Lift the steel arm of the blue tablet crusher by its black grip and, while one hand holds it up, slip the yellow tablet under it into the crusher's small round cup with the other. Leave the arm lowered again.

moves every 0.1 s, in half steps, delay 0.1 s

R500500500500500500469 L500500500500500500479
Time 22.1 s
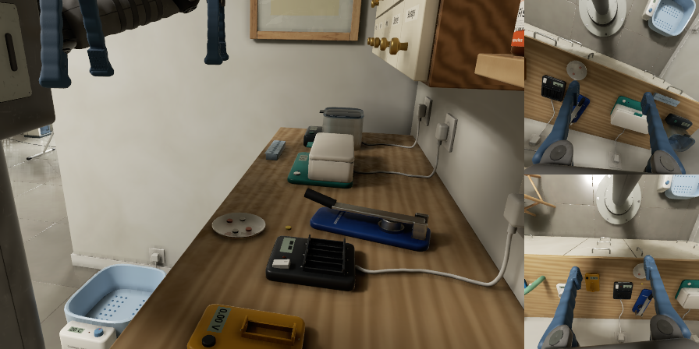C520 R436516386500600500501500600124e428473305 L473514465500600500501500600124e443474538

R510506485508504502500 L504508500494492499500
R521516462520510505460 L508518502485478499460
R535528430532518507460 L514534503471458499460
R544542403542526510460 L521548502461442503460
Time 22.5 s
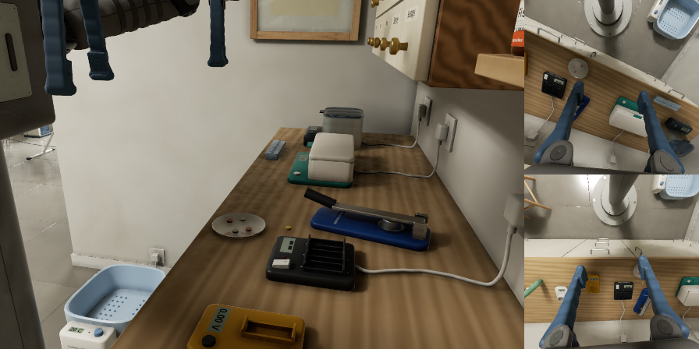C520 R438518382498600507505493600089e426476301 L474516465501600495494505600095e442476540

R544552385547532508460 L526556502453432505475
R538562374547538505460 L530560502448428510460
R528568373547540501460 L530558499445428515460
R521576378544544497472 L530558497444428519470
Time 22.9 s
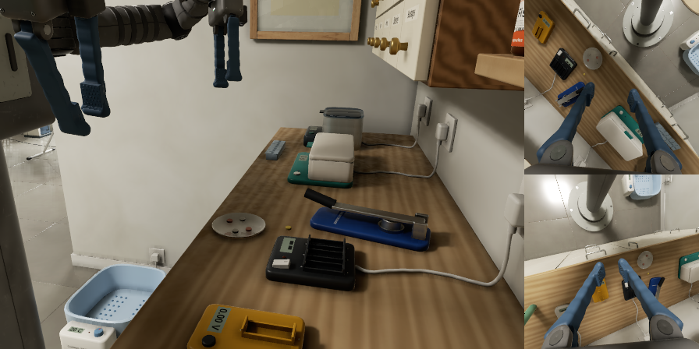C520 R445527362498594535524466591020e404494279 L479526465504595468455531584055e435492550

R520582394546548494500 L532556494444430523500
R521588417549552491500 L532554489442432527500
R532582462554554491500 L535550484440434530500
R550568516560552492500 L535548479440434535500
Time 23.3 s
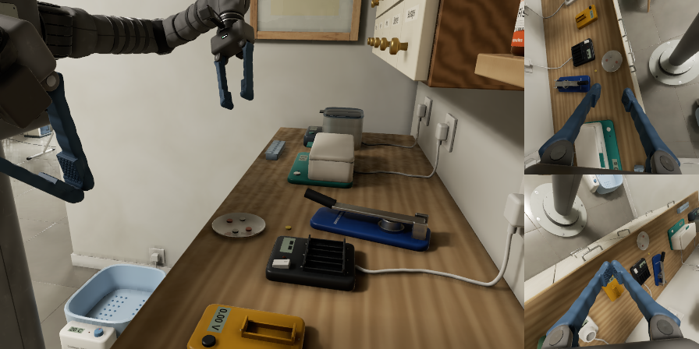C520 R448541345514579559546441567000e370503269 L484536464510580441421543544039e422503559

R564550563563548496500 L538544474439436537500
R575532596564546498500 L538542468438438538500
R579520611564542503500 L538536459439440541500
R581508619565540508500 L538534454437440545500
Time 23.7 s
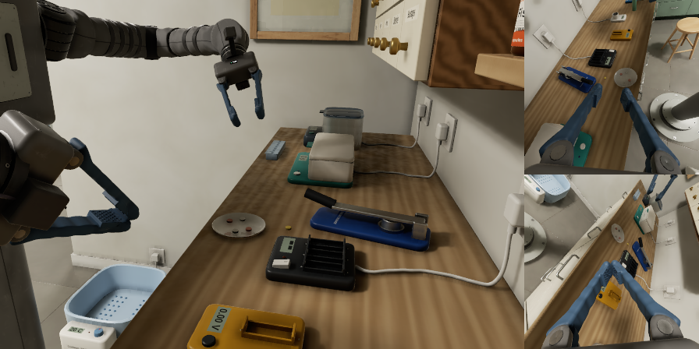C520 R459550355536553577558423526000e361505268 L490543459521558421405530496038e413507563

R585504621565540513500e580580520 L539530448437442547500
R588500620565540517500e589588529 L538528445437444547500
R592500620564542521500 L538526443437444549500
R597502615563544522500 L538528443438446552500
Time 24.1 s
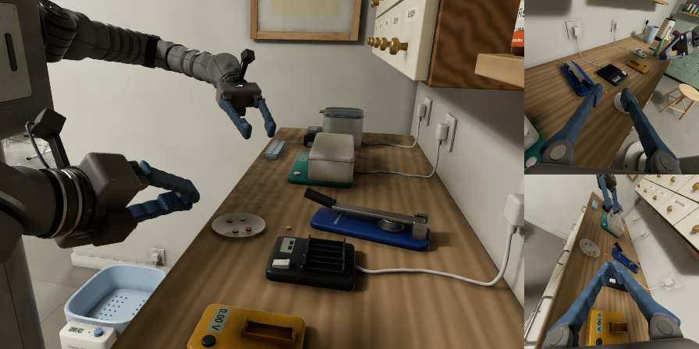C520 R475551375552526581565426482000e373518271 L497549450537535414409494458038e412513563

R603504612561546526500 L538528443437446554500
R608512606556548530500 L536530446437446555500
R613520597549548536500 L534532454437444558500e542544465
R616530589541550538500e635550601 L534540463438444561500e539556462
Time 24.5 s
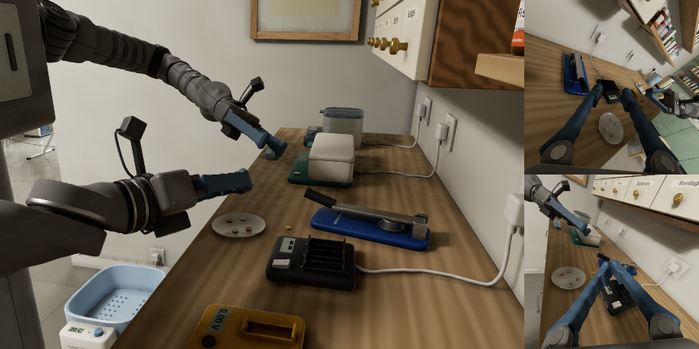C520 R493553392571509570564452441000e393532280 L504554441556519419436448444038e417520559

R619538580532552543500e629544614 L531548473440442562500
R620548573524552546500e624532622 L531550482442442563500
R615554566517548551500e621510625 L527552491443440561500
R606562562510544556500e615490627 L525554499445440557500
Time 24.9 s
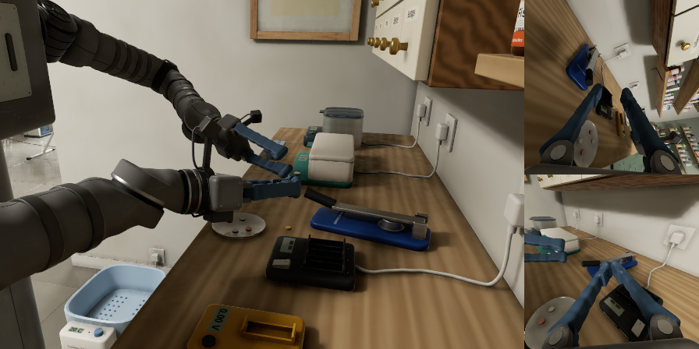C520 R514561404586517548551481416000e414540298 L509561437575517436482412455038e423531552

R583560557504534555500e599474614 L519550503451446549500
R557550551500524549500e580468596 L515540505460456536500
R533534541499514538500 L511526505472468524500
R517520529501508525500 L507516504484480514500
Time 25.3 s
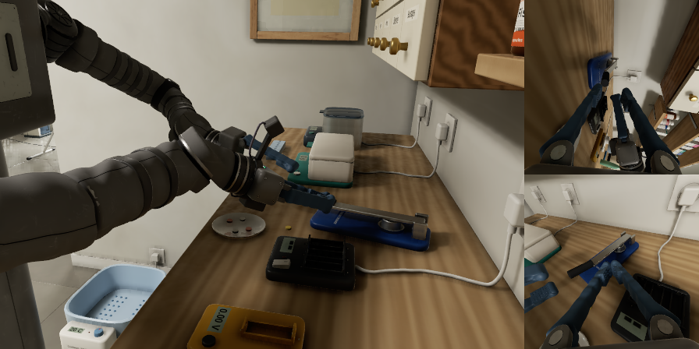C520 R528572412585543531536497407000e431537317 L513570437586524455518403482038e425543544

R508510515500504513500 L505506503492490507500
hold
hold
hold
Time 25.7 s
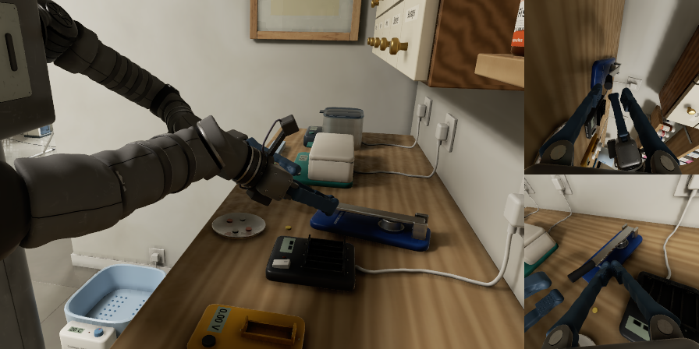C520 R530574415582550529534500406000e436535323 L513571437587526459524403489038e425547541

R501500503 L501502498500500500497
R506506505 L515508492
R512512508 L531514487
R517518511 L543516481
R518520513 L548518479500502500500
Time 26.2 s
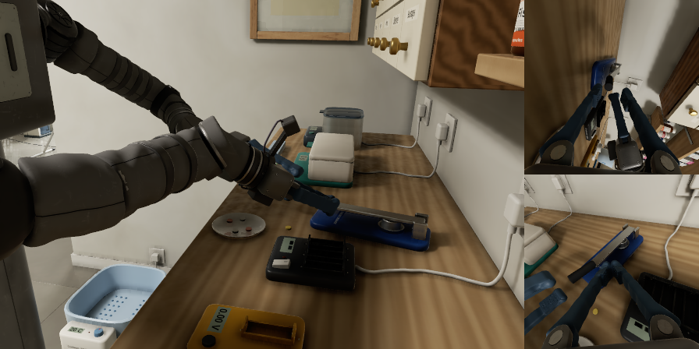C520 R530575415582550529534500406000e436535324 L516572436587526459524403489036e427548540

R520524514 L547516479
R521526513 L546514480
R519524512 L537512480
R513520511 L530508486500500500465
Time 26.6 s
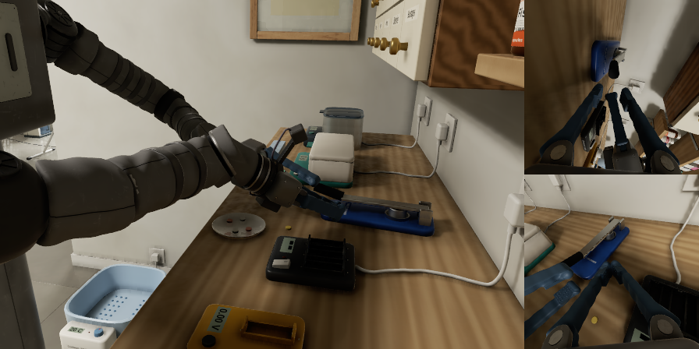C520 R534579418582550529534500406000e437536328 L524575433587526458523403489035e431550534

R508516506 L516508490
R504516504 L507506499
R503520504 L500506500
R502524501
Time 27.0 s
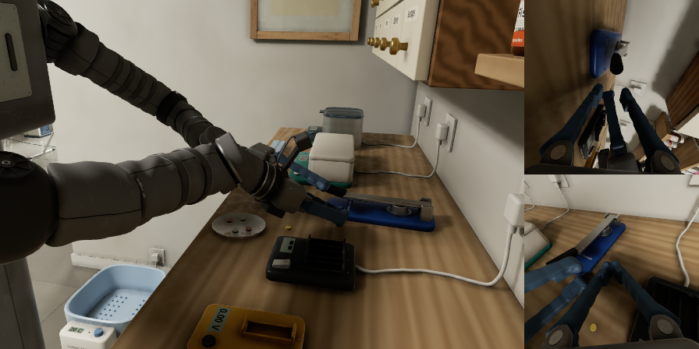C520 R536582419582550529534500406000e438538330 L528577431587526458523403489035e433551532

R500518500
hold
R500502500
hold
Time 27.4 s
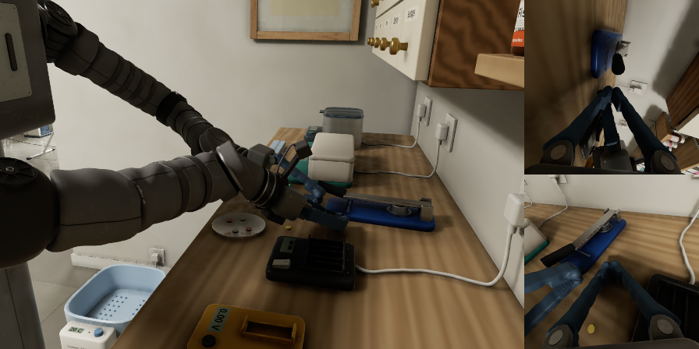C520 R536585419582550529534500406000e437539331 L528577431587526458523403489000e432551532

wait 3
R498498504 L493496510500498500536
R494494508500498500500 L485490521500494500500
R490490515500494500500 L479486538500490500500
R488488519500492500500 L479484552500488500500
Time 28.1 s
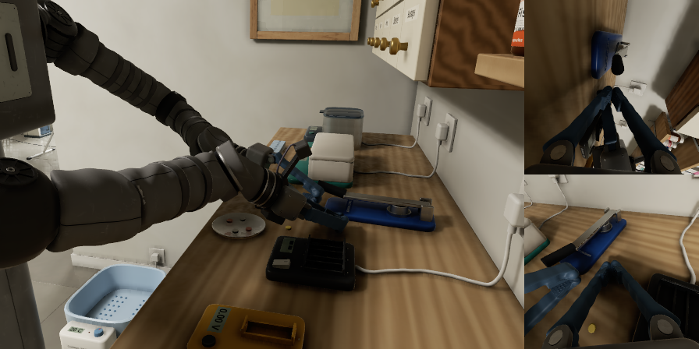C520 R536585420581550530534500406000e437539331 L526576432588526459524403489000e431551533

R487488521500492500500 L486484560500486500500
R487488522500492500500 L495488560500484500500e481486529
R485488521500492500500 L507494548500486500500
R484488523500490500500 L520500532500490500500
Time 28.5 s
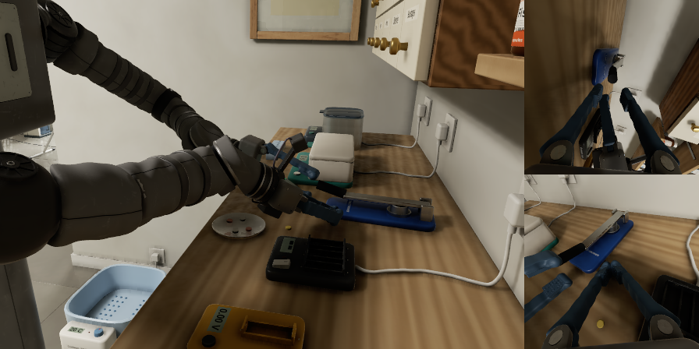C520 R534583423580550533538500408000e438538331 L524574442590526466525403491036e427549538

R484488523500490500500 L534506513
R487488522500490500500 L546510498
R489490517 L553514488
R491492513500494500500 L551514487501500498464
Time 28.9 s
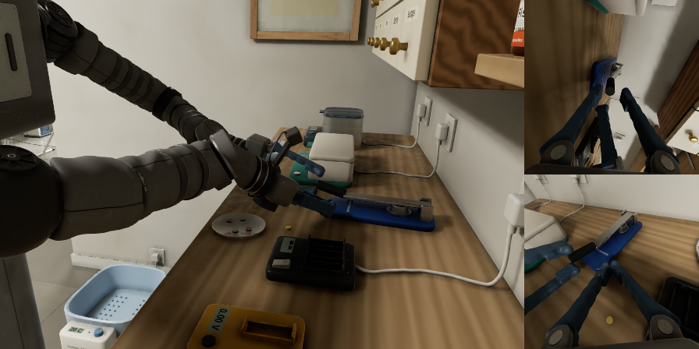C520 R531580427578550538544500410000e439536331 L529575445592526470525403492036e428549537

R493494510 L535512488
L516508495
L504506497
R500500500
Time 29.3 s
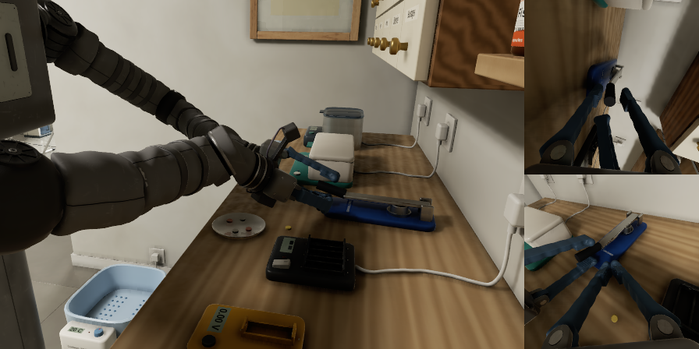C520 R530579429577550540546500411000e439535331 L535577443592526470524403492034e432550533

hold
hold
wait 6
R509500509 L484496505
R516502517 L465496512
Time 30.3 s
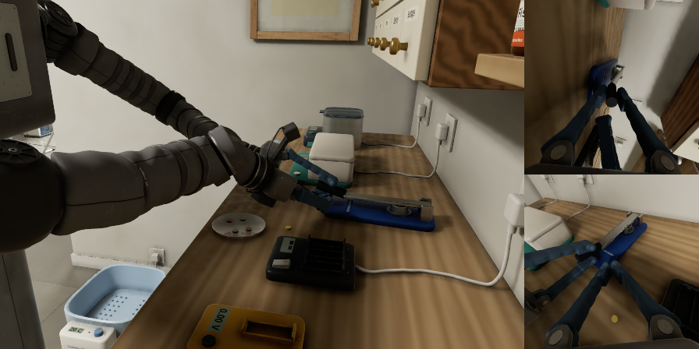C520 R530579429577550540546500411000e439535331 L535577443592526470524403492019e431551533

R521500524 L450498515
R521500524 L449498517
R516500517 L466496510
hold
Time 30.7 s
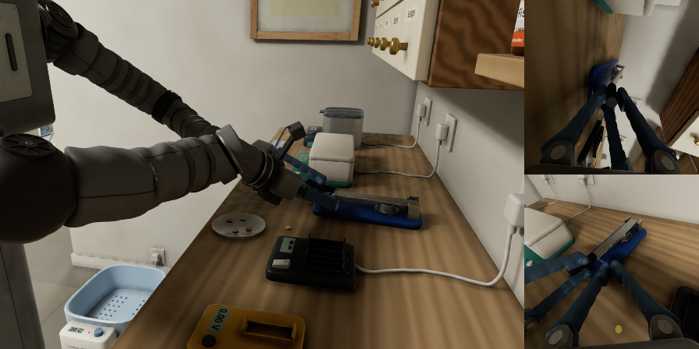C520 R533580432577550540546500411000e441535335 L529577446592526470524403492019e427551537

L495496502
hold
L497498501500500500500
R502500501
R510504507
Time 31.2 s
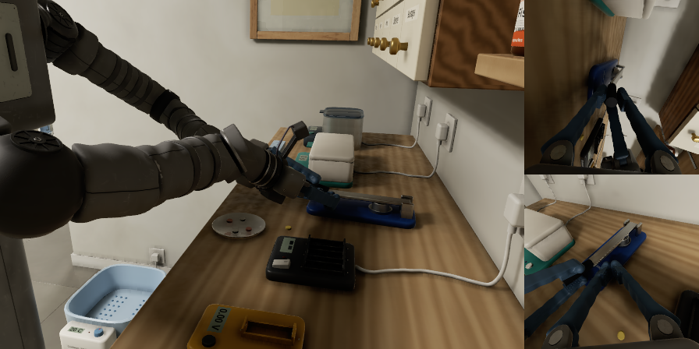C520 R534580434577550540546500411000e441534337 L527577446592526470524403492019e426550538

R519508516500498500500
R517512515
R510514512
R503520504
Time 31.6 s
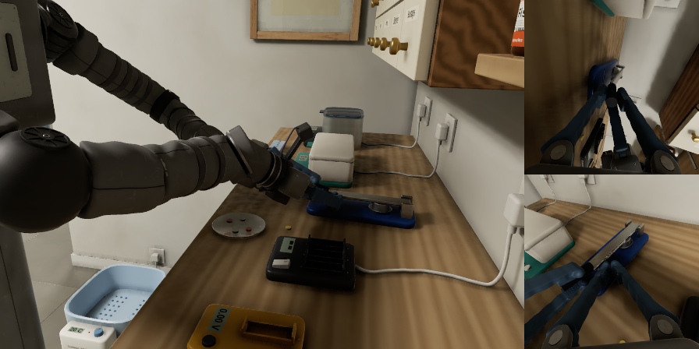C520 R536581436577550540547500412000e442534340 L527577446592526470524403492019e426551538

R501524503
R499520502
hold
hold
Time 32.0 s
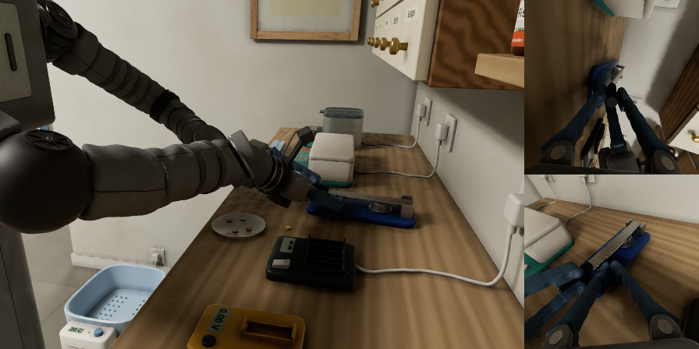C520 R537582436577549541547500412000e442535341 L527577446592526470524403492019e426551538

R500522500 L501484498501500507500
R500524500 L505470498504500515500
L510448498507500526500
L513428496510500530500
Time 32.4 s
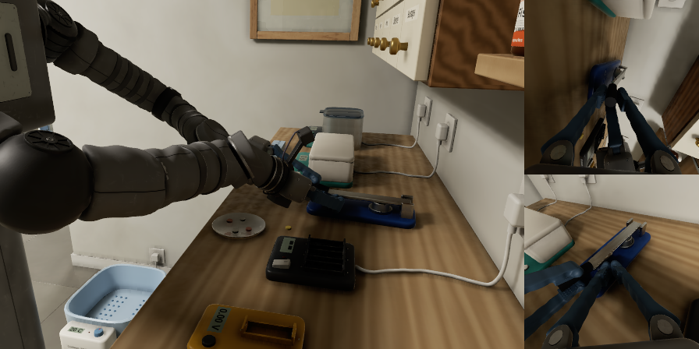C520 R537582436577549541547500412000e442535341 L527577446590533471531405490019e428549538

R497526496 L516418495511500532500e565422495
L521416495511500532500
L525420495510500530500
R494528495 L526426493508500524500
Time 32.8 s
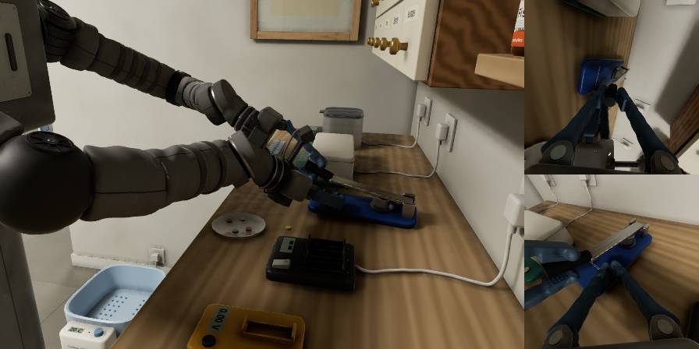C520 R537581437578548541547500412000e442536341 L528567446581553474551415484019e437537538

R494514495 L521444495504500513500
R492500498 L513464497501500503500
R484494519497500505500 L509480500498500495500
R474496543 L504490502
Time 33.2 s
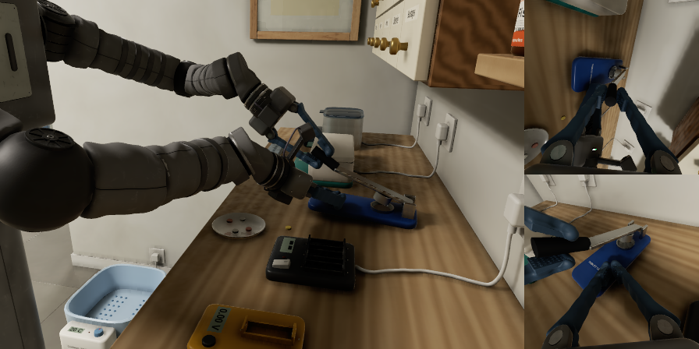C520 R537580436577549540546500411000e442535341 L531561445575561476558421482019e444530534

R465504561 L502494501498500495500
R464512563 L500494500
R473526545 L504488497500500500500
R483540525 L507478495500500504500
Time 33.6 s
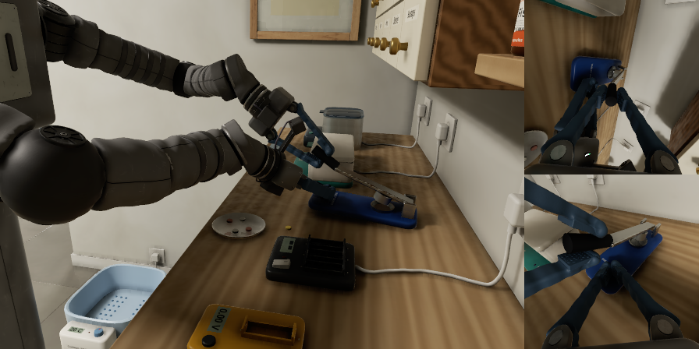C520 R533580444577549540546499411000e443535345 L531561445576560475557420482019e443531535

R488546514 L515464492501500507500
R488544510 L523448489502500510500
R489536508 L532436485501500507500
L537428480500500504500
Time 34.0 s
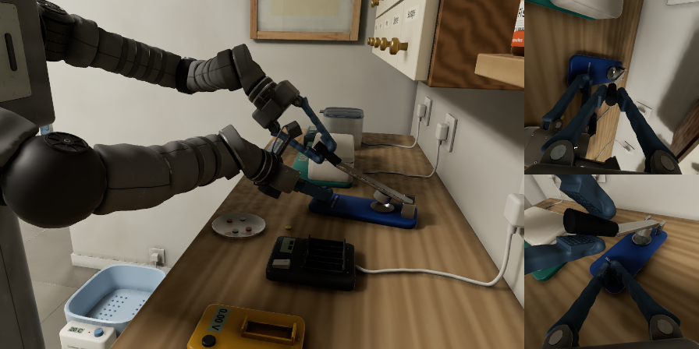C520 R533582446578548540546499411000e442537348 L532557446572565477562424480019e445528534

L544424479499500502500
L549424478
L554426478
L556428477497500496500
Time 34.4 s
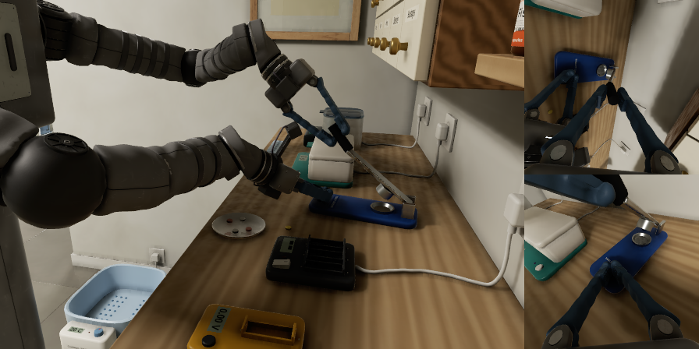C520 R533582446578548540546499411000e442538348 L538548443570568478565427479019e451522529

L561430477
L563432476
L561436477
L552444481
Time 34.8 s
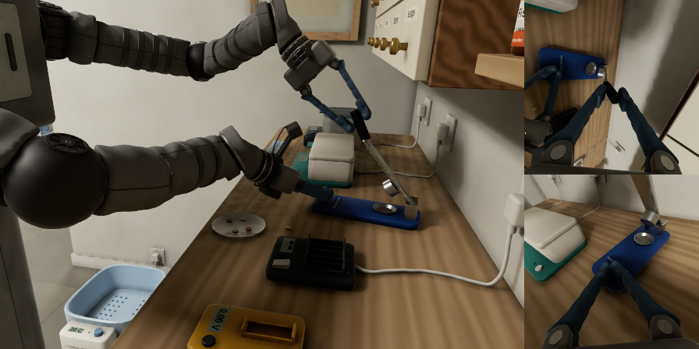C520 R533582446578548540546499411000e442538348 L547540440568570479567429479024e457518522

L537458485
hold
hold
hold
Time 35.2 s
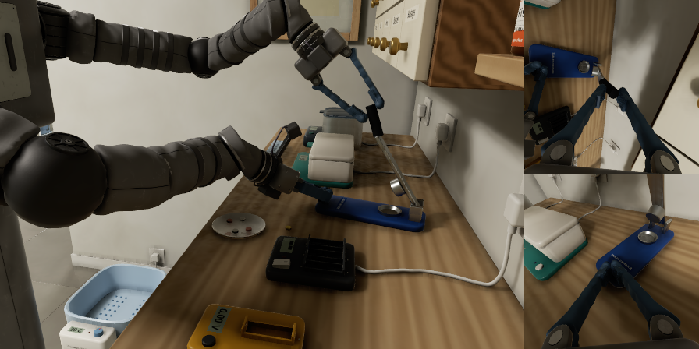C520 R533582447578548540546499411000e442538348 L551535438569569478566428479023e459515517

hold
R493512501 L507494499499500497500
R500494500501502507509 L503500499500500500500
R507476495498514513500 L500500500
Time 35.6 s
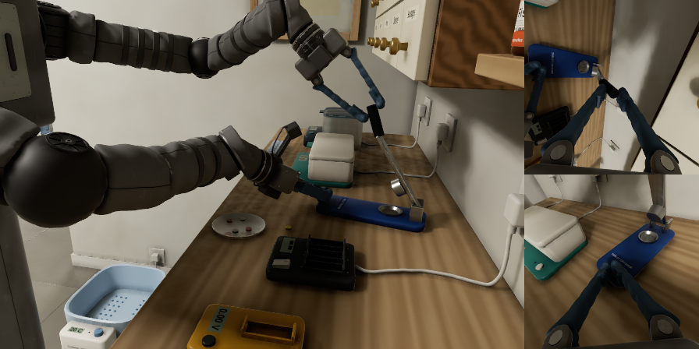C520 R533582447577549540547499411000e442538348 L551535438569569478566428479022e459515517

R512462486495528520500
R488466465487528534500
R457486443483520547500
R435500425480510557500
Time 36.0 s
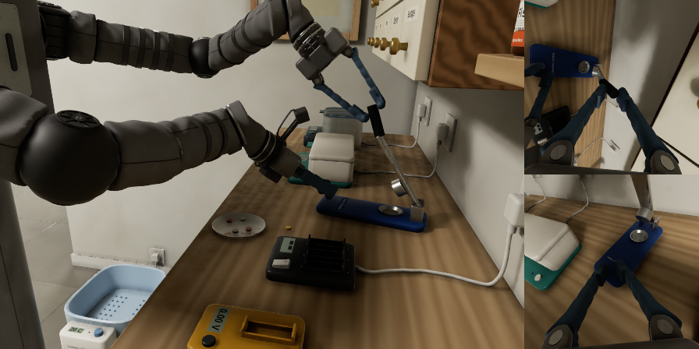C520 R533577443574561528534501406015e445532352 L551535438568570478567428479022e460515517

R426506420479508561500
R424506420478506563500
R425506422479506561500
R438516436483504552500
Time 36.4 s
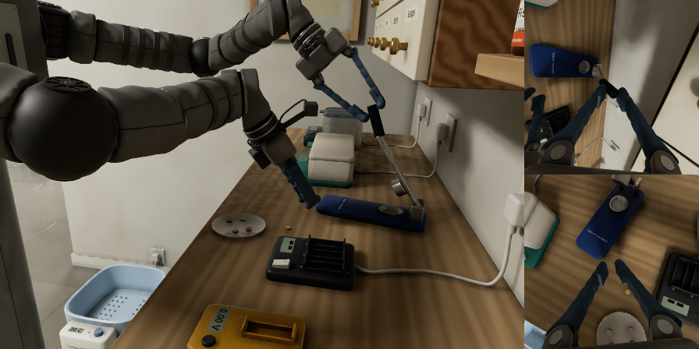C520 R520578429550585516529501404015e447523347 L551535438568570478567428479022e460515517

R454526453487504538500
R473532473493502523500
R488530487
R495522497
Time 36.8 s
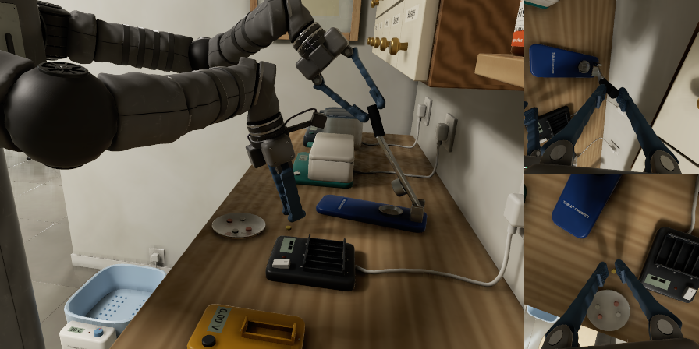C520 R513582422531595509527501404015e448520345 L551535438568570478567428479022e459515517

R500514500
R500508500
hold
hold
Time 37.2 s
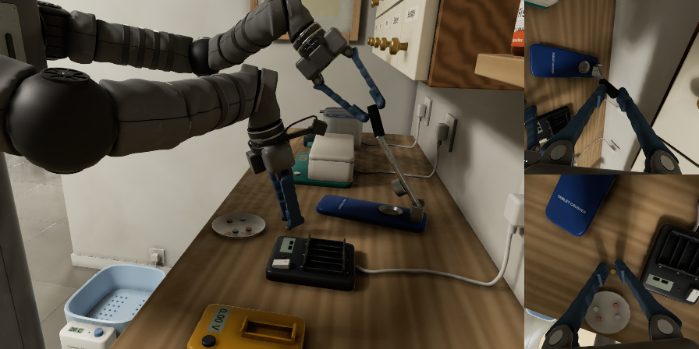C520 R513585422530595509527500404015e448521346 L551535438568570478567428479022e460515517

hold
R500506500
R501510498
R501516498
R500516500
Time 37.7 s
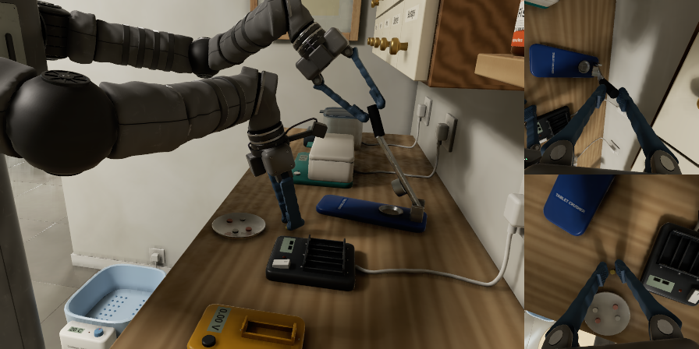C520 R513586422530595509527500404015e447522346 L551535438568570478567428479022e460515517

R500512500
hold
hold
R500506500500500500495
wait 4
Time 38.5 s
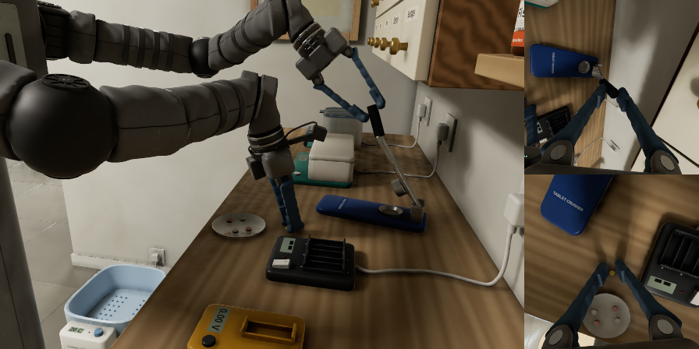C520 R513587421530595509527500404015e447523346 L551535438568570478567428479022e460515517

R499504502500500500500
hold
hold
R499500502
R501494503
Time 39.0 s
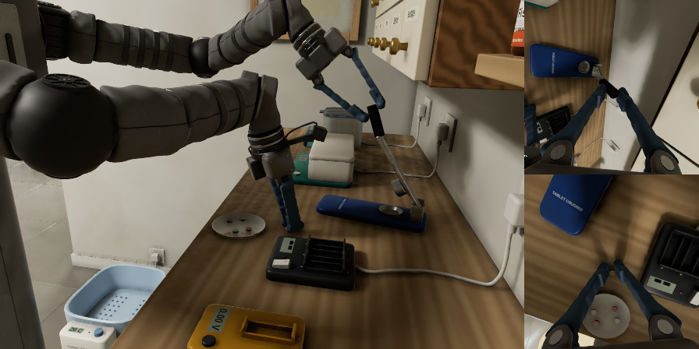C520 R513588421530595508527500404010e447523346 L551535438568570478567428479022e460515517

R509484504502500496500
R522474504503500490500
R538466508507498481500
R548466511508496475500
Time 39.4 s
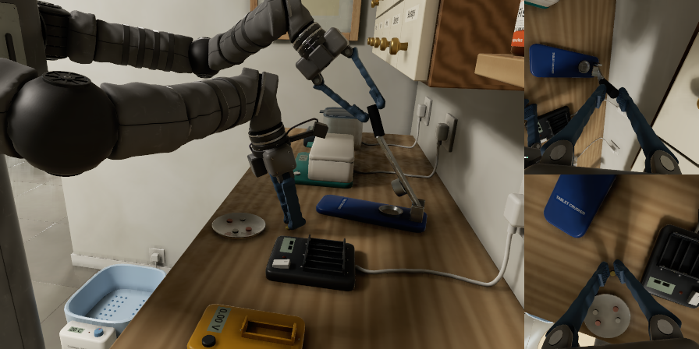C520 R514585422532594509527500404010e447522346 L551535438568570478567428479022e459515517

R538476508506498479500
R520488505504498488500
R506496501
hold
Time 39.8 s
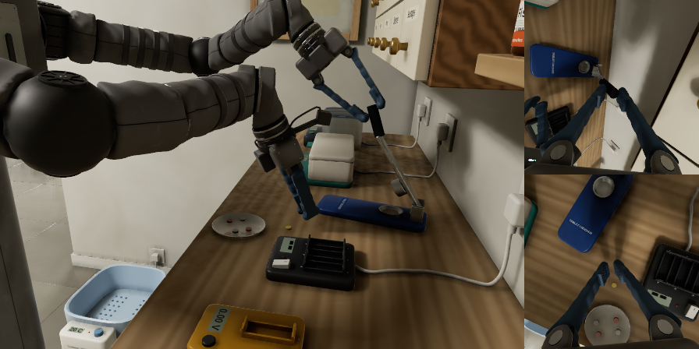C520 R521581423542590513529500404010e447522345 L551535438568570478567428479022e459515517

hold
R484508496498502508505
R468514493495502515500
R457518492492502521500
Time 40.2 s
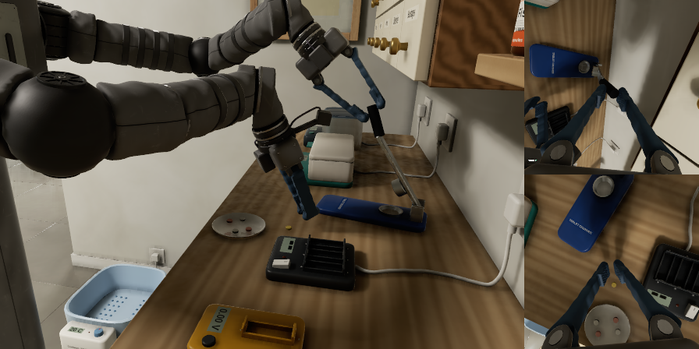C520 R520582423540591513528501404010e447522345 L551535438568570478567428479022e459515517

R457516492492502521500
R470514494495502515500
hold
R495506497
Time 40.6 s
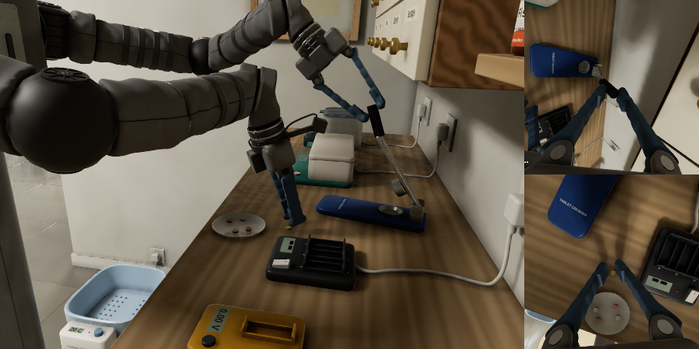C520 R513584422531595509527500404015e448521346 L551535438568570478567428479022e459515517

R498504499499500502500
hold
hold
hold
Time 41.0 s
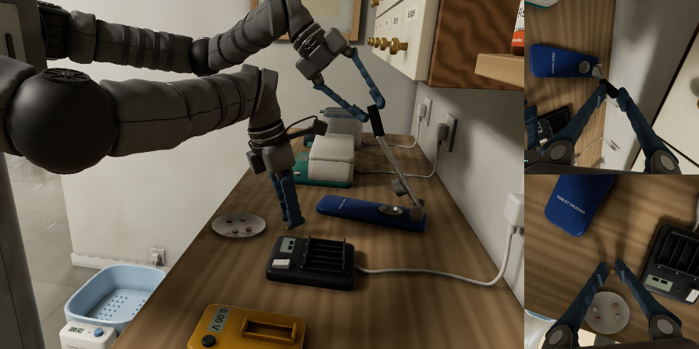C520 R513585421530595508527500404015e448521346 L551535438568570478567428479022e459515517

R500506500
R499512502
R499516502
R499516502
R500512500
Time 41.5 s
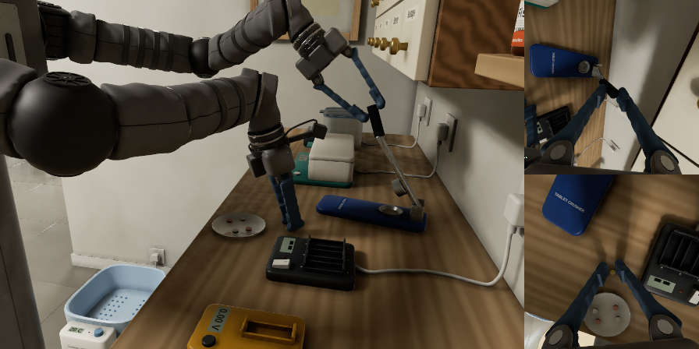C520 R513587422530595508527500404015e447522347 L551535438568570478567428479022e459515517

hold
hold
R501504498500500500495
hold
hold
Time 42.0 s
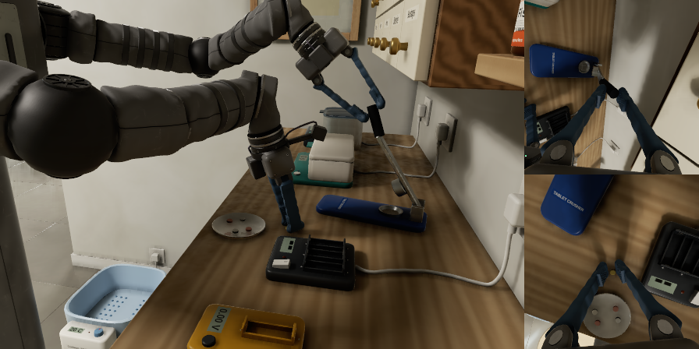C520 R513587422530595508527500404015e447523347 L551535438568570478567428479022e459515517

hold
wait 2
R500500500
R503494499
R511484501502500496500
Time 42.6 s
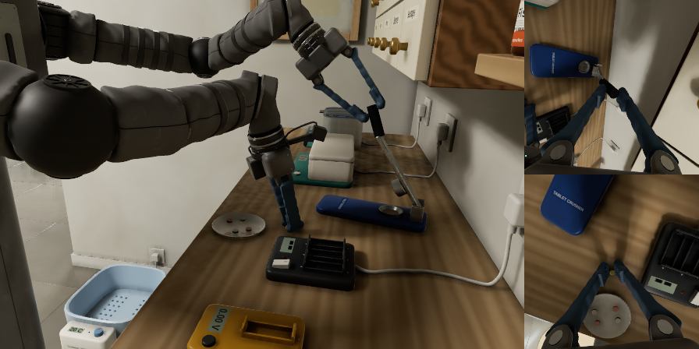C520 R513587422530595508527500404010e447523347 L551535438568570478567428479022e459515517

R522474504504500488500
R538468508507498481500
R547466513508496475500
R538476508
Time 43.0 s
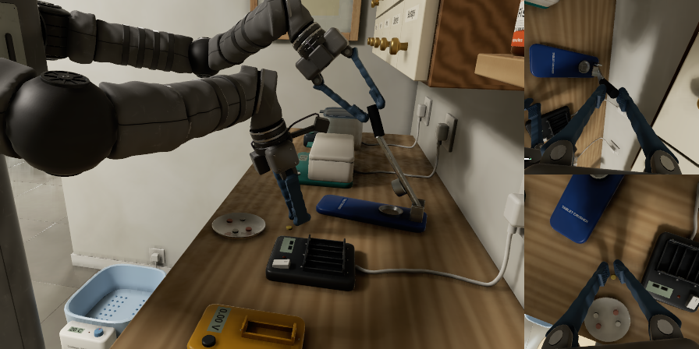C520 R517583422536593511528500404010e447522346 L551535438568570478567428479022e459515517

R520488505504498488500
R506496501
hold
hold
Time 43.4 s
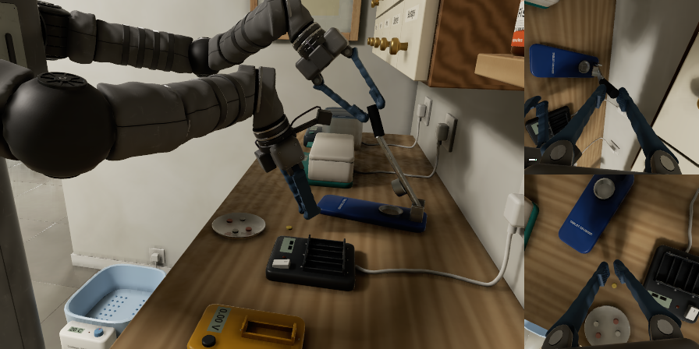C520 R521581423542590513529500404010e447522345 L551535438568570478567428479022e459515517

R484508496496502512505
R470514494494502521500
R460518491490502529500
R457520492490502529500
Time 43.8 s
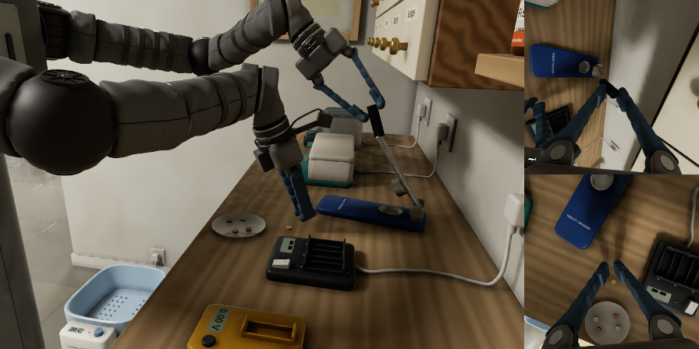C520 R518582423536593511528501404010e447522346 L551535438568570478567428479022e459515517

R470518494494502521500
R484516496496502512500
R496514498
R498514499
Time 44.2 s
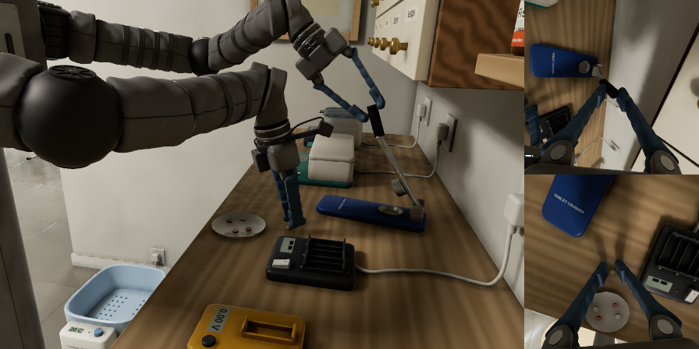C520 R513585422525597507527500404015e448521349 L551535438568570478567428479022e459515517

R500514500
R500512500
hold
hold
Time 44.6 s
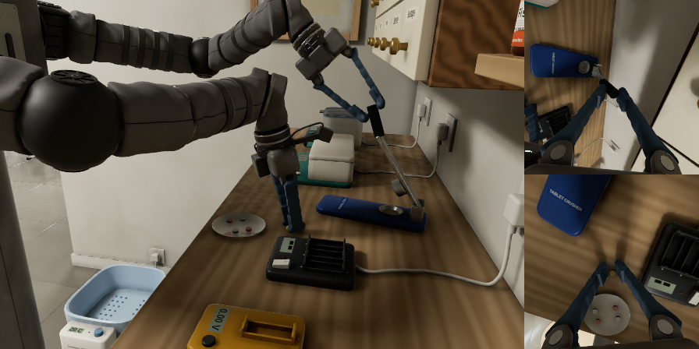C520 R513588422525597507527500404015e448522350 L551535438568570478567428479022e459515517

hold
R502502501500500500495
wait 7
R500504500500500500505
hold
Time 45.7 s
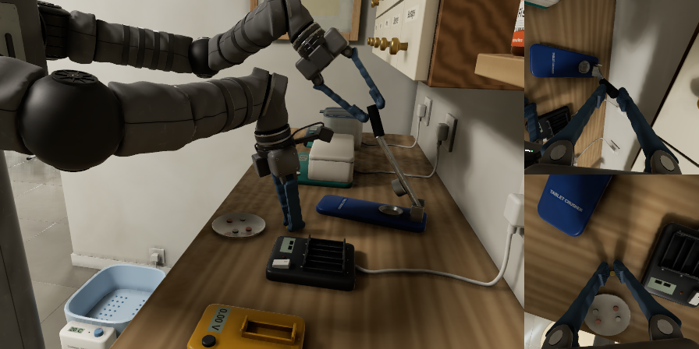C520 R513588422525597507527500404010e448522350 L551535438568570478567428479022e459515517

hold
R500502500
hold
R501504498
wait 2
R501506498500500500496
L500500500
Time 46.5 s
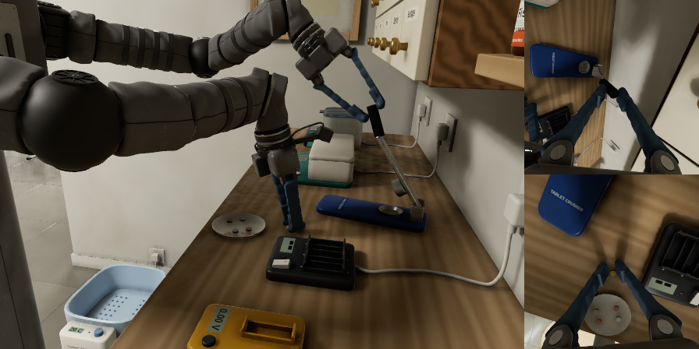C520 R513588422525597507527500404014e448522350 L551535438568570478567428479022e459515517

hold
hold
hold
R501504498
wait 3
R500502500
hold
hold
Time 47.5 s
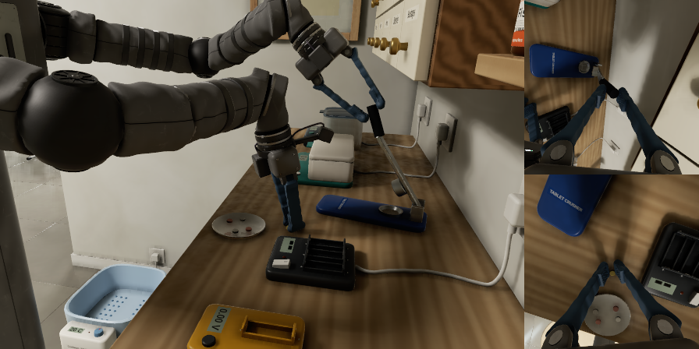C520 R513588422525597507527500404010e448522350 L551535438568570478567428479022e459515517

R500500500
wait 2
R500498500
R500496500
R501492498
R501486498
R500482500
R500484500
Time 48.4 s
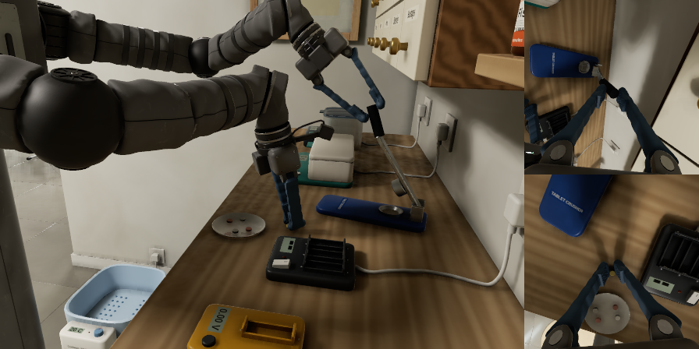C520 R513586422525597507527500404010e448521350 L551535438568570478567428479022e459515517

hold
hold
hold
R513498504503502490500
R530494511504504479500
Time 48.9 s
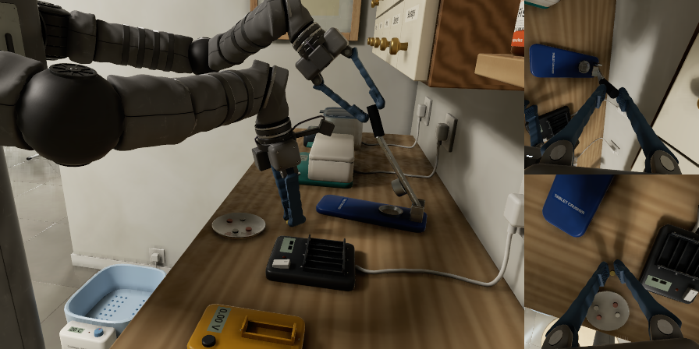C520 R513585422525597507527500404010e448520349 L551535438568570478567428479022e459515517

R550490516505506467500
R564486521507508459500
R572486522510508453500
R573484523509508451500
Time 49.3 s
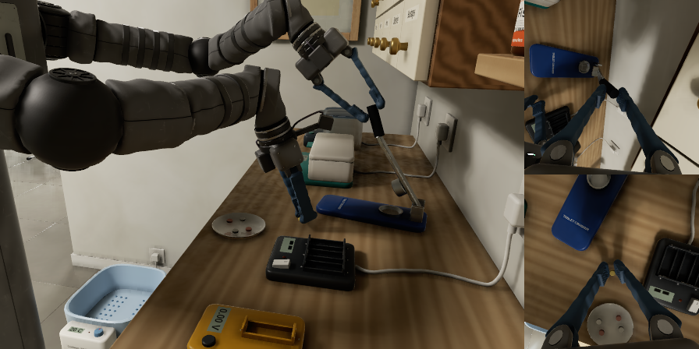C520 R521583424540591509524499403010e448522349 L551535438568570478567428479022e459515517

R573484523510508449500
R573482523510508449500
R574482521510510449500
R574482521510510449500
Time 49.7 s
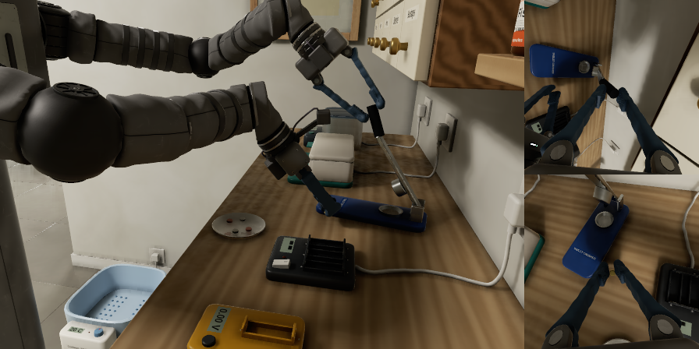C520 R534580428565575510518498402010e447526350 L551535438568570478567428479022e459515517

R573482523510508449500
R572484522511508452500
R569488519509506460500
R564496516505504471500
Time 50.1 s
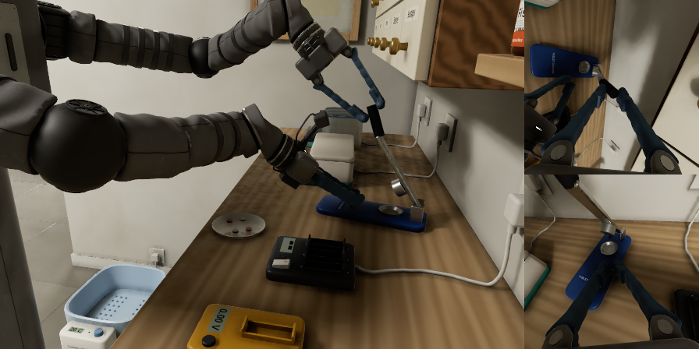C520 R547577431584553510512499401010e446531356 L551535438568570478567428479022e459515517

R553502511502502483500
R540506504
R526506502
R513504500501500498500
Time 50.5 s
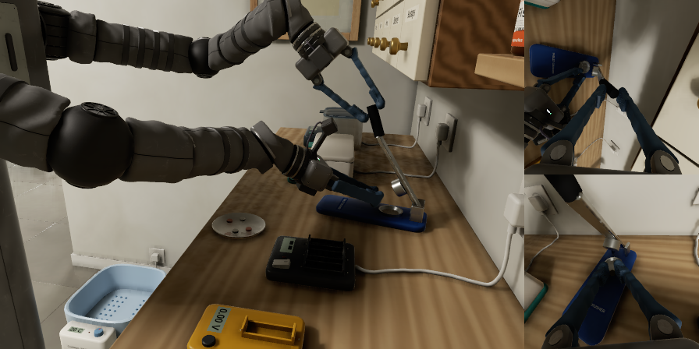C520 R556577434591541509510500400010e445532365 L551535438568570478567428479022e459515517

R506502501
hold
hold
hold
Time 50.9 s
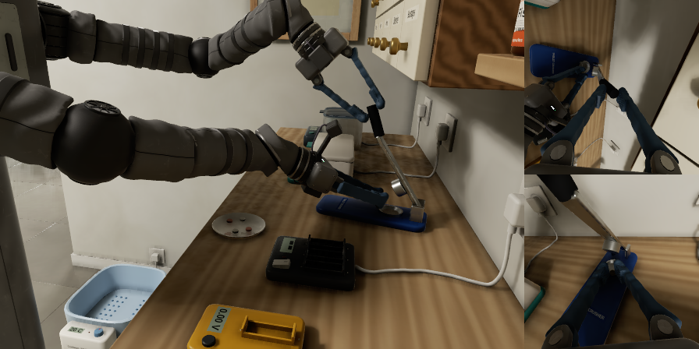C520 R558578434591541509510500400010e445532367 L551535438568570478567428479022e459515517

R504500500
R508502502
R513504502
R517508502
R520508501
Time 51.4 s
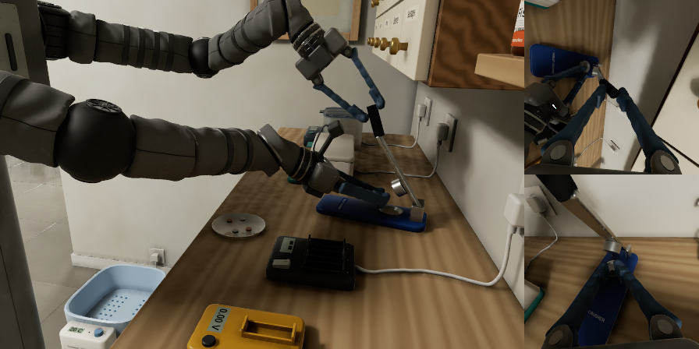C520 R559578434591541509510500400010e445532368 L551535438568570478567428479022e459515517

R519508503
R515508501
R511506501
R506504501
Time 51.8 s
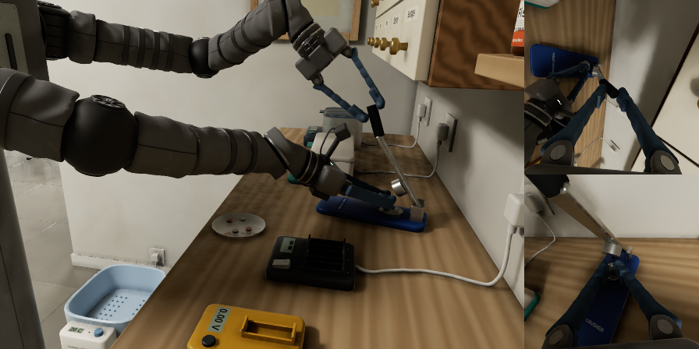C520 R563579434591541509510500400010e445531373 L551535438568570478567428479022e459515517

R503502499500500500509
hold
hold
hold
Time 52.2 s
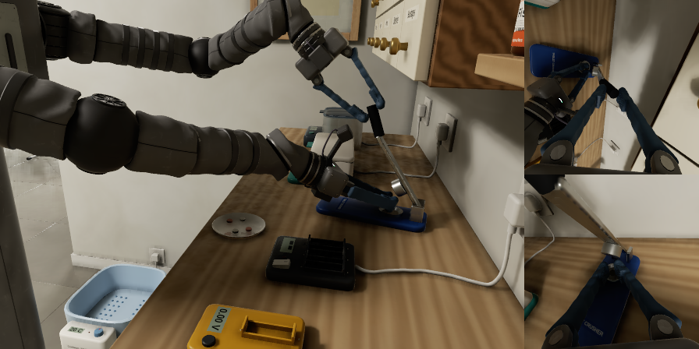C520 R564580434591541509510500400010e444531374 L551535438568570478567428479022e459515517

hold
hold
hold
hold
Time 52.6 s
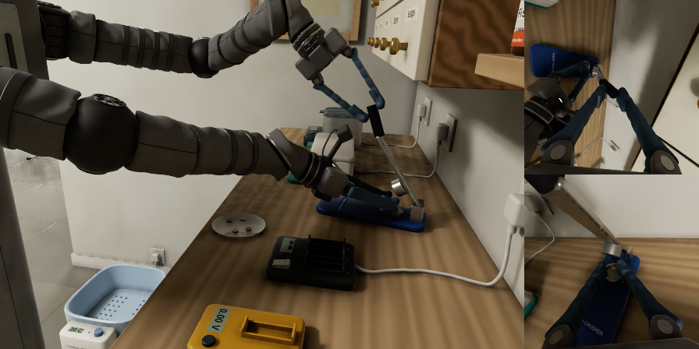C520 R563580434591541509510500401019e444531374 L551535438568570478567428479022e459515517

R496498500
R485494499
R463488497
R441484497499500502492
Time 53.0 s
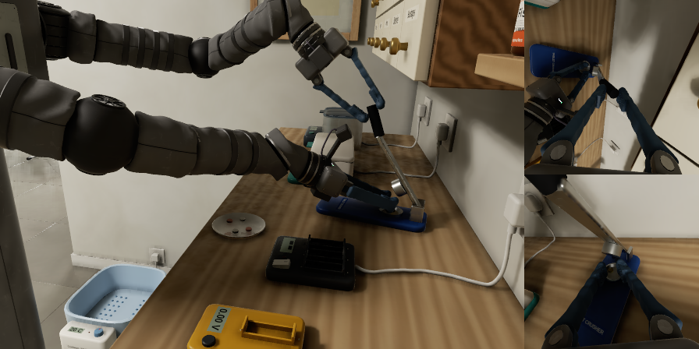C520 R563580434591541509510500401019e444532373 L551535438568570478567428479022e459515517

R423488515500500504500
R414494538498500508487
R411500558498500513500
R415504567497500514482
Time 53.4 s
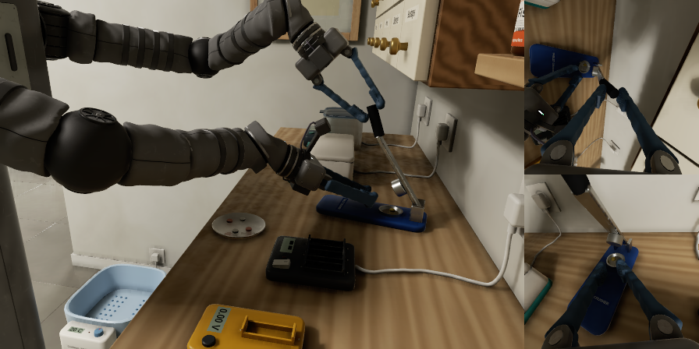C520 R551578436590543509510500401018e444534363 L551535438568570478567428479022e459515517

R430510559498500513500
R452518543500500509500
R474520521
R488522510e497502510
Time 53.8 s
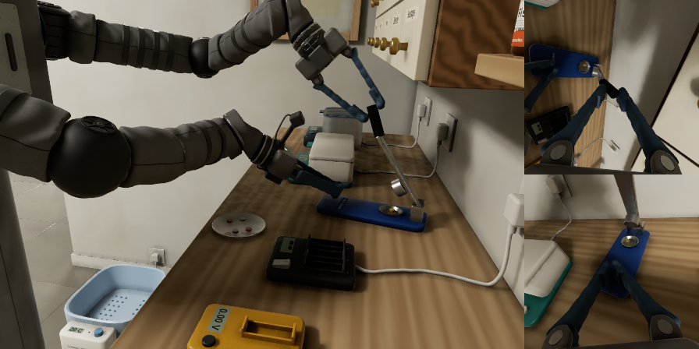C520 R538579446587549509510500401000e443537367 L551535438568570478567428479022e459515517

R496522503
R500522500
R500516500
R500514500499500502500
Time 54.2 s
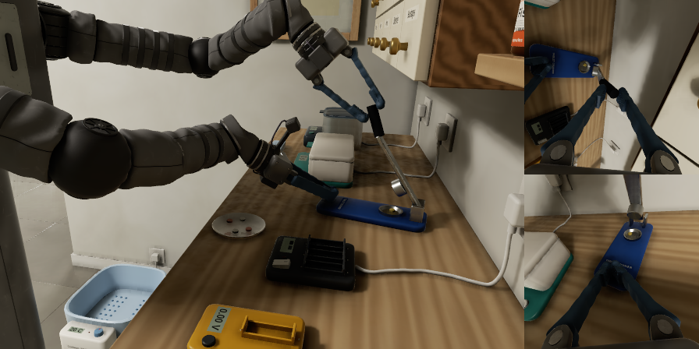C520 R537582448586550509510500401000e442538368 L551535438568570478567428479022e459515517

hold
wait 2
L493512501498514495500
L485524504497526492500
L470540510497524492500
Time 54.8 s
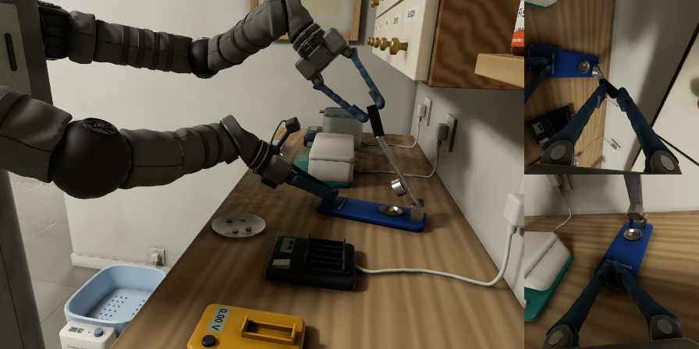C520 R537582448586550509510500401000e442538369 L551535438568569475565428477022e459515517

L459556515
L453568517500506500500
L453574517
L456578516
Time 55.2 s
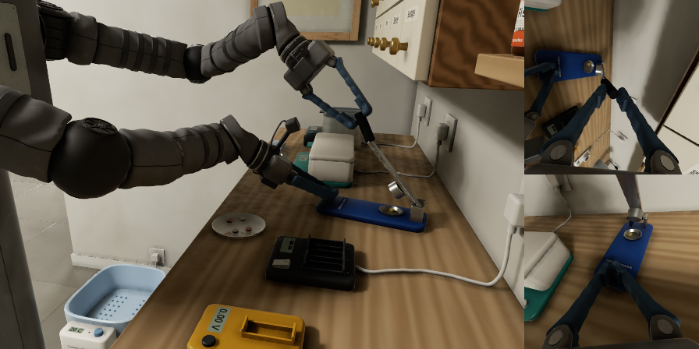C520 R537582448586549509510500401000e442538369 L545540441569565469559424473021e454520526

L459582515499500502500
L462586514496500498500
L467586513496500496500
L475580510496500496500
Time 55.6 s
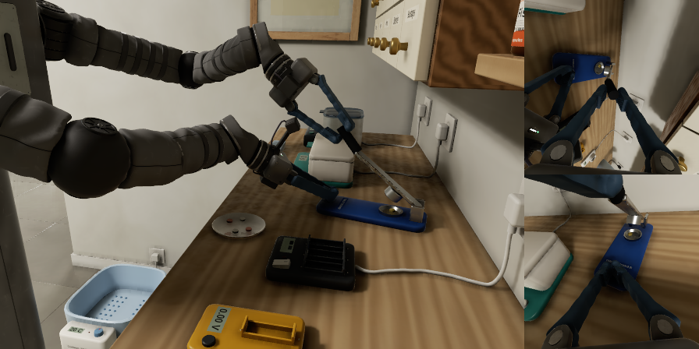C520 R537582448587549509510500401000e442538369 L538548444571563468557422474019e448524532

L481568506496500496500
L489554504
hold
L498534499
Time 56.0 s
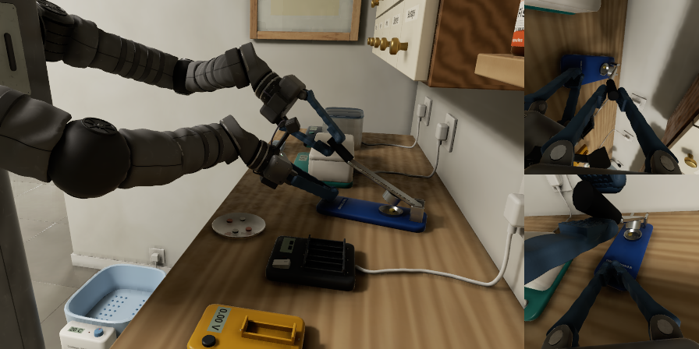C520 R537582448587549509510500401000e442538369 L535554445574558466553419476019e443529536

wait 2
R501496494
R499478484 L498532499500500504500
R495464457 L496536498499500502500
R488456429500500500513 L493544501498500499500
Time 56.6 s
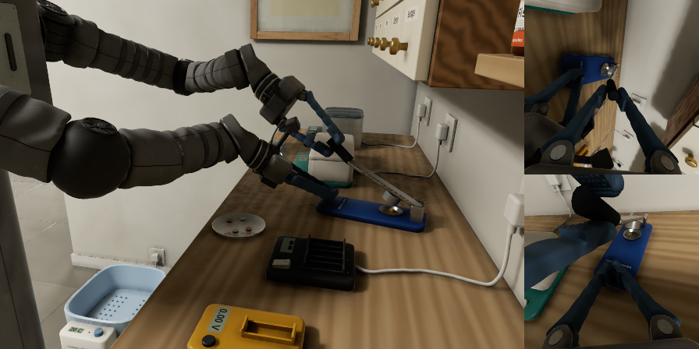C520 R537581447586550509510500401000e443538367 L535554445574558466553419476019e442530536

R484452411 L489558504495500493500
R484446407500500500537 L487570504492500485500
R486438412 L484586505487500476500
R488436416500502500540 L484594505486500470500
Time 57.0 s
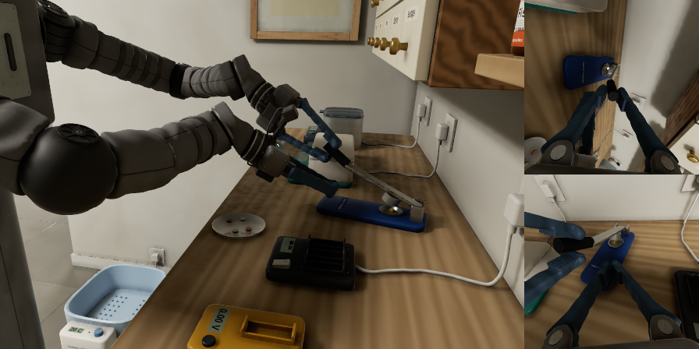C520 R534573433586550509510500401000e443536352 L534558446578552465547415478019e439533539

R491442428500502500530 L486592506486502470500
R493454443 L489582504487502476500
R497470465 L493570501490500484500
L495560502492500489500
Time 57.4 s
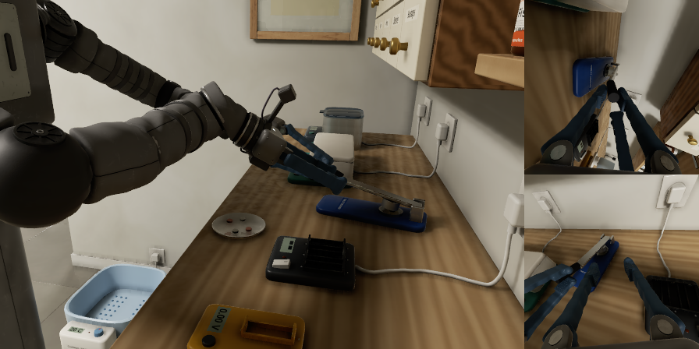C520 R531562420586550509510500400050e442533338 L532568447586533460529405486019e427546540

L497548501496500496500
hold
hold
hold
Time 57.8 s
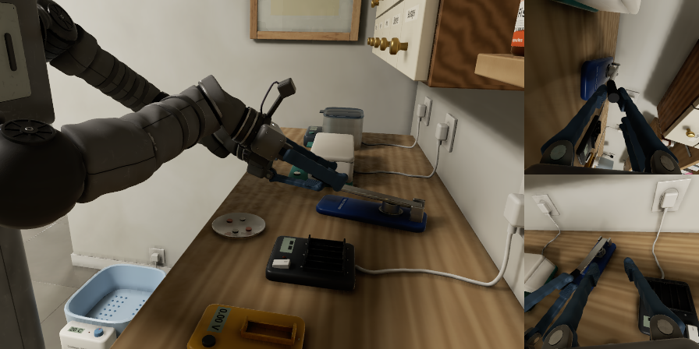C520 R531561418586550508510500400050e442532336 L531573447588525459522403489019e422553539

hold
hold
hold
R504504502
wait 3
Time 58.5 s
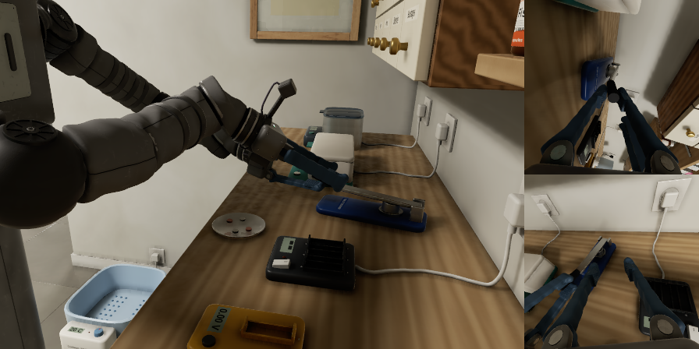C520 R531561419586550508509500400050e442532337 L531573447588525460522403489019e422553539

L500514500503498513500
L500504500504498518515
L500500500505498516500
hold
hold
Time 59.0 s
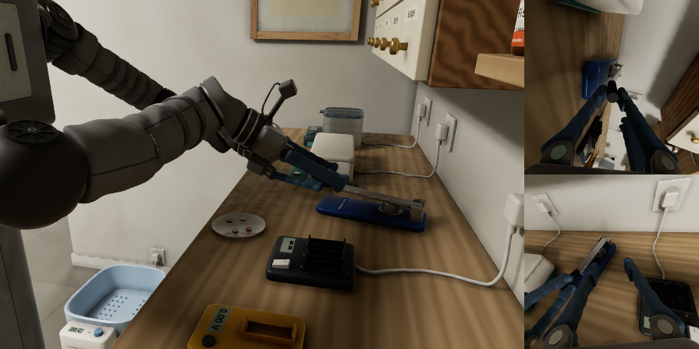C520 R532561419586550508509500400050e442532337 L531573447587532461529405487026e425549540

L497498501
L483494507
L466488514
L448476523
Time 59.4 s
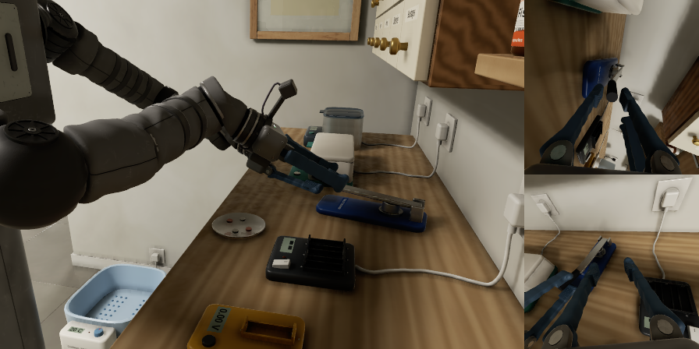C520 R532561419586550508509500400050e442532337 L530573447586533461530405487034e425549540

L437462529500500500511
L434448530
L439436528500500500516
L451440522
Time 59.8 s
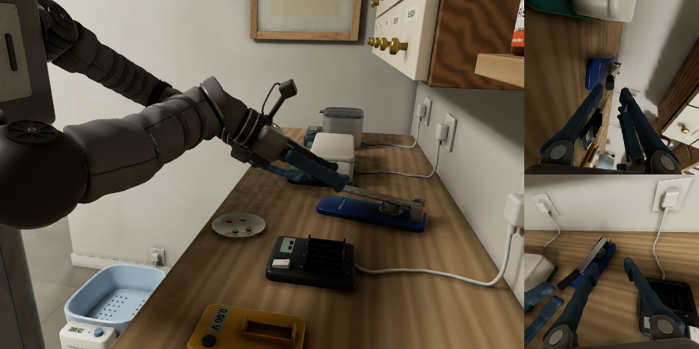C520 R532561419586550508510500400050e442532337 L520567452586533461530406487037e420544548

L462448517
L478470509
hold
hold
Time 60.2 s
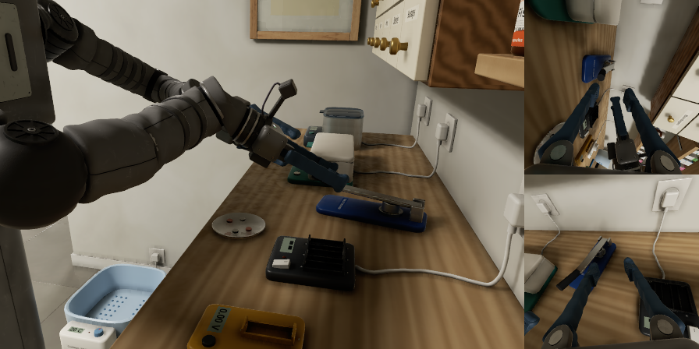C520 R532561419586550508510500400050e442532337 L513558455586533462530406487050e416537553

hold
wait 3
L502502501
hold
hold
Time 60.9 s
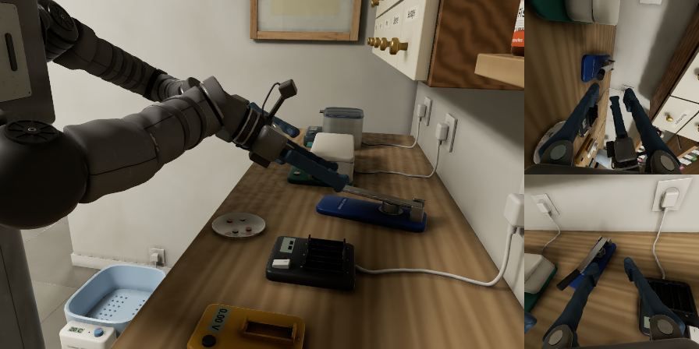C520 R532561419586550508509500400050e442532337 L513557455586533461530406487050e416537553

hold
hold
hold
hold
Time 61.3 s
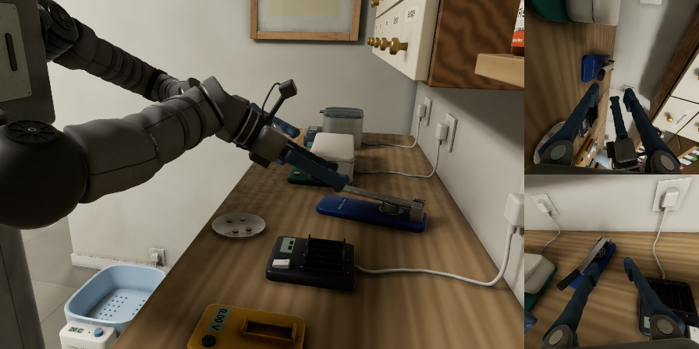C520 R532561419586550508509500400050e442532337 L513558455586533461530406487050e416537553

hold
hold
hold
hold
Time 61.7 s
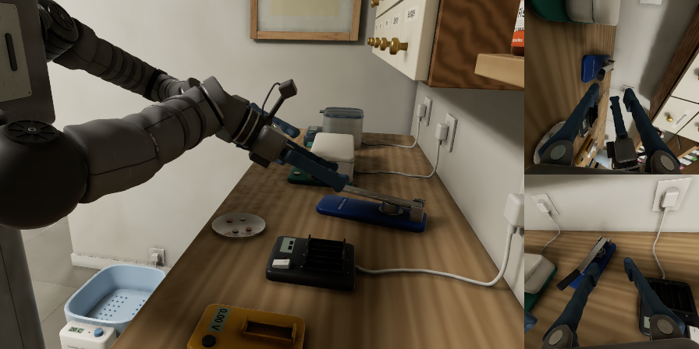C520 R532561419586550508509500400050e442532337 L513558455586533461530406487050e416537553

done
